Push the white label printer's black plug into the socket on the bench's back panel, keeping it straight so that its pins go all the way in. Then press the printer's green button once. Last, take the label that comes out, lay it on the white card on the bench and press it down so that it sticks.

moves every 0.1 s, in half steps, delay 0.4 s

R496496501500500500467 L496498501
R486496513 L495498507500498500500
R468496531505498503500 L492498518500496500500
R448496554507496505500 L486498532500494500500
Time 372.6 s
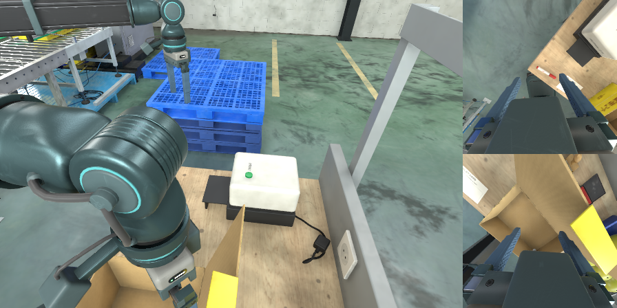C539 R483596285500600500562500422080e458533291 L458596440500600500563500422080e435533430

R436496571510494506500 L482496541500492500500
R435494586510492508500 L481498545500492500500
R445494594512492508500 L481498545500492500500
R472494598513490505500 L482498547500492500500
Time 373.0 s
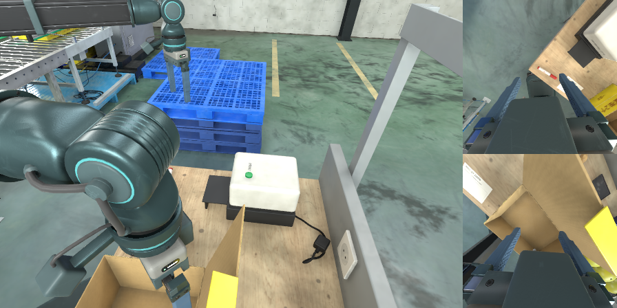C539 R477596291498600502563503423067e453533295 L457596443500600500565500424080e434533433

R507494599513490503500 L481498545500492500500
R542494589511490502500 L481498545500492500500
R567496575508492498500 L483498545502492500500
R583496564507494496500 L483498547502492500500
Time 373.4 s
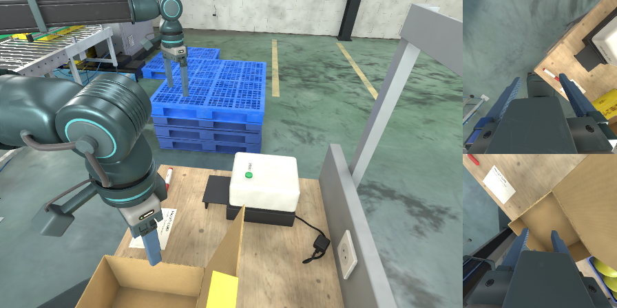C539 R467596310493599510568512427047e446533306 L454596453500600500569500428080e432533441

R588496555505496495500 L481496545500492498500
R592496548503496493500 L479496545500492498500
R593496543503498493500 L481496545500492500500
R595496541501498494500 L481496545500492500500
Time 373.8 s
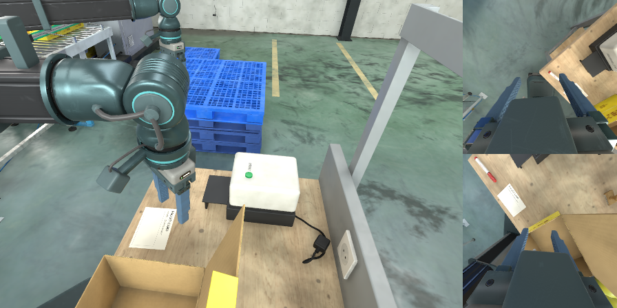C539 R478595326492599514572515432047e455533315 L451596461500600500573500432080e430533447

R598498536498498492500 L481496545502492500500
R597498534498498492500 L481496543502492500500
R597496534498500492500 L481496543500492500500
R599498530496500493500 L481496545500492500500
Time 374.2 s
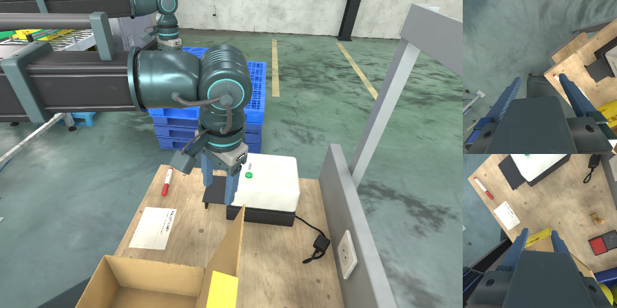C539 R498595336496599516574514434047e473533323 L447596471501600500577500436080e427533456

R600498527496500491500 L479496545500494500500
R602498525494502491500 L479496545500494500500
R603498521492502491500 L479496545500492500500
R603496514490504490500 L479496543500492500500
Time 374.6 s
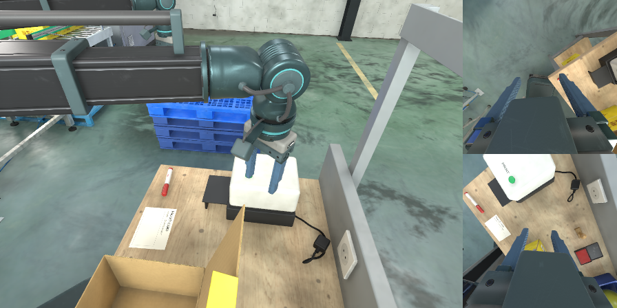C539 R522596344501599514575509434047e496533332 L443596482501600500581500441080e423533466

R604496508487504488500 L479496543500492500500
R588496501486504491500 L481496537
R566494494486504493500 L486496528500496500500
R535494492490504494500 L491496516
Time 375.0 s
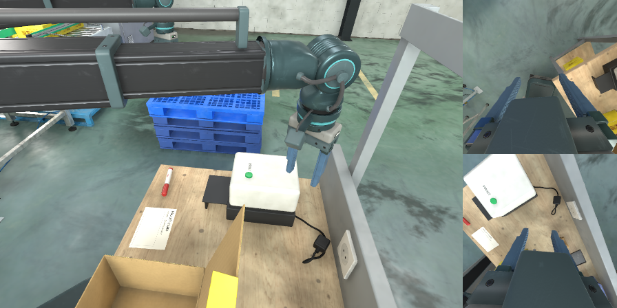C539 R545596348507599508574500433047e515533340 L440596492501600500584500446080e420533475

R511494494495502497500
hold
hold
hold
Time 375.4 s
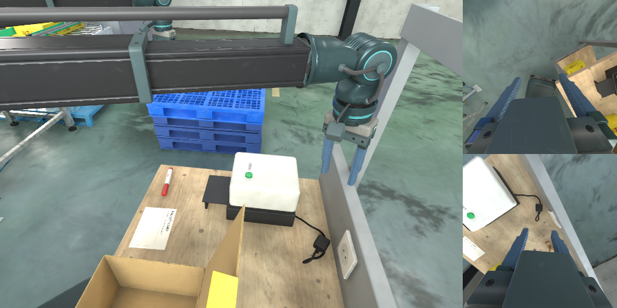C539 R559596348512599499572491432047e525533344 L437596498501600500586499448080e419533480

R498496500
hold
R498502500 L496502499
R498510500e502516502 L496512499e500516500
R498522498e502526502 L498522500e502526500
R498530498e500536502 L498532500e502536502
R498540498e502542502 L498542500e502542500
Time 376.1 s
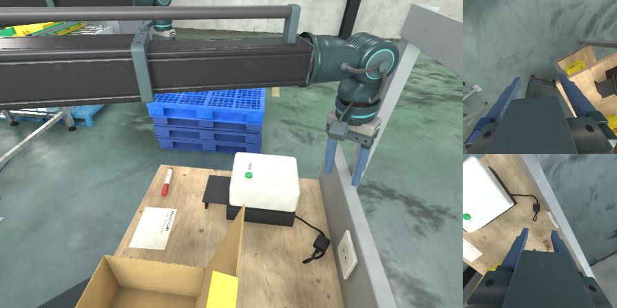C539 R560596347512599498572490431047e526533345 L437596498501600500586500448080e418533481

R498548500e504546501 L498550498e502546500
R498554500e504546501 L498554498e502546500
R498554498e504546501 L498554498e502546500
R496554499e502544502 L496556501e502544500
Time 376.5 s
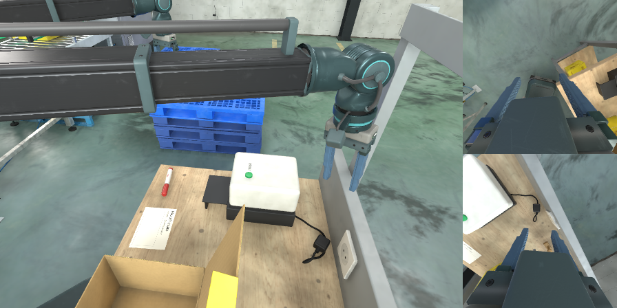C539 R560601347512599498572490431047e526538345 L437601498501600500586500448080e418538481

R496552499e500544502 L496554501e502544502
R498552500e502546502 L498554500e502546500
R498554500e502544502 L498556498e502544500
R498554500e502546502 L498556498e502546500
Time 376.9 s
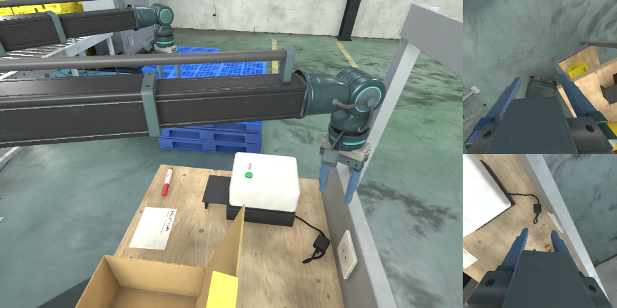C539 R560612347512599498572490431047e527551345 L437612498500600500586500448080e418551480

R498554498e502544502 L498556500e502544500
R498554498e502546502 L498556500e502546502
R498552498e502544502 L498554500e502544500
R498554500e502544502 L498556498e500544500
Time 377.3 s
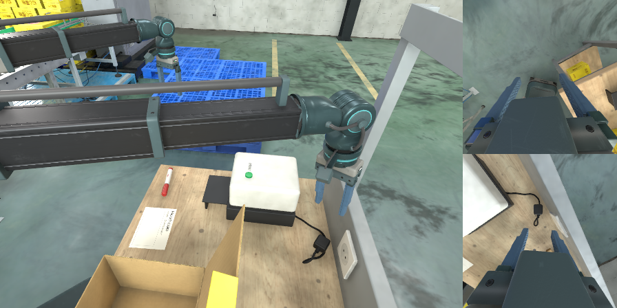C539 R560621347512599498572490431047e527558345 L437621498500600500586500448080e418558481

R498552500e502546502 L498554498e502546500
R498554500e502546502 L498554498e502546500
R498552498e500546502 L498554500e502546500
R498552498e500546502 L498554500e502546500
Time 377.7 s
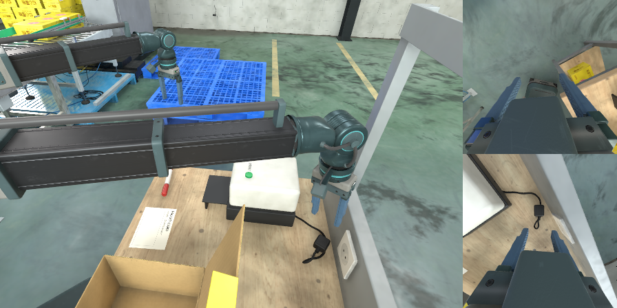C539 R560632347512599498572490431047e527571345 L437632498500600500586500448080e418571481

R498552498e500544502 L498554500e500544500
R498552500e500546502 L496554499e500546500
R498548500e500546502 L496548499e500546500
R498538500e498544502 L498540500e502544500
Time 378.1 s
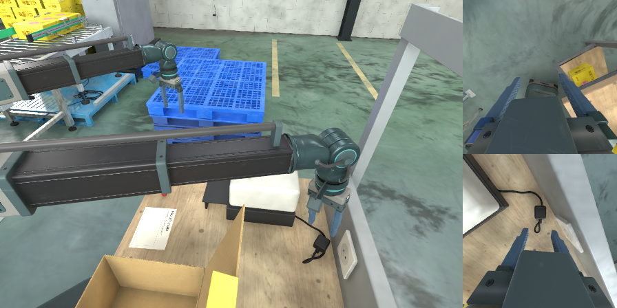C539 R560641347512599498572490431047e527578345 L437641498500600500586500448080e418578480

R498526498e498530502 L498526500e502530502
Re500512500 L498510500e502514500
R498498498
hold
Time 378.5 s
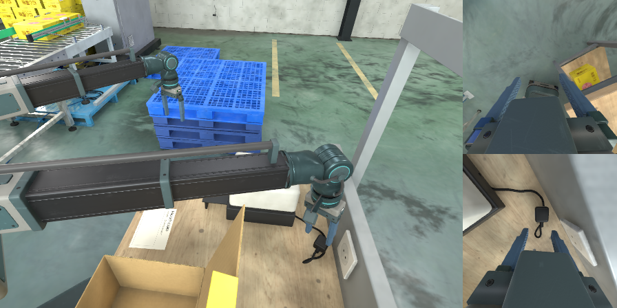C539 R560651347512599498572490431047e527588345 L437651498501600500586500448080e418588480

hold
R498500500 L498500498
R498514500e500518502 L498514498e502518500
R498530500e500534502 L498530500e502534500
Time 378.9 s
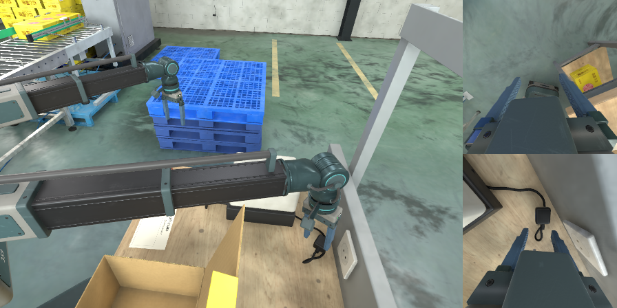C539 R560655347512599498572490431047e527592345 L437655498501600500586500448080e418592481

R498540500e500542502 L498542500e502542500
R498540500e500544502 L498540500e502544500
R498528498e500534502 L498530498e502534500
R498512498
hold
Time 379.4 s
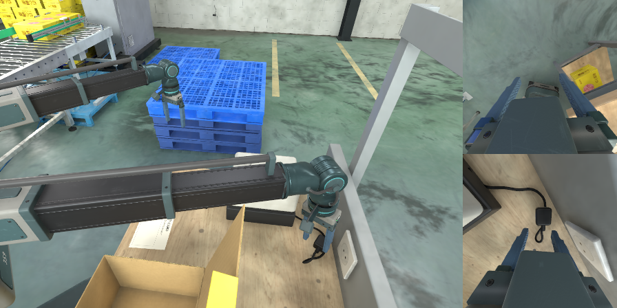C539 R560660347512599498572490431047e527598345 L437660498500600500586500448080e418598481

hold
R505496497498500502500
R516498497499502504500
R519498502
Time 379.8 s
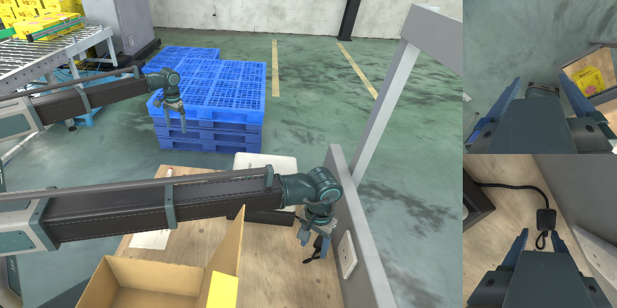C539 R560665347513599498572489431047e526603345 L437666498500600500586500448080e418603480

R515496511500500502496
R509496514 L498496500
R507496513
R503496505
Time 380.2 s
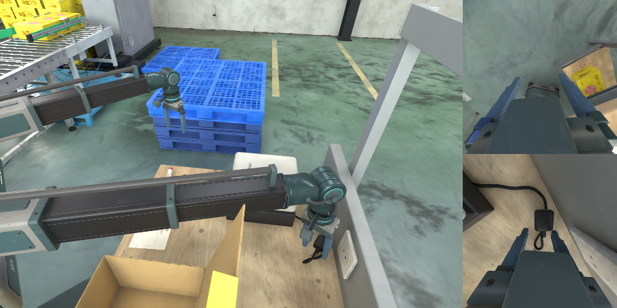C539 R562665347511599497572490431047e529603345 L437666498501600500586500448080e418603480

hold
R498496500500500498460
R498496500500500498460
R498496500500500500490
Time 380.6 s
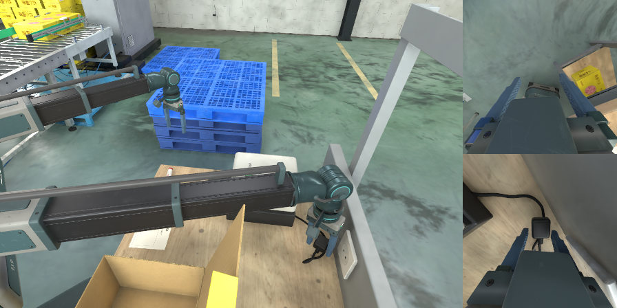C539 R565665349510599497572491431043e533603347 L437666498501600500586500448080e418603481

R498496498500500500490
R498496498500500500490
hold
hold
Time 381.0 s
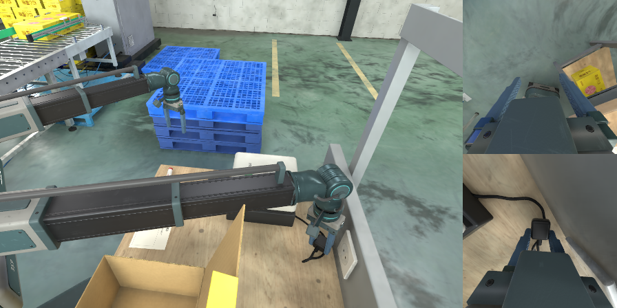C539 R565665350511599497572491431035e533603347 L437666498501600500586500448080e418603481

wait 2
R489494498505498497500
R478494494511496496500
R465492491517494492500
R459490490519494492500
R457488489521492491500
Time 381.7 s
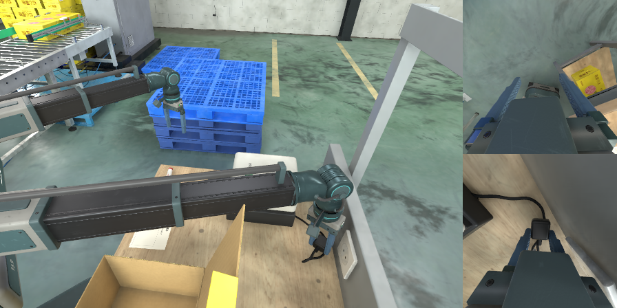C539 R565665350510599498572491431035e532603346 L437666498501600500586500448080e418603481

R459486490521492491500
R465488491519494494500
R474488495513496495500
R487492497
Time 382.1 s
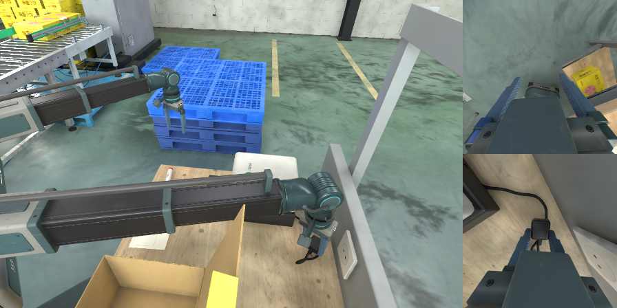C539 R559665348515599508574495433035e524603340 L437666498501600500586500448080e418603481

hold
hold
hold
hold
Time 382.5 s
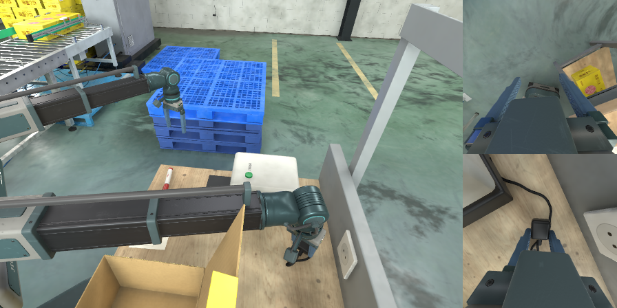C539 R552663346519596521577499436035e515603331 L437666498501600500586500448080e418603481

R498500498 L498500500
R498508498e502514500 L498510500e502514500
R498516500e502522500 L498518500e502522500
R498514500e502518500 L498516498e502518500
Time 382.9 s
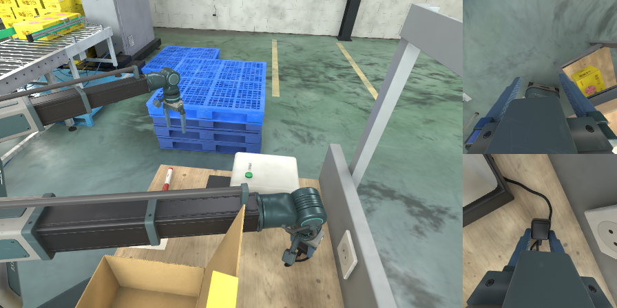C539 R552663346519596522577499436035e514603331 L437666498501600500586500448080e418603481

hold
hold
hold
hold
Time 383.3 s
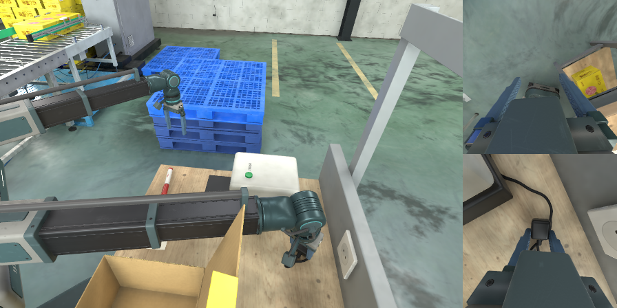C539 R552666346519596522577499436035e514605331 L437669498500600500586500448080e418605481

R496496501502500500515
hold
L498496500
R498496498500500500500
hold
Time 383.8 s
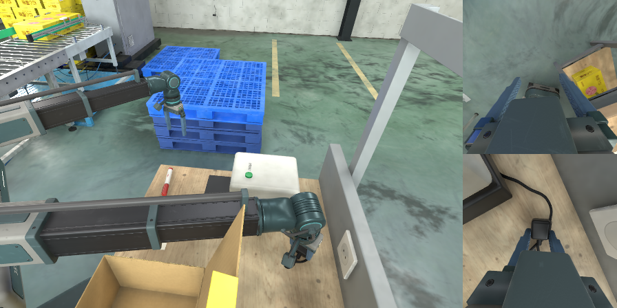C539 R552666346519596522577499436035e514606331 L437669498501600500586500448080e418606481

hold
R498496500497500503500
R500502502491500508500
R500506502485500514500
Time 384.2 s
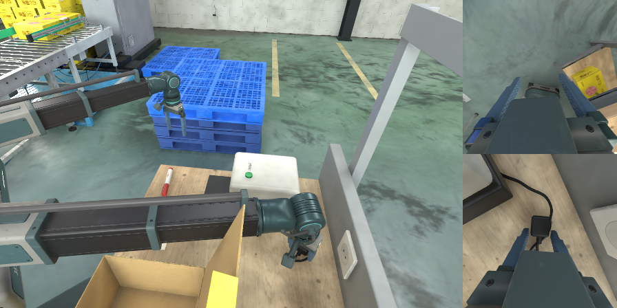C539 R551667346519596522577500437050e514606330 L437669498501600500586500448080e418606481

R500508502477500517500
R498506502472500520500
R498502502472500522500
R500496502473500524500
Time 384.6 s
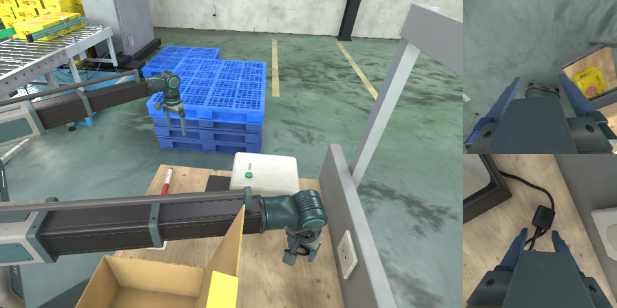C539 R552668346513598516577500437050e518606334 L437669498501600500586500448080e418606481

R500490502473500524500
R500486502472500522500
R498480502472500522500
R498478502474500520500
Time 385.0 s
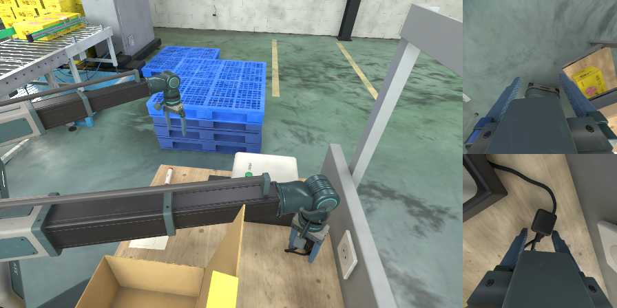C539 R552669347497600497577500437050e528606345 L437669498501600500586500448080e418606481

R498478500481500516500
R498484500488500511500
hold
hold
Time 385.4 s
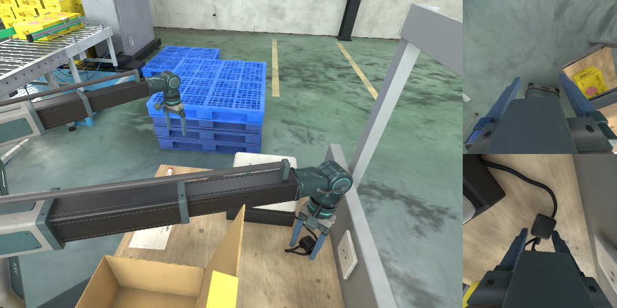C539 R552666347481596477577500436050e539606357 L437669498501600500586500448080e418606481

hold
hold
R498494498
R498490498 L498492500
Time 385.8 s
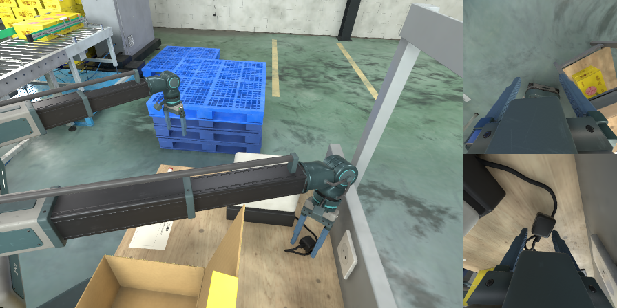C539 R552665348477593472577500436050e542606360 L437669498501600500586500448080e418606481

R498484500e500490502 L498486498e502490500
R498482500e500488502 L498484498e502488500
hold
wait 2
R503498503501502496500
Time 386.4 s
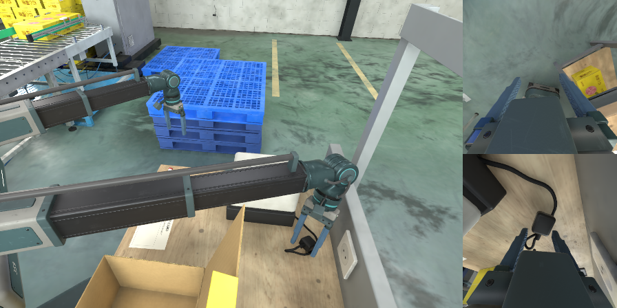C539 R552663348477593472577500436050e542604360 L437667498501600500586500448080e418604480

R508500510503504493500 L498496500
R511502514504506491500
R514502515504508491496
R511500512504506491500
R506500509503504493500
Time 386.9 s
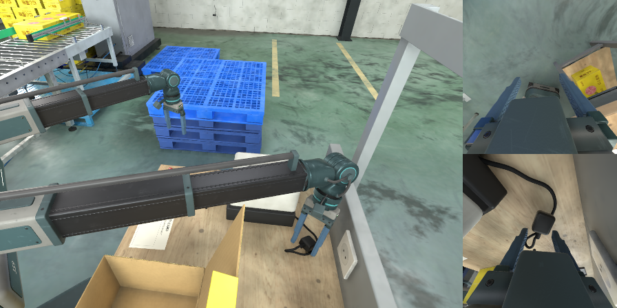C539 R553664348478594473577499436050e541604360 L437667498501600500586500448080e418604481

R501498504
hold
hold
R498496500500500500460
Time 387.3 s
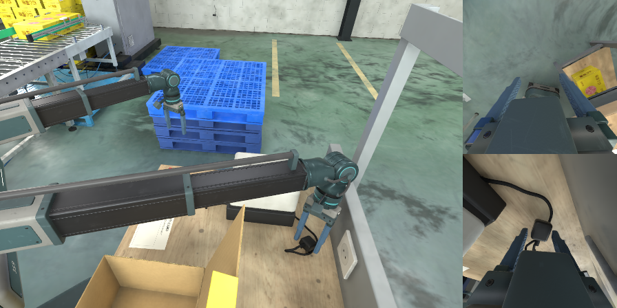C539 R556665351483596476573497432046e541604360 L437667498501600500586500448080e418604481

R498496500500500500460
R498496498500500500464
hold
hold
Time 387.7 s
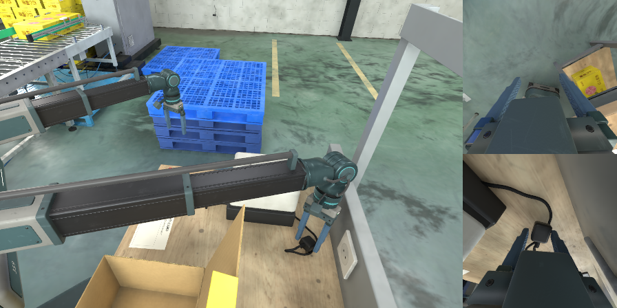C539 R556665351483596477573496432035e541604360 L437667498501600500586500448080e418604481

hold
R498492500 L498492498
R498482500e502486502 L498482498e502486500
R498472500e502478502 L498474500e502478500
R498474498e502480500 L498474500e502480502
R498484498
hold
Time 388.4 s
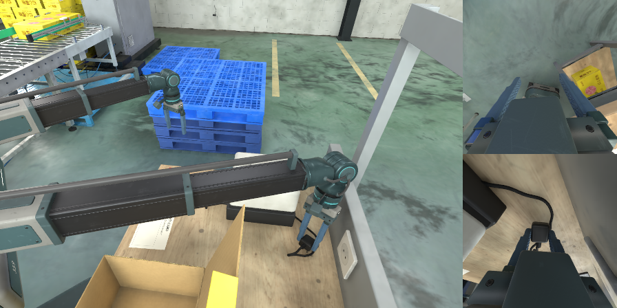C539 R556664351483596477573496432035e541603360 L437666498500600500586500448080e418603480

hold
hold
R496498499507500494500
R495504497514500489500
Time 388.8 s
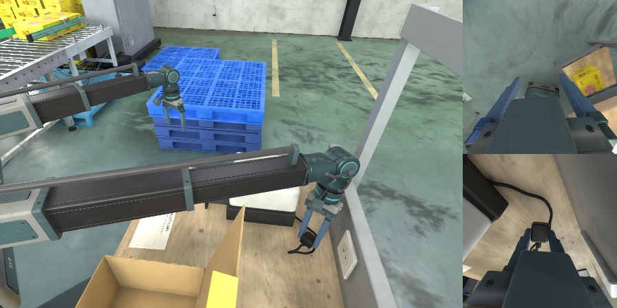C539 R556661351483596477573496432035e541601360 L437664498501600500586500448080e418601481

R492506493519500486500
R493506495523498483500
R491504496524498480500
R491500496524500478500
R490496494524500478500
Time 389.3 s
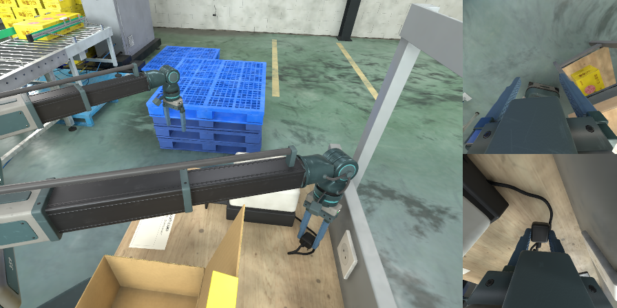C539 R556662351487597481573497432035e539600358 L437664498501600500586500448080e418600481

R493492495526498480500
R492488493526498480500
R492484493524498480500
R493484495519500484500
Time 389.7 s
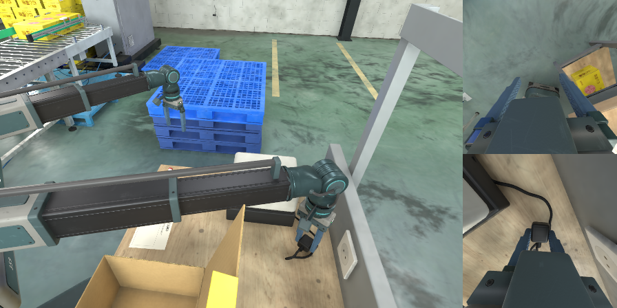C539 R554664350502600500573498432035e526600345 L437663498501600500586500448080e418600481

R495486497514500489500
hold
hold
hold
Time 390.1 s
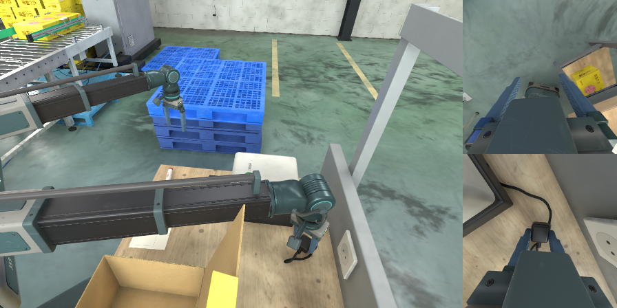C539 R553662349516597518574500433035e516600334 L437663498501600500586500448080e418600481

hold
R496496499
hold
R496496499
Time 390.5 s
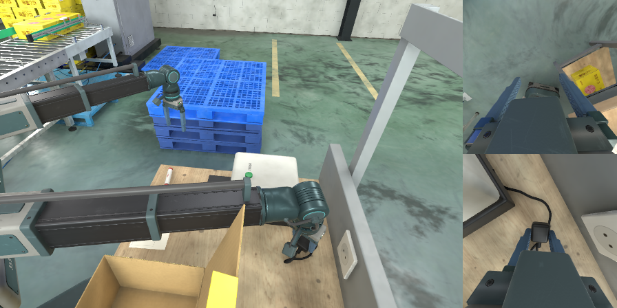C539 R553661349519596522574501433035e515600333 L437663498501600500586500448080e418600481

R496496499
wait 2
L498498498
R498504498e500510498 L498506498e502510500
R498516498e500522498 L498518500e502522500
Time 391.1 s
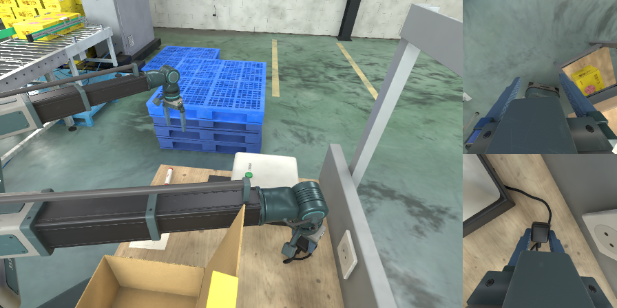C539 R552661349519596522574500433035e515600333 L437663498501600500586500448080e418600481

R498522500e500528500 L498524500e502528500
R498516500e500520500 L498516500e502520500
hold
hold
hold
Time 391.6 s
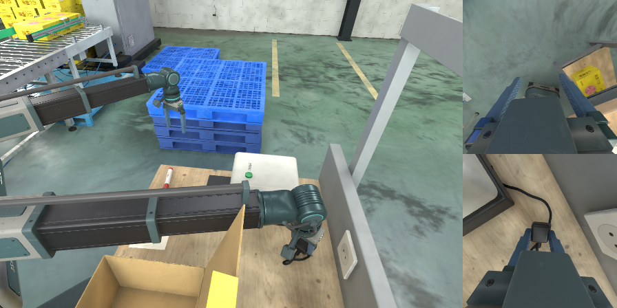C539 R552664348519596522574500433035e515604332 L437667498500600500586500448080e418604481

hold
R498494500502500498509
hold
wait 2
R495498497498500502509
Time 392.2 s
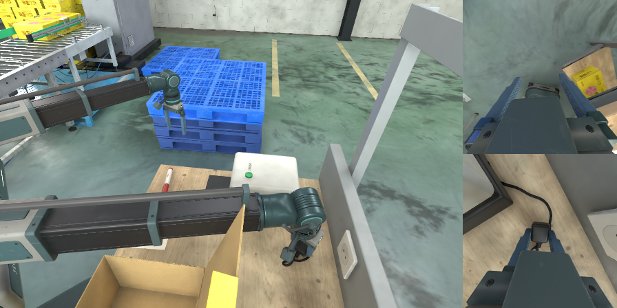C539 R552665348519596522574500433035e515605332 L437668498500600500586500448080e418605481

R493498495497500503500
R492500491495500505500
R490502490495500505500
R489502488493500506500
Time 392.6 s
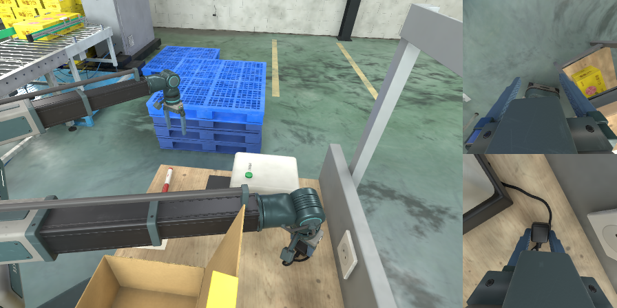C539 R552665349520595522574500433036e514605332 L437668498501600500586500448080e418605481

R487502486491500506500
R487502488491500508500
R489502488492500510500
R490502490491500508500
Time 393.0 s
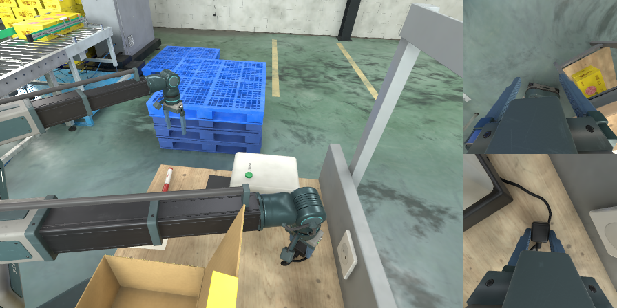C539 R551666347517597519574500433036e515605333 L437668498501600500586500448080e418605481

R492500493493500506500
R493498495495500505500
hold
hold
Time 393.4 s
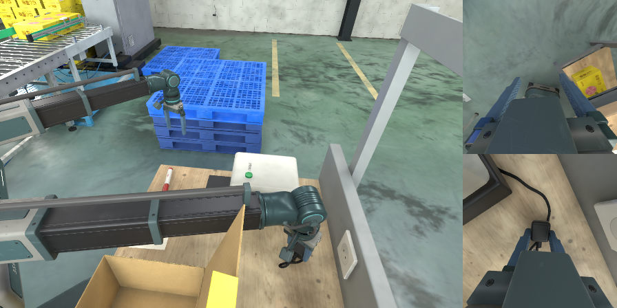C539 R549667345512598514574500433036e516605334 L437668498501600500586500448080e418605481

R498496498500500500500
hold
hold
hold
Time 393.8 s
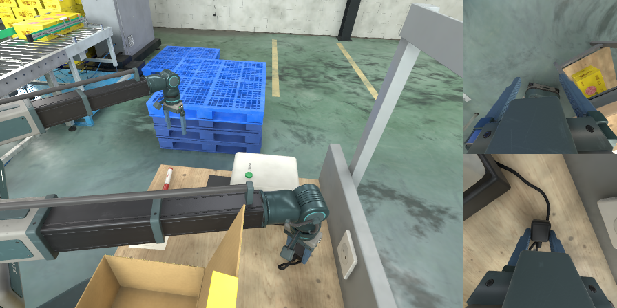C539 R548667344510599511574500433036e517605334 L437668498501600500586500448080e418605481

hold
hold
hold
hold
R498496500500500500520
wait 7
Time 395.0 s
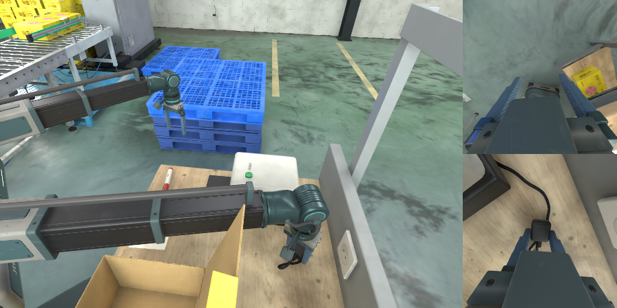C539 R548667344510599511574501433051e517605334 L437668498501600500586500448080e418605481

hold
hold
hold
hold
R501496504500508498500
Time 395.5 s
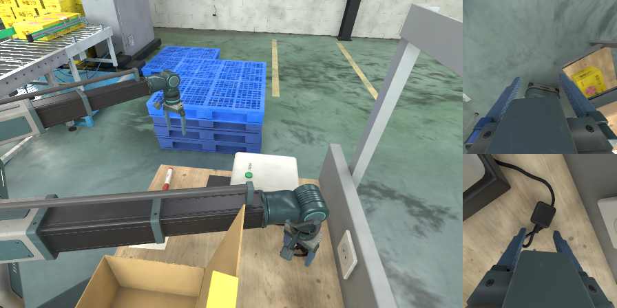C539 R548667344509599511574501433056e517605334 L437668498501600500586500448080e418605481

R502494508501518496500
R504492511505526493500
R507490513510530488500
R512486516513528483500
R512482516514524481500
R516478515515520476500
R517472515516516472500
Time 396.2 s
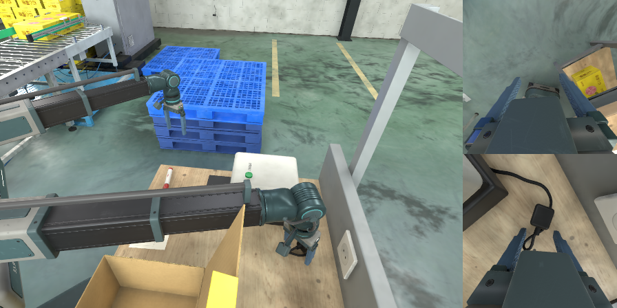C539 R549667346515598512564500423056e514605336 L437668498501600500586500448080e418605481

R517466515518510470500
R517462511518506470500
R514466507513504475500
R510472506510502481500
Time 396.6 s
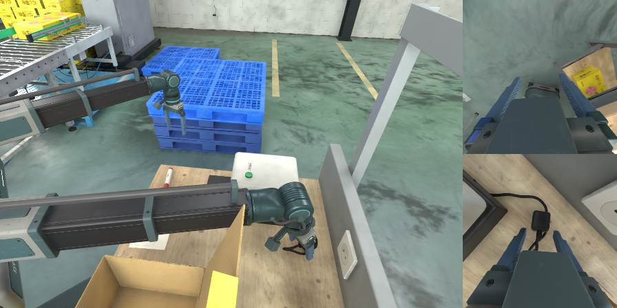C539 R552664349529594517551500414056e508605335 L437668498501600500586500448080e418605481

R505482505
hold
hold
hold
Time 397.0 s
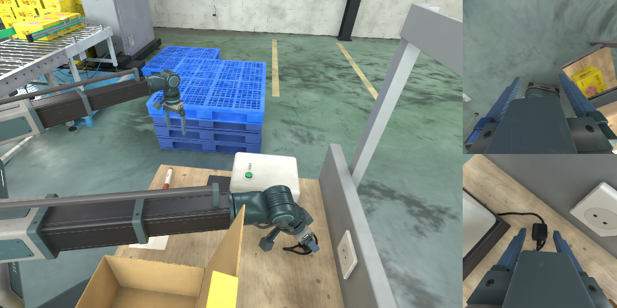C539 R556658351548584525546500411056e500605333 L437668498501600500586500448080e418605481

hold
R498498498 L498498500
R498506498e500510500 L498508500e502510500
R498522498e500526500 L498522498e502526500
R498534500e500538502 L498534498e502538498
R498536500e500540502 L500536500e502540500
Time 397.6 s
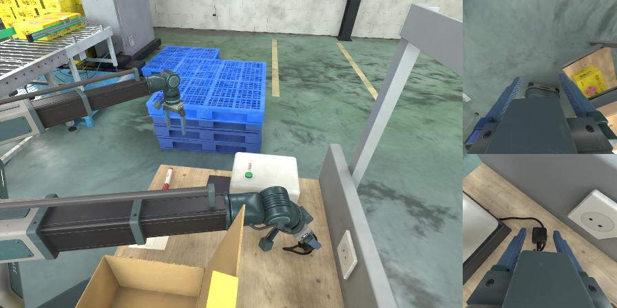C539 R557656352552581527546500411056e499605332 L437668498501600500586500448080e418605481

R498524500e500528500 L500526500e502528500
hold
hold
hold
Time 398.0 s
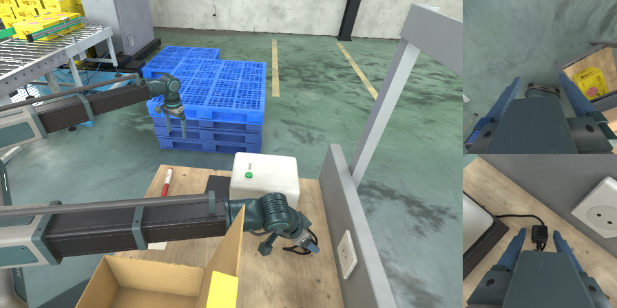C539 R557663352552581527546500411056e499612332 L437675498500600500586500448080e418612481

hold
R505498503500496502490
R510500506501492504460
R507500505500494502460
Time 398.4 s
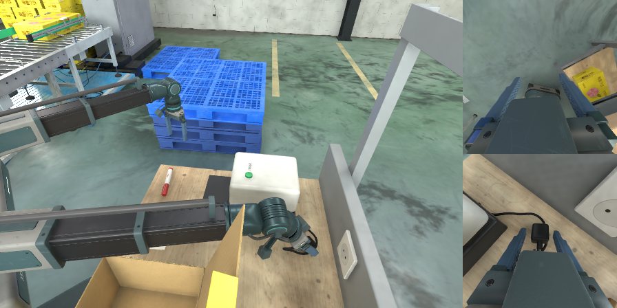C539 R557664352552581527546500411056e499613332 L437676498501600500586500448080e418613481

R502498502500498500460
R498496498500500500460
R498496498500500500490
R498496498500500500490
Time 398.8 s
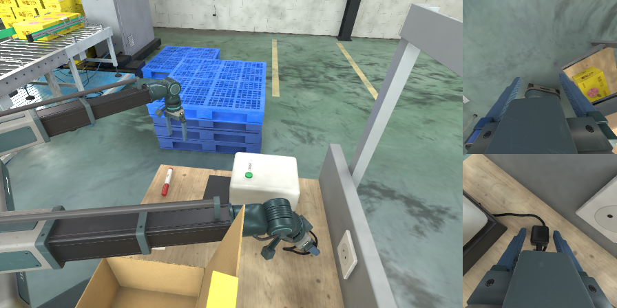C539 R559665353549582529549501413043e502613332 L437676498501600500586500448080e418613481

R498496500500500500490
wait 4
R498490500 L498492500
R498478500e500482500 L498480500e500482500
R498460498e498468500 L498462498e500468500
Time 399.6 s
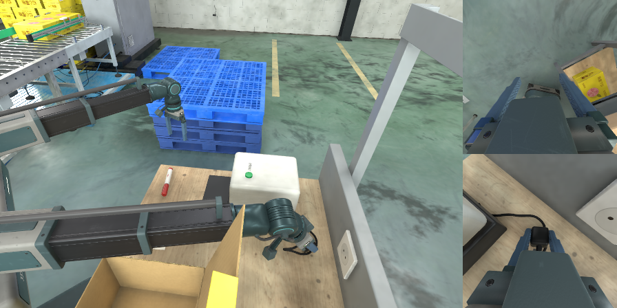C539 R559665353549582529549501413035e502613332 L437676498501600500586500448080e418613481

R498446498e496456499 L498446498e500456498
R498440498e494454499 L498440498e500454500
R498440498e496454499 L498440500e500454500
R498448498e498456500 L498446500e500456500
R498462500e505462503 L498460500e500462500
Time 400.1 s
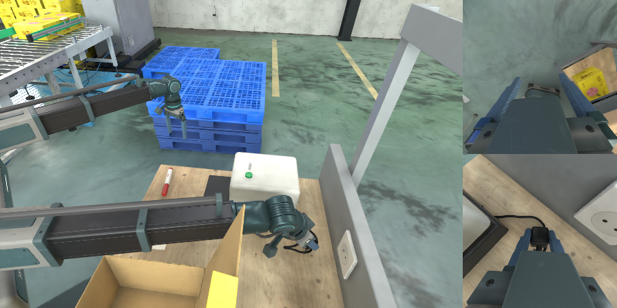C539 R559662353549582529549501413035e502610332 L437673498500600500586500448080e418610481

R498480500
L498494500
hold
hold
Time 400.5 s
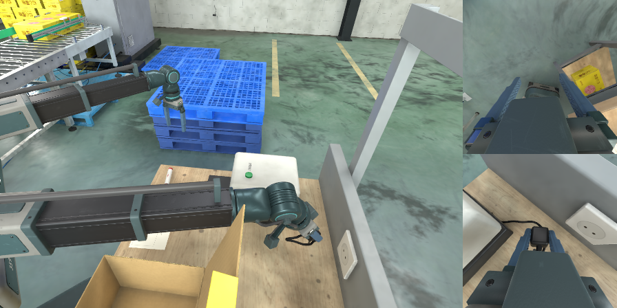C539 R558650353549582529549501413035e502598332 L437661498501600500586500448080e418598481

R496500501492486500500
R497506503483470498500
R498510502475454497500
R498512502471446498500
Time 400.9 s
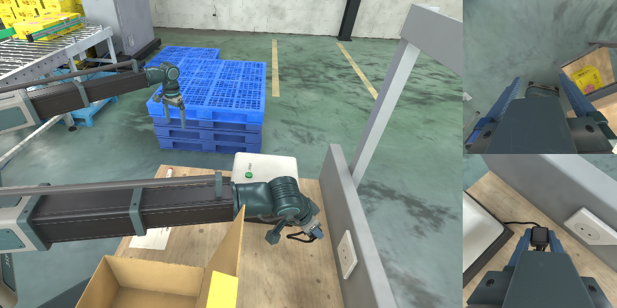C539 R559649353549582529549501413035e502597332 L437660498501600500586500448080e418597481

R498512502471440498500
R497510503472438496500
R498508498474438495500
R498506498474438493500
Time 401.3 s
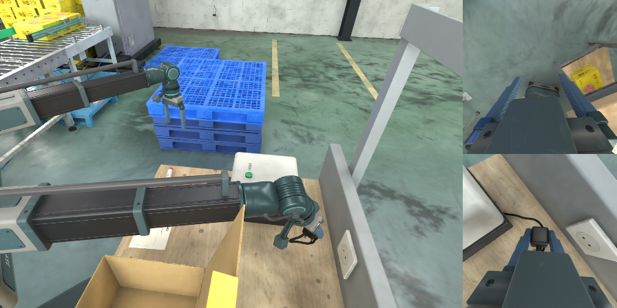C539 R558652353542586528573487432035e507597333 L437660498501600500586500448080e418597481

R497506497476438493500
R495504497476438493500
R497504495476438491500
R496502493477436491500
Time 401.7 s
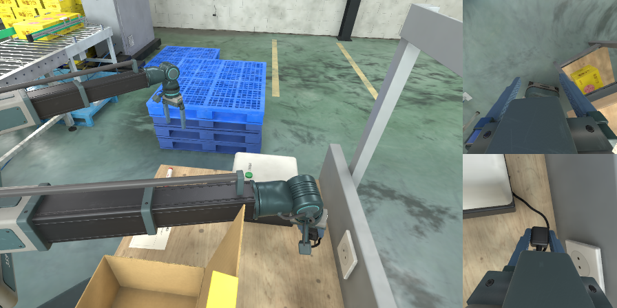C539 R558654353532590528592477469035e512597333 L437660498501600500586500448080e418597481

R498502490477436491500
R499500488477438489500 L498496498
R499500486474438485500
R498498482474440483500
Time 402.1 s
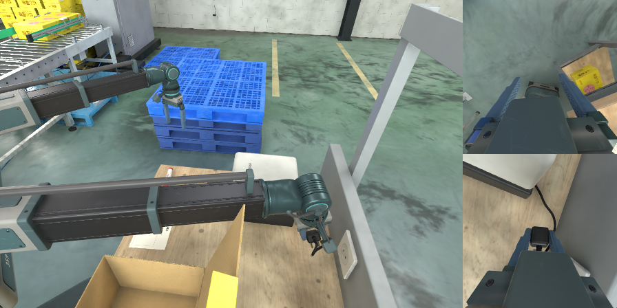C539 R558656352525594524592470523035e517597335 L437660498501600500586500448080e418597481

R499496478473442481500
R502494473471442480500
R503490469466446477500
R504484462463450471500
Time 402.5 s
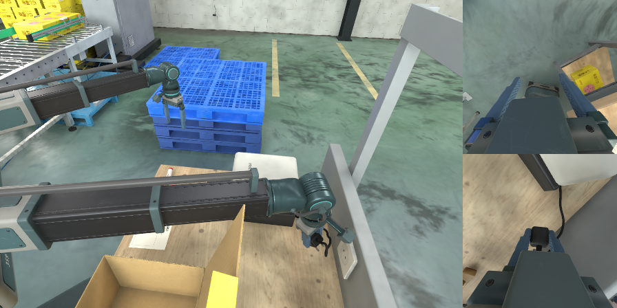C539 R558657349524595518569470566035e518597335 L437660498501600500586500448080e418597481

R505474456462458465500
R504464454461466461500
R502460463468476466500
R500464473478486474500
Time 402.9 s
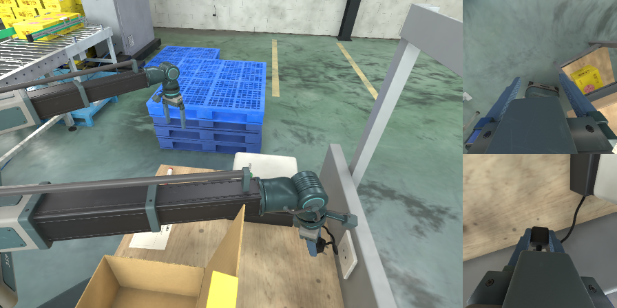C539 R560656343535594507532481593035e512597336 L437660498500600500586500448080e418597481

R499478484488494484500
hold
hold
hold
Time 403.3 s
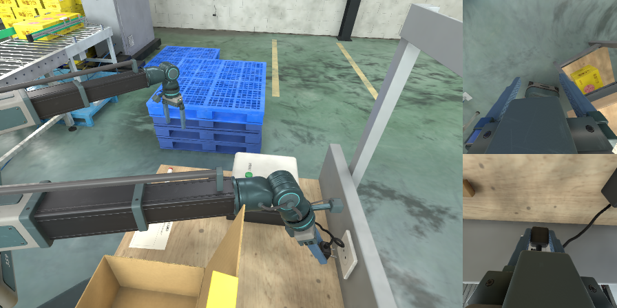C539 R560650336553584496512498599035e502597336 L437660498501600500586500448080e418597481

R506494499502502500500
R514494497
R514494497502502500500
R509494496
R507494496
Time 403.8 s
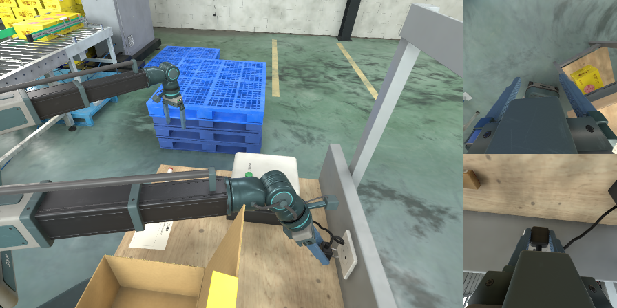C539 R560649335557582493510501599035e499597336 L437660498501600500586500448080e418597481

R507494496
R507494496
R507494496
R509494496
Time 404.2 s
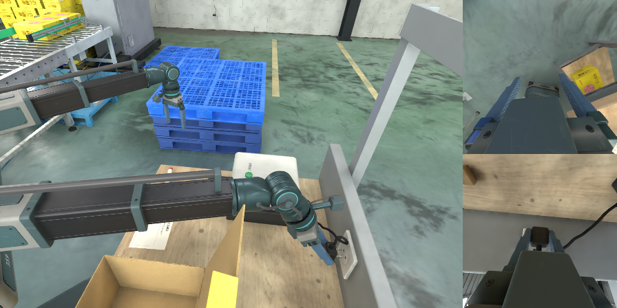C539 R563649335557582494511500599035e502597335 L437660498501600500586500448080e418597481

R509496496
hold
R505496497
hold
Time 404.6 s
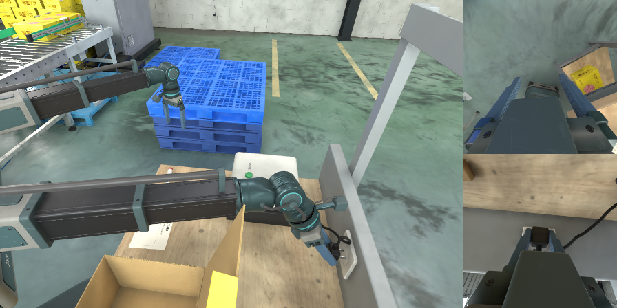C539 R565649334557582493511500599035e504597335 L437660498501600500586500448080e418597481

hold
R512496497
R520494496
R528494496
R527494494
R532494495
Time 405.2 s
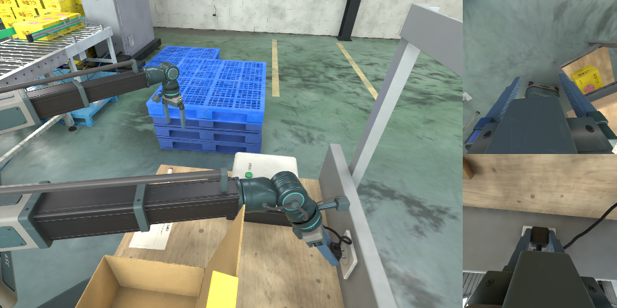C539 R566649334557582493511500599035e505597335 L437660498501600500586499448080e418597481

R536494494
R534496495
R528494496
R518494496 L502498498
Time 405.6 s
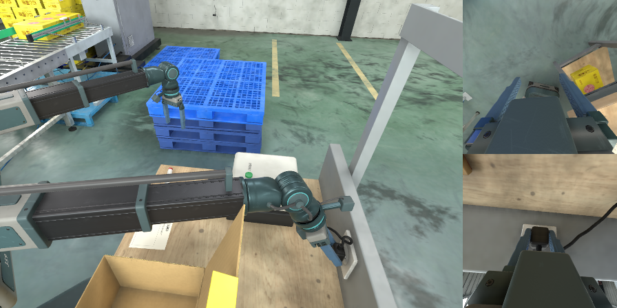C539 R568649334556582493512500599035e508597335 L436660498501600500586499448080e418597481

R508494498
R500494498
R494494499
R494494499
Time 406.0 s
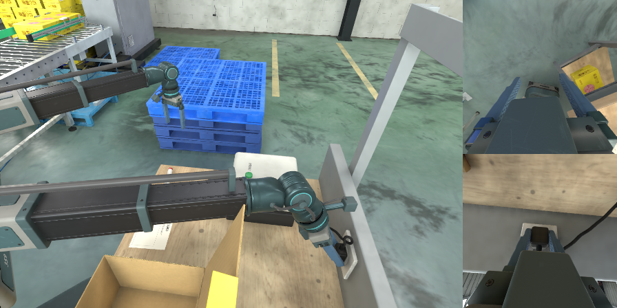C539 R569649334556582493511500599035e508597335 L436660498501600500586499448080e419597481

hold
L498496500
R492494500 L496496501
hold
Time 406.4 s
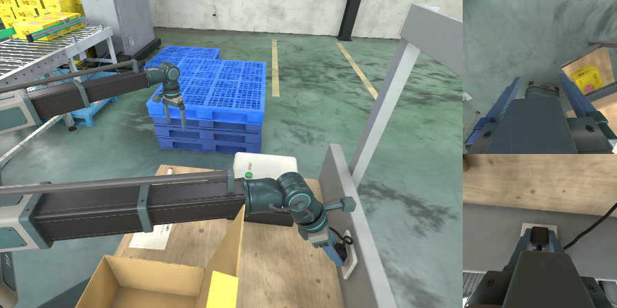C539 R569649334557582493512500599035e507597335 L437660498500600500586500448080e419597481

R496494499 L498496498
R500494498502500500513
hold
hold
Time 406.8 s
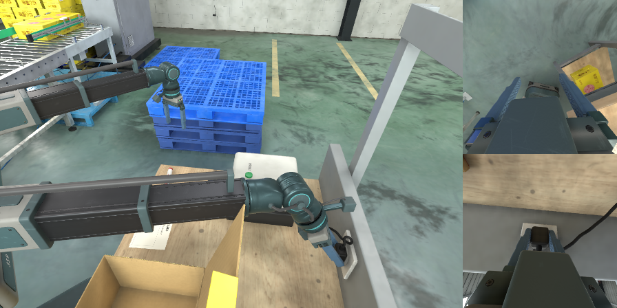C539 R569649334557582493512500599035e507597335 L437660498500600500586500448080e418597481

L498496500
hold
hold
hold
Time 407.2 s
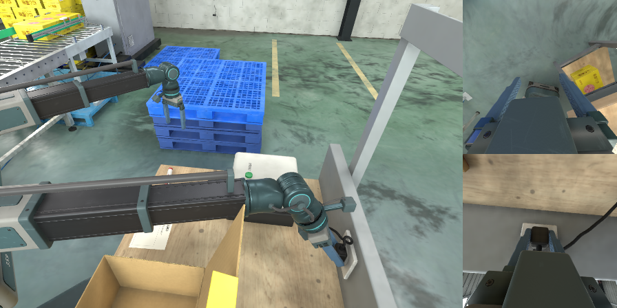C539 R569649334557582494511500599035e507597335 L437660498501600500586500448080e418597481

hold
hold
R484498503
R468498505498500500500
R450496507
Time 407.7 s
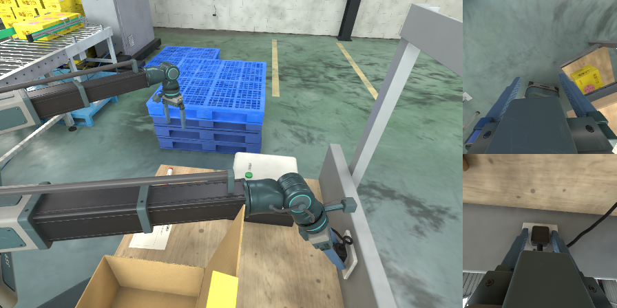C539 R569649334558582494512499599048e507597335 L437660498501600500586500448080e418597481

R442494508500504500460
R448490524505522495460
R458484542510542490460
R462478549509552484500
R460472550506552480500
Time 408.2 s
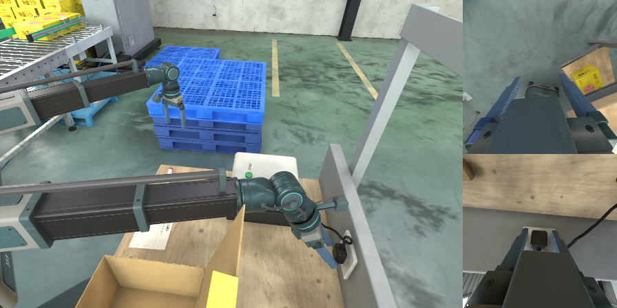C539 R564649335557582493512500599048e502597336 L437660498501600500586500448080e418597481

R457462548505550474500
R456454551503548469500
R454446553504546462500
R453440555507544458460
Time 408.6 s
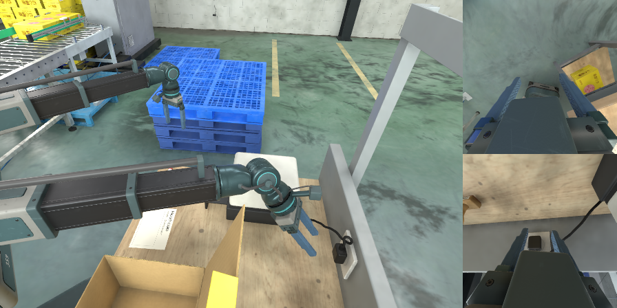C539 R554647342560578483536493593048e492597347 L437660498500600500586500448080e418597481

R449436558513542454468
R448438560516540452500
R446442563520536453500
R446450561527534453500
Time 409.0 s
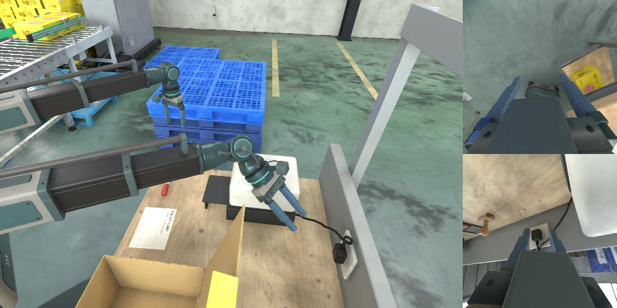C539 R545638353566565463562480576032e480597367 L437660498501600500586500448080e418597481

R443464559533532456500
R443478557538532459500
R442496555542532466500
R445510549544532474500
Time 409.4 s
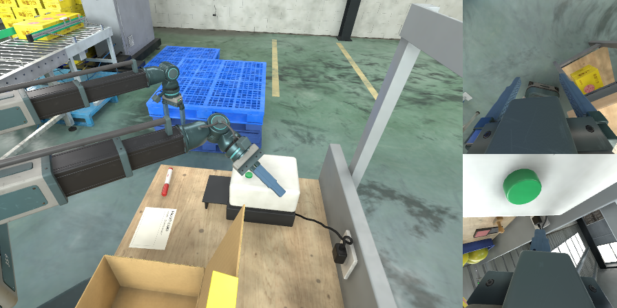C539 R533625368573544448568446549000e464597389 L437660498501600500586500448080e418597481

R455516538537526482500
R469516525528518490500
R482510512516510497500
R494502501
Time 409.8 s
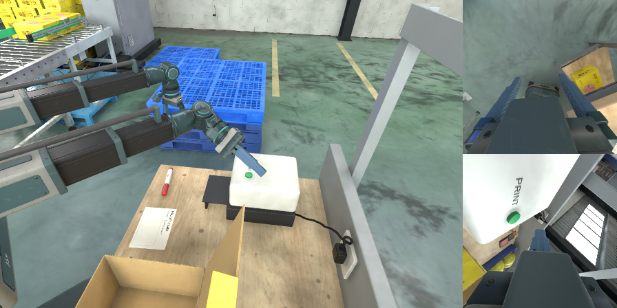C539 R523622379572539443558421520000e457597399 L437660498501600500586500448080e418597481

hold
hold
hold
hold
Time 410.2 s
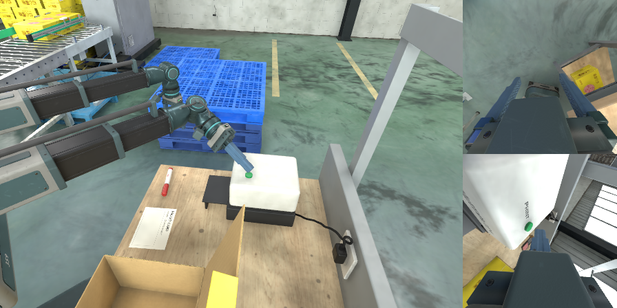C539 R516625385568545442552414495000e454597405 L437660498501600500586500448080e418597481

hold
R499498496
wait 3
R500504500501498504500
R500514502502498510500
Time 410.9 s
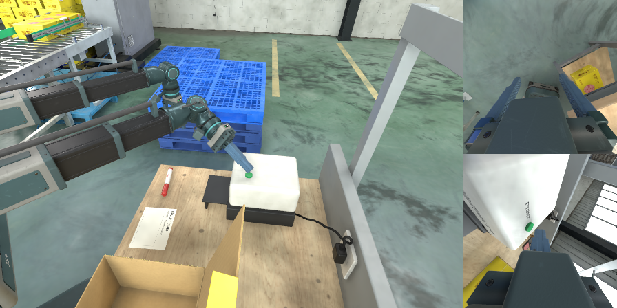C539 R516626385568545442552415494000e454597404 L437660498501600500586500448080e418597481

R500518500503498514500
R500520500501500514500
R500512498500500510500
R500504498501500504500
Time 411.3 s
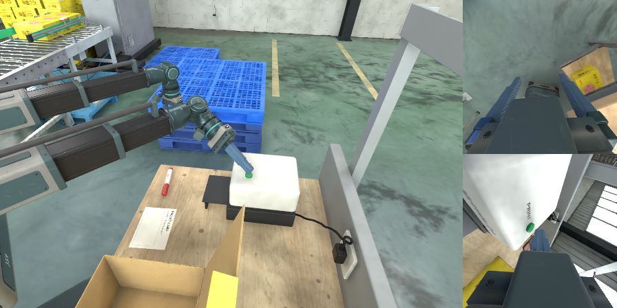C539 R516628385566548443555417494000e455597404 L437660498501600500586500448080e418597481

R498486498500500490500
R498470498500500480500
R498474498501500484500
R496486499
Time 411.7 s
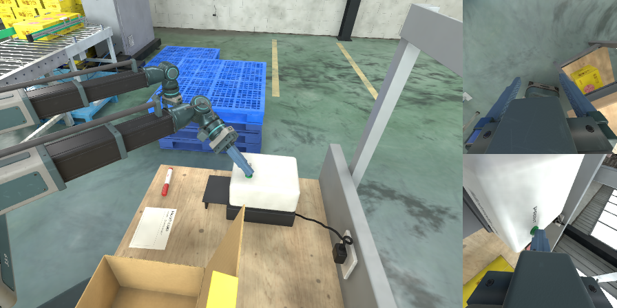C539 R516630385564552443560420494000e457597405 L436660498501600500586499448080e418597481

R498494498500500498500
hold
R496496499
R477490507499500496500
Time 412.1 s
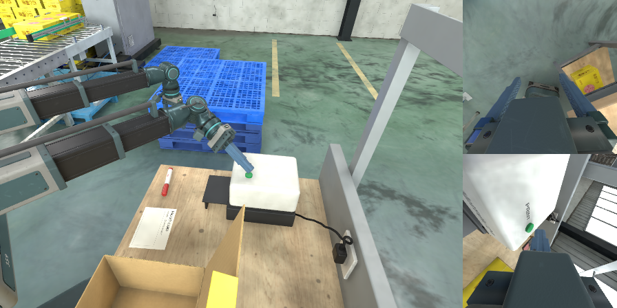C539 R516626385568545443552415494000e454597404 L437660498501600500586500448080e418597481

R454484514497502495514
R427482522496502493500
R412482527498500492500
R404486529501500494500
R404490529501500496500
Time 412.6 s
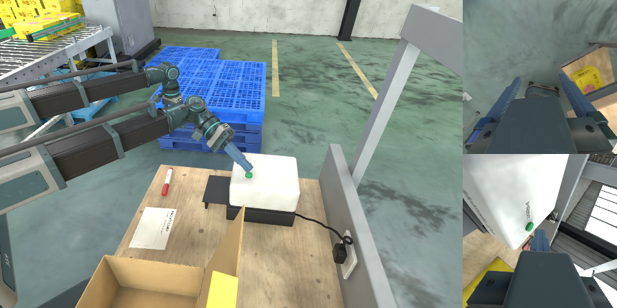C539 R515625386569544443551414495000e452597405 L437660498501600500586500448080e418597481

R406492529501500496500
R408492528
R427492524500500498500
R450494517500500498500
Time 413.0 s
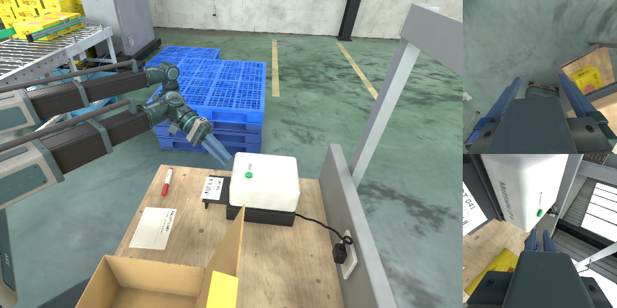C539 R495622393571540442546411495014e431597410 L437660498501600500586500448080e418597481

R475496507
R490496500
hold
hold
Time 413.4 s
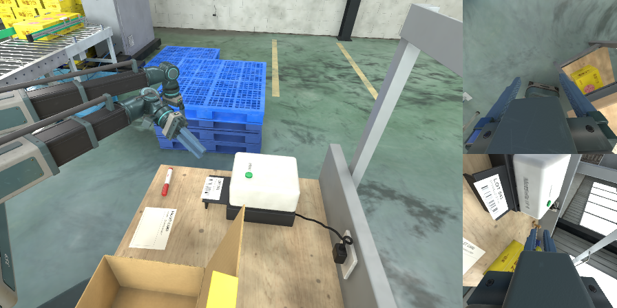C539 R478621399572538442544410496014e418597414 L437660498501600500586500448080e418597481

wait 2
R500500498 L500500498
R500510498e502514502 L500510498e502514500
R500522498e500526502 L500522498e502526500
R498536498e502536502 L500536498e500536500
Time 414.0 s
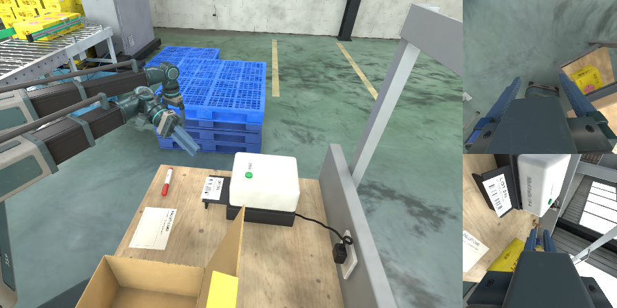C539 R476621399572538442544410496014e417597414 L437660498501600500586499448080e418597481

R498548498e502544500 L498548498e500544500
R498556498e504546499 L498558498e500546500
R500552498e504546499 L498554498e500546500
R500548498e502546502 L500554498e502546500
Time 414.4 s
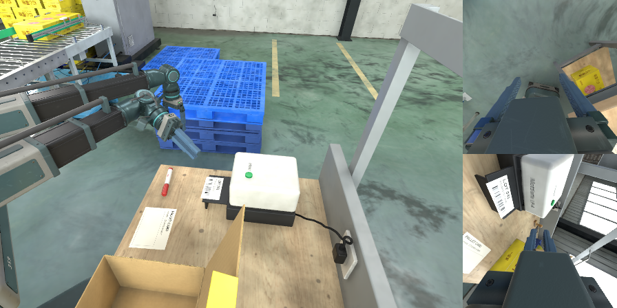C539 R476625399572538442544410496014e417600414 L437664498501600500586500448080e418600481

R500548498e502546502 L500556498e502546500
R498546498e502544502 L500554498e502544500
R498546498e500544502 L500554498e502544500
R498548498e502544502 L500556498e502544500
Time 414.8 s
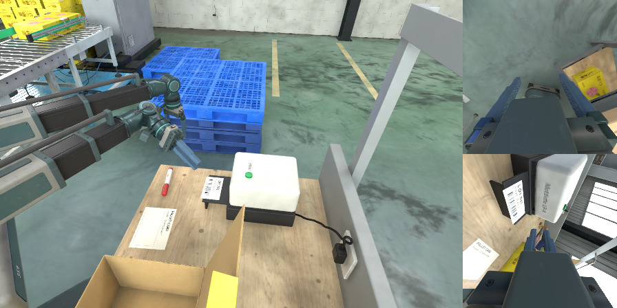C539 R476636399572539442545411495014e417610414 L437674498501600500586500448080e418610481

R500548498e502546502 L500554500e500546500
R500546498e502546502 L498554500e500546500
R500544498e500546502 L498550498e500546500
R498536498e499546504 L498542498e500546498
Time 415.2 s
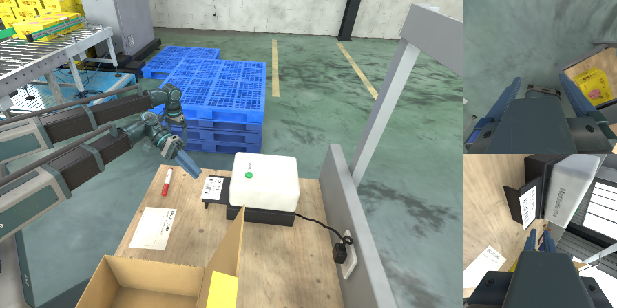C539 R476646399572539442545411495014e417620414 L437684498501600500586500448080e418620481

R498524498e499534504 L500530498e502534500
hold
hold
hold
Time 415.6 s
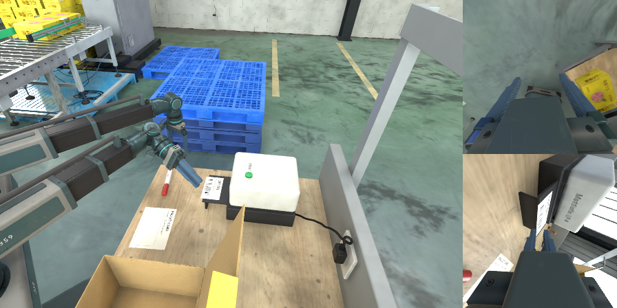C539 R476656399572538442544410495014e417632414 L437695498501600500586500448080e418632481

hold
hold
R510496500500502498500
R520496500
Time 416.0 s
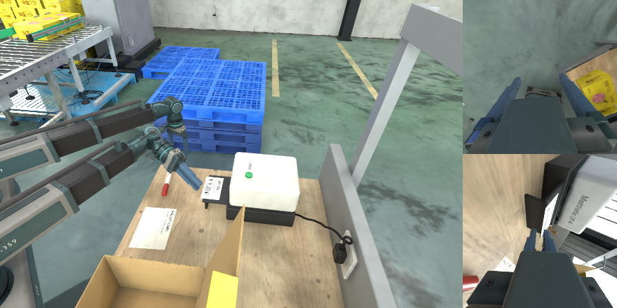C539 R476658399572538442544410496014e417634414 L437697498501600500586500448080e418634481

R520496500
R514494497502500498500
R507488496501500494500
R503484497500500492500
R500480500498500490500
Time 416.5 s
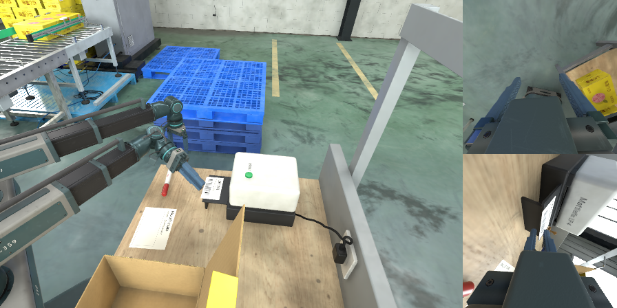C539 R479658399572537441543410495014e420634415 L437697498501600500586500448080e418634481

R502478498498500490500
R507482496500500492500
R514486497501500494500
R524490497499500496500
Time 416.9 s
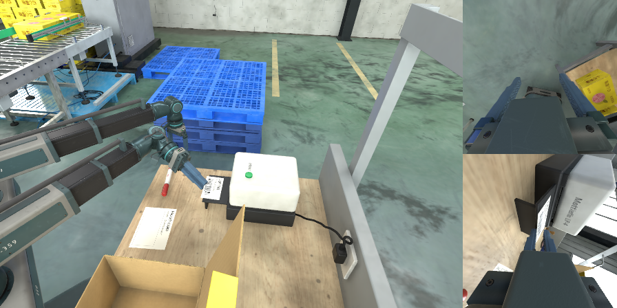C539 R480656399573534441539408495014e420634414 L437697498501600500586499448080e418634481

R532494495
R538498494
R536498494
R532498495
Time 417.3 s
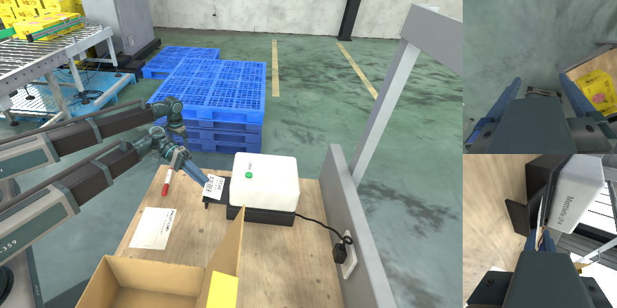C539 R483653399575530441534406496014e422634415 L437697498501600500586499448080e418634481

R522498495500500500486
R508498498
R496496499
hold
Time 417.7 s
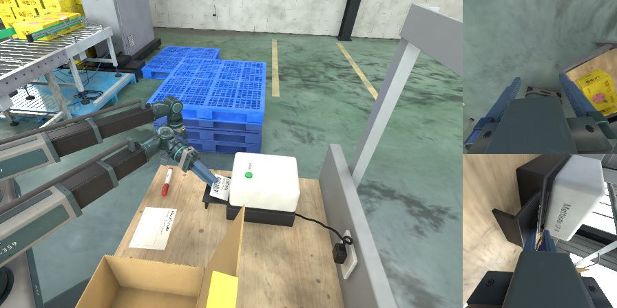C539 R490653398575530441534406496014e427634414 L437697498501600500586499448080e418634481

R495496497
R489496498
R478496501
R466496503
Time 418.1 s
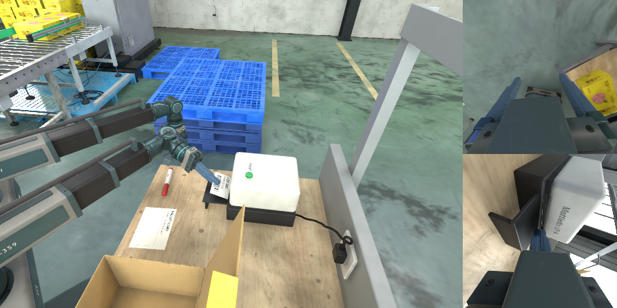C539 R492653398575530441534406496000e429634414 L437697498501600500586499448080e418634481

R462494502500500498500
R474494502
hold
hold
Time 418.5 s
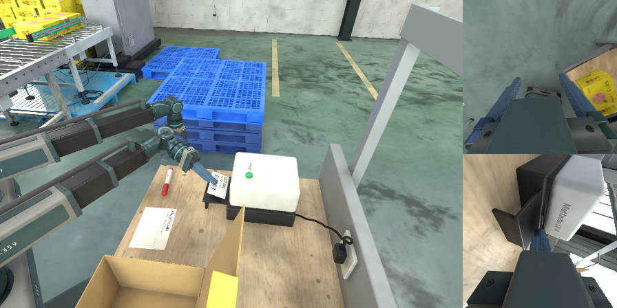C539 R488653398575530441534406496000e426634414 L437697498501600500586500448080e418634481

hold
hold
R498488498e500490498 L500486498e502490500
R498472498e500474498 L500470498e502474500
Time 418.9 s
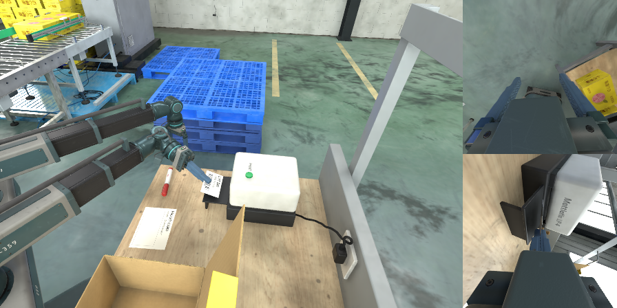C539 R485652399575529441533406496000e423634415 L437697498501600500586500448080e418634481

R498454498e500460498 L498452498e500460500
R500442498e500454500 L498442500e500454500
R500438498e498454500 L500438500e500454500
R500442498e498454500 L500438498e502454500
R498452498e500454498 L500444498e500454498
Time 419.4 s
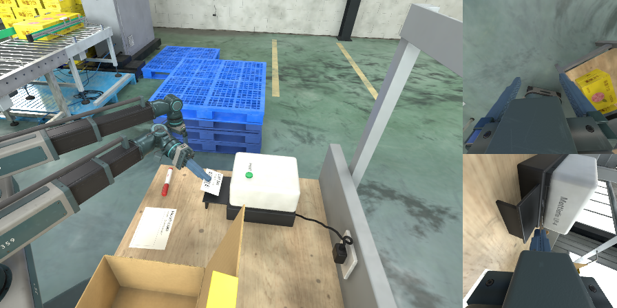C539 R484649399575529441533406496000e423632415 L437693498501600500586500448080e418632481

R498466498e502462498 L498458498e500462500
hold
R500496498
hold
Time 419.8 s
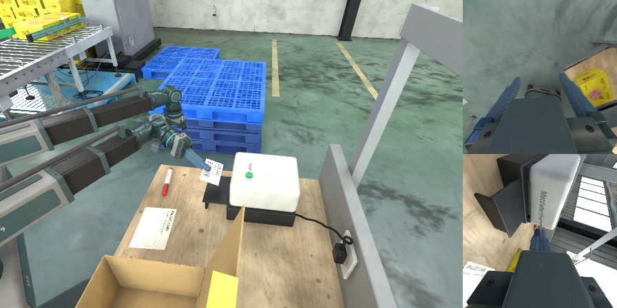C539 R485638399575528441532405497000e422621415 L437683498501600500586500448080e418621481

hold
hold
R476502483500498502500
R452506465501498506500
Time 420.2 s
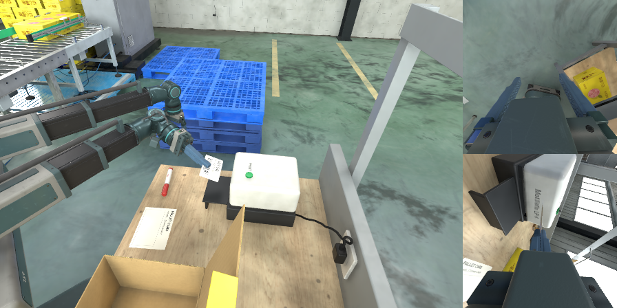C539 R484635399575529441533406496000e423617415 L437680498501600500586500448080e418617481

R426512451502498510500
R414518443501498512500
R409522438501496514500
R409526438502496518500
R409532438502498520500
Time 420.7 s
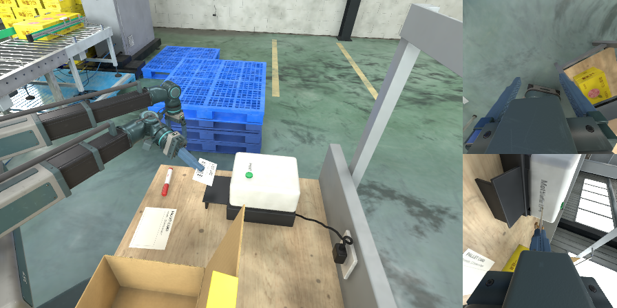C539 R476637393575532442537407496000e415617408 L437680498501600500586500448080e418617481

R409536438503498524500
R413542439502498528500
R423548445501498535500 L500496498
R444552459502498538500
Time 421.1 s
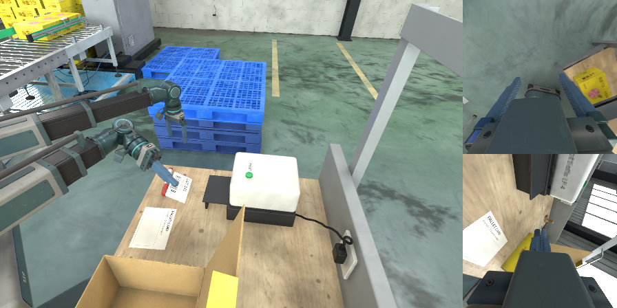C539 R459642382573540444546411497000e402617396 L437680498501600500586500448080e418617481

R471538478502500528500
R490516492
R496504499501502504500
hold
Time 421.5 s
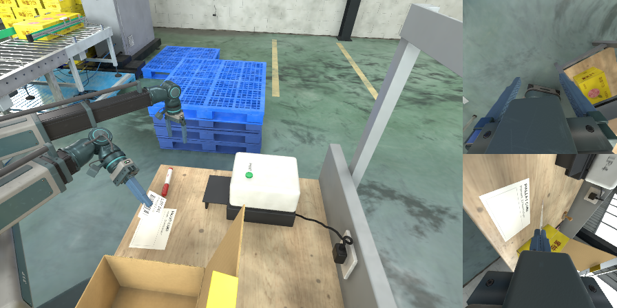C539 R442652370563555446564423497000e390617382 L437680498501600500586500448080e418617481

R500498498
R500500498500500502500
R498510498500500510500
R493522497502500518500
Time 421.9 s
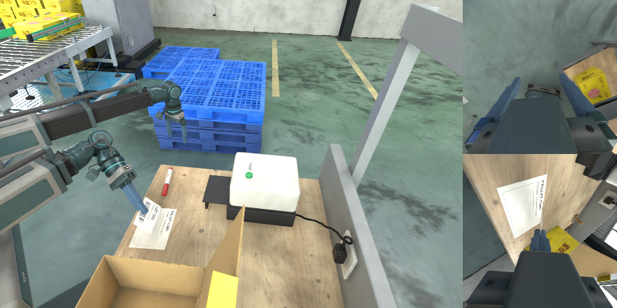C539 R439655369558562446571430496000e391617380 L437680498501600500586500448080e418617481

R493526497503500524500
R493526497501498524500
R496516499502500518500
R498508498502500510530
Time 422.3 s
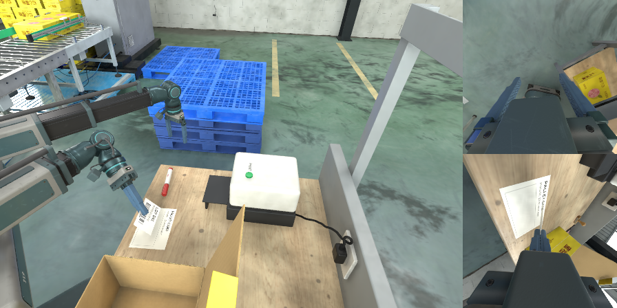C539 R439658369553566446576435495000e393617380 L437680498501600500586499448080e418617481

R500502498501500504500
hold
hold
hold
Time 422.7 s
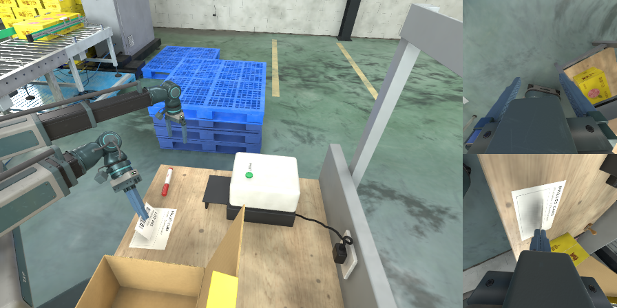C539 R438662368545572447583445495000e396617380 L437680498501600500586499448080e418617481

hold
hold
hold
R498500498500500502500
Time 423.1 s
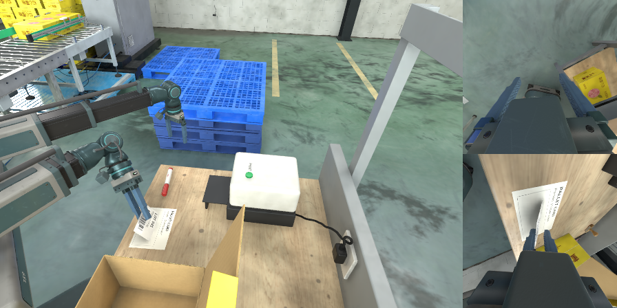C539 R438662368544573447584446495029e397617380 L437680498501600500586500448080e418617481

R494510499501500512500
R492520500501500524500
R494522499502500528500
R496520499502500528500
R496512499503500522500
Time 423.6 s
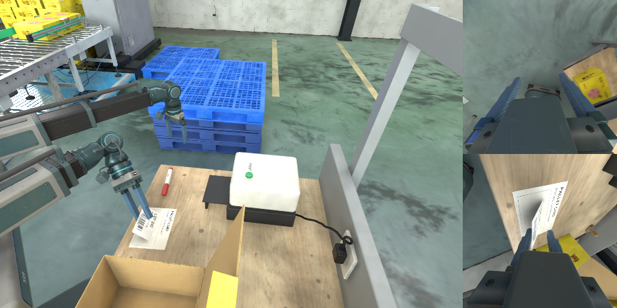C539 R438663368541574447586449495030e398617380 L437680498501600500586499448080e418617481

R498506498501500514500
hold
R500498498
R500498498
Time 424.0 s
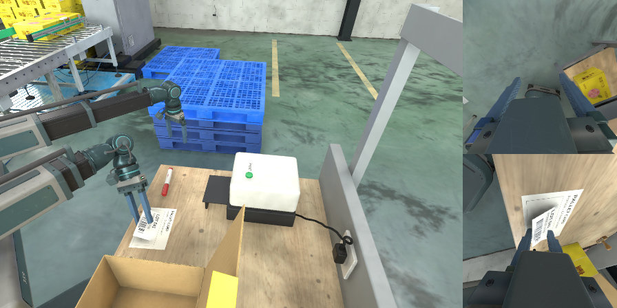C539 R437668368528581448593465495030e403617380 L437680498501600500586499448080e418617481

hold
hold
hold
hold
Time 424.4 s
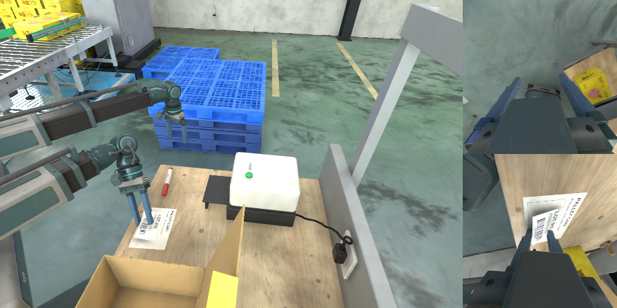C539 R437668368524582448595469495030e406617381 L437680498501600500586499448080e418617481

R507490494499500488500
R519482492499500476500
R533484493
R544494495499500496500
R542504497502500508500
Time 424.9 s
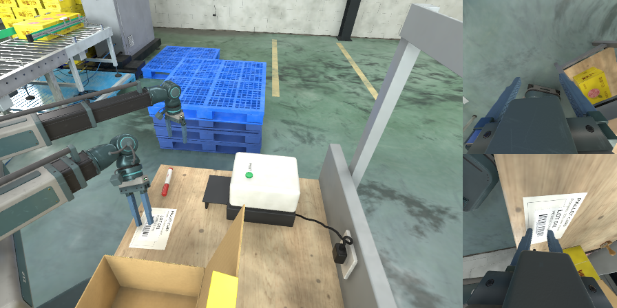C539 R437668368525582448595468495030e405617380 L437680498501600500586500448080e418617481

R528508498501500514500
R512508497501500516500
R504508499501500516500
R500504498501500512500
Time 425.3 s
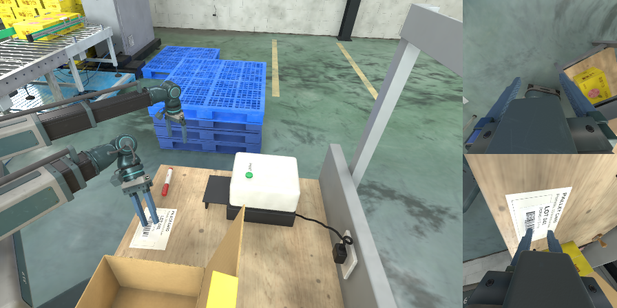C539 R445667367532579448591460495030e410617380 L437680498501600500586500448080e418617481

R500502498500500510500
R500502498
hold
hold
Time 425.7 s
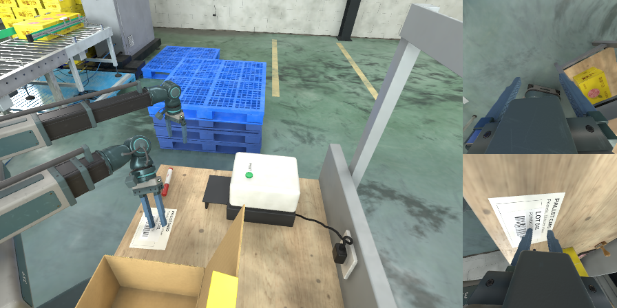C539 R448668367523582448595469494029e416617381 L437680498501600500586499448080e418617481

R498494498501500485500
R498486500500498473540
R497472503500498461540
R495460503500500453500
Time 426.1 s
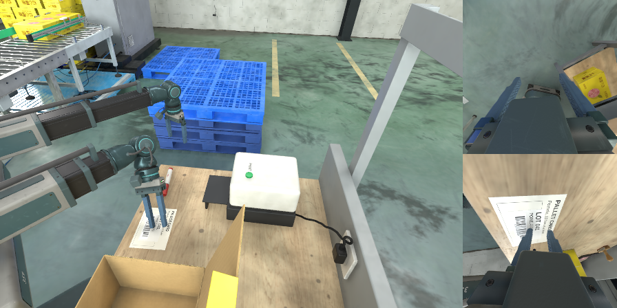C539 R448669367519583448597474494029e418617381 L437679498501600500586499448080e418617481

R495450503499500449500
R495442507497500449500
R498436511498500451500
R499430513498500451500
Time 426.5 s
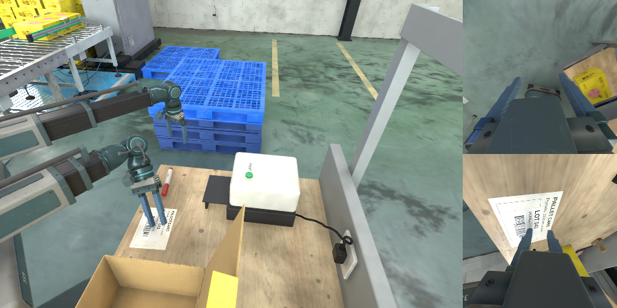C539 R448665368536577447589455495030e407617381 L437680498501600500586500448080e418617481

R499424515498500451500
R498422519498500451500
R499434516498500462500
R501452512498500474500
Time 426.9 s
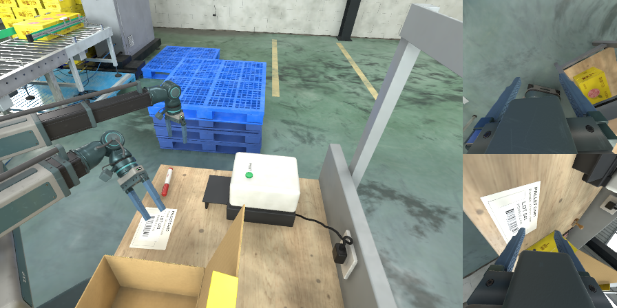C539 R447655369558561447571429496067e397617381 L437680498501600500586500448080e418617481

R501472506499500486500
hold
hold
hold
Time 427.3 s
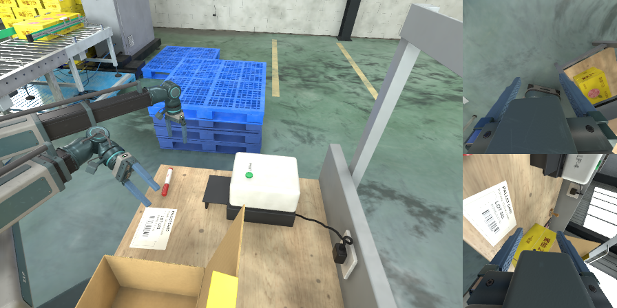C539 R447640373576537446542409498070e388617385 L437680498501600500586500448080e418617481

R498498498
hold
hold
hold
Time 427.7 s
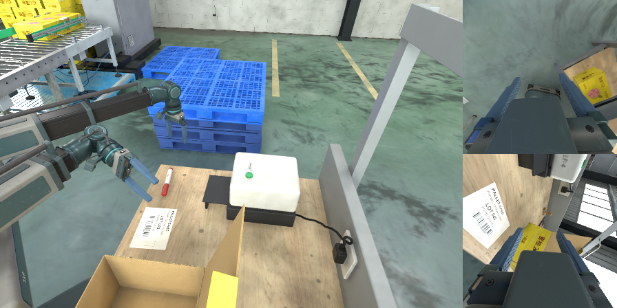C539 R447638374577533446538408498070e388617385 L437680498501600500586500448080e418617481

hold
hold
hold
hold
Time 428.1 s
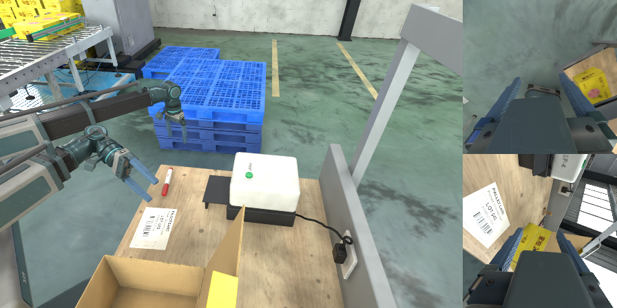C539 R447638374577533446538408498070e388617385 L437680498501600500586499448080e418617481

hold
hold
hold
hold
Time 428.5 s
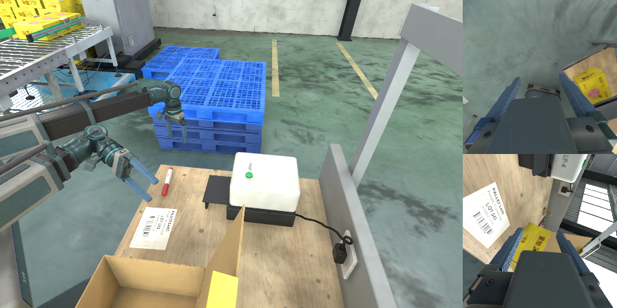C539 R447638374577533446538408498070e388617385 L437680498501600500586499448080e418617481

done
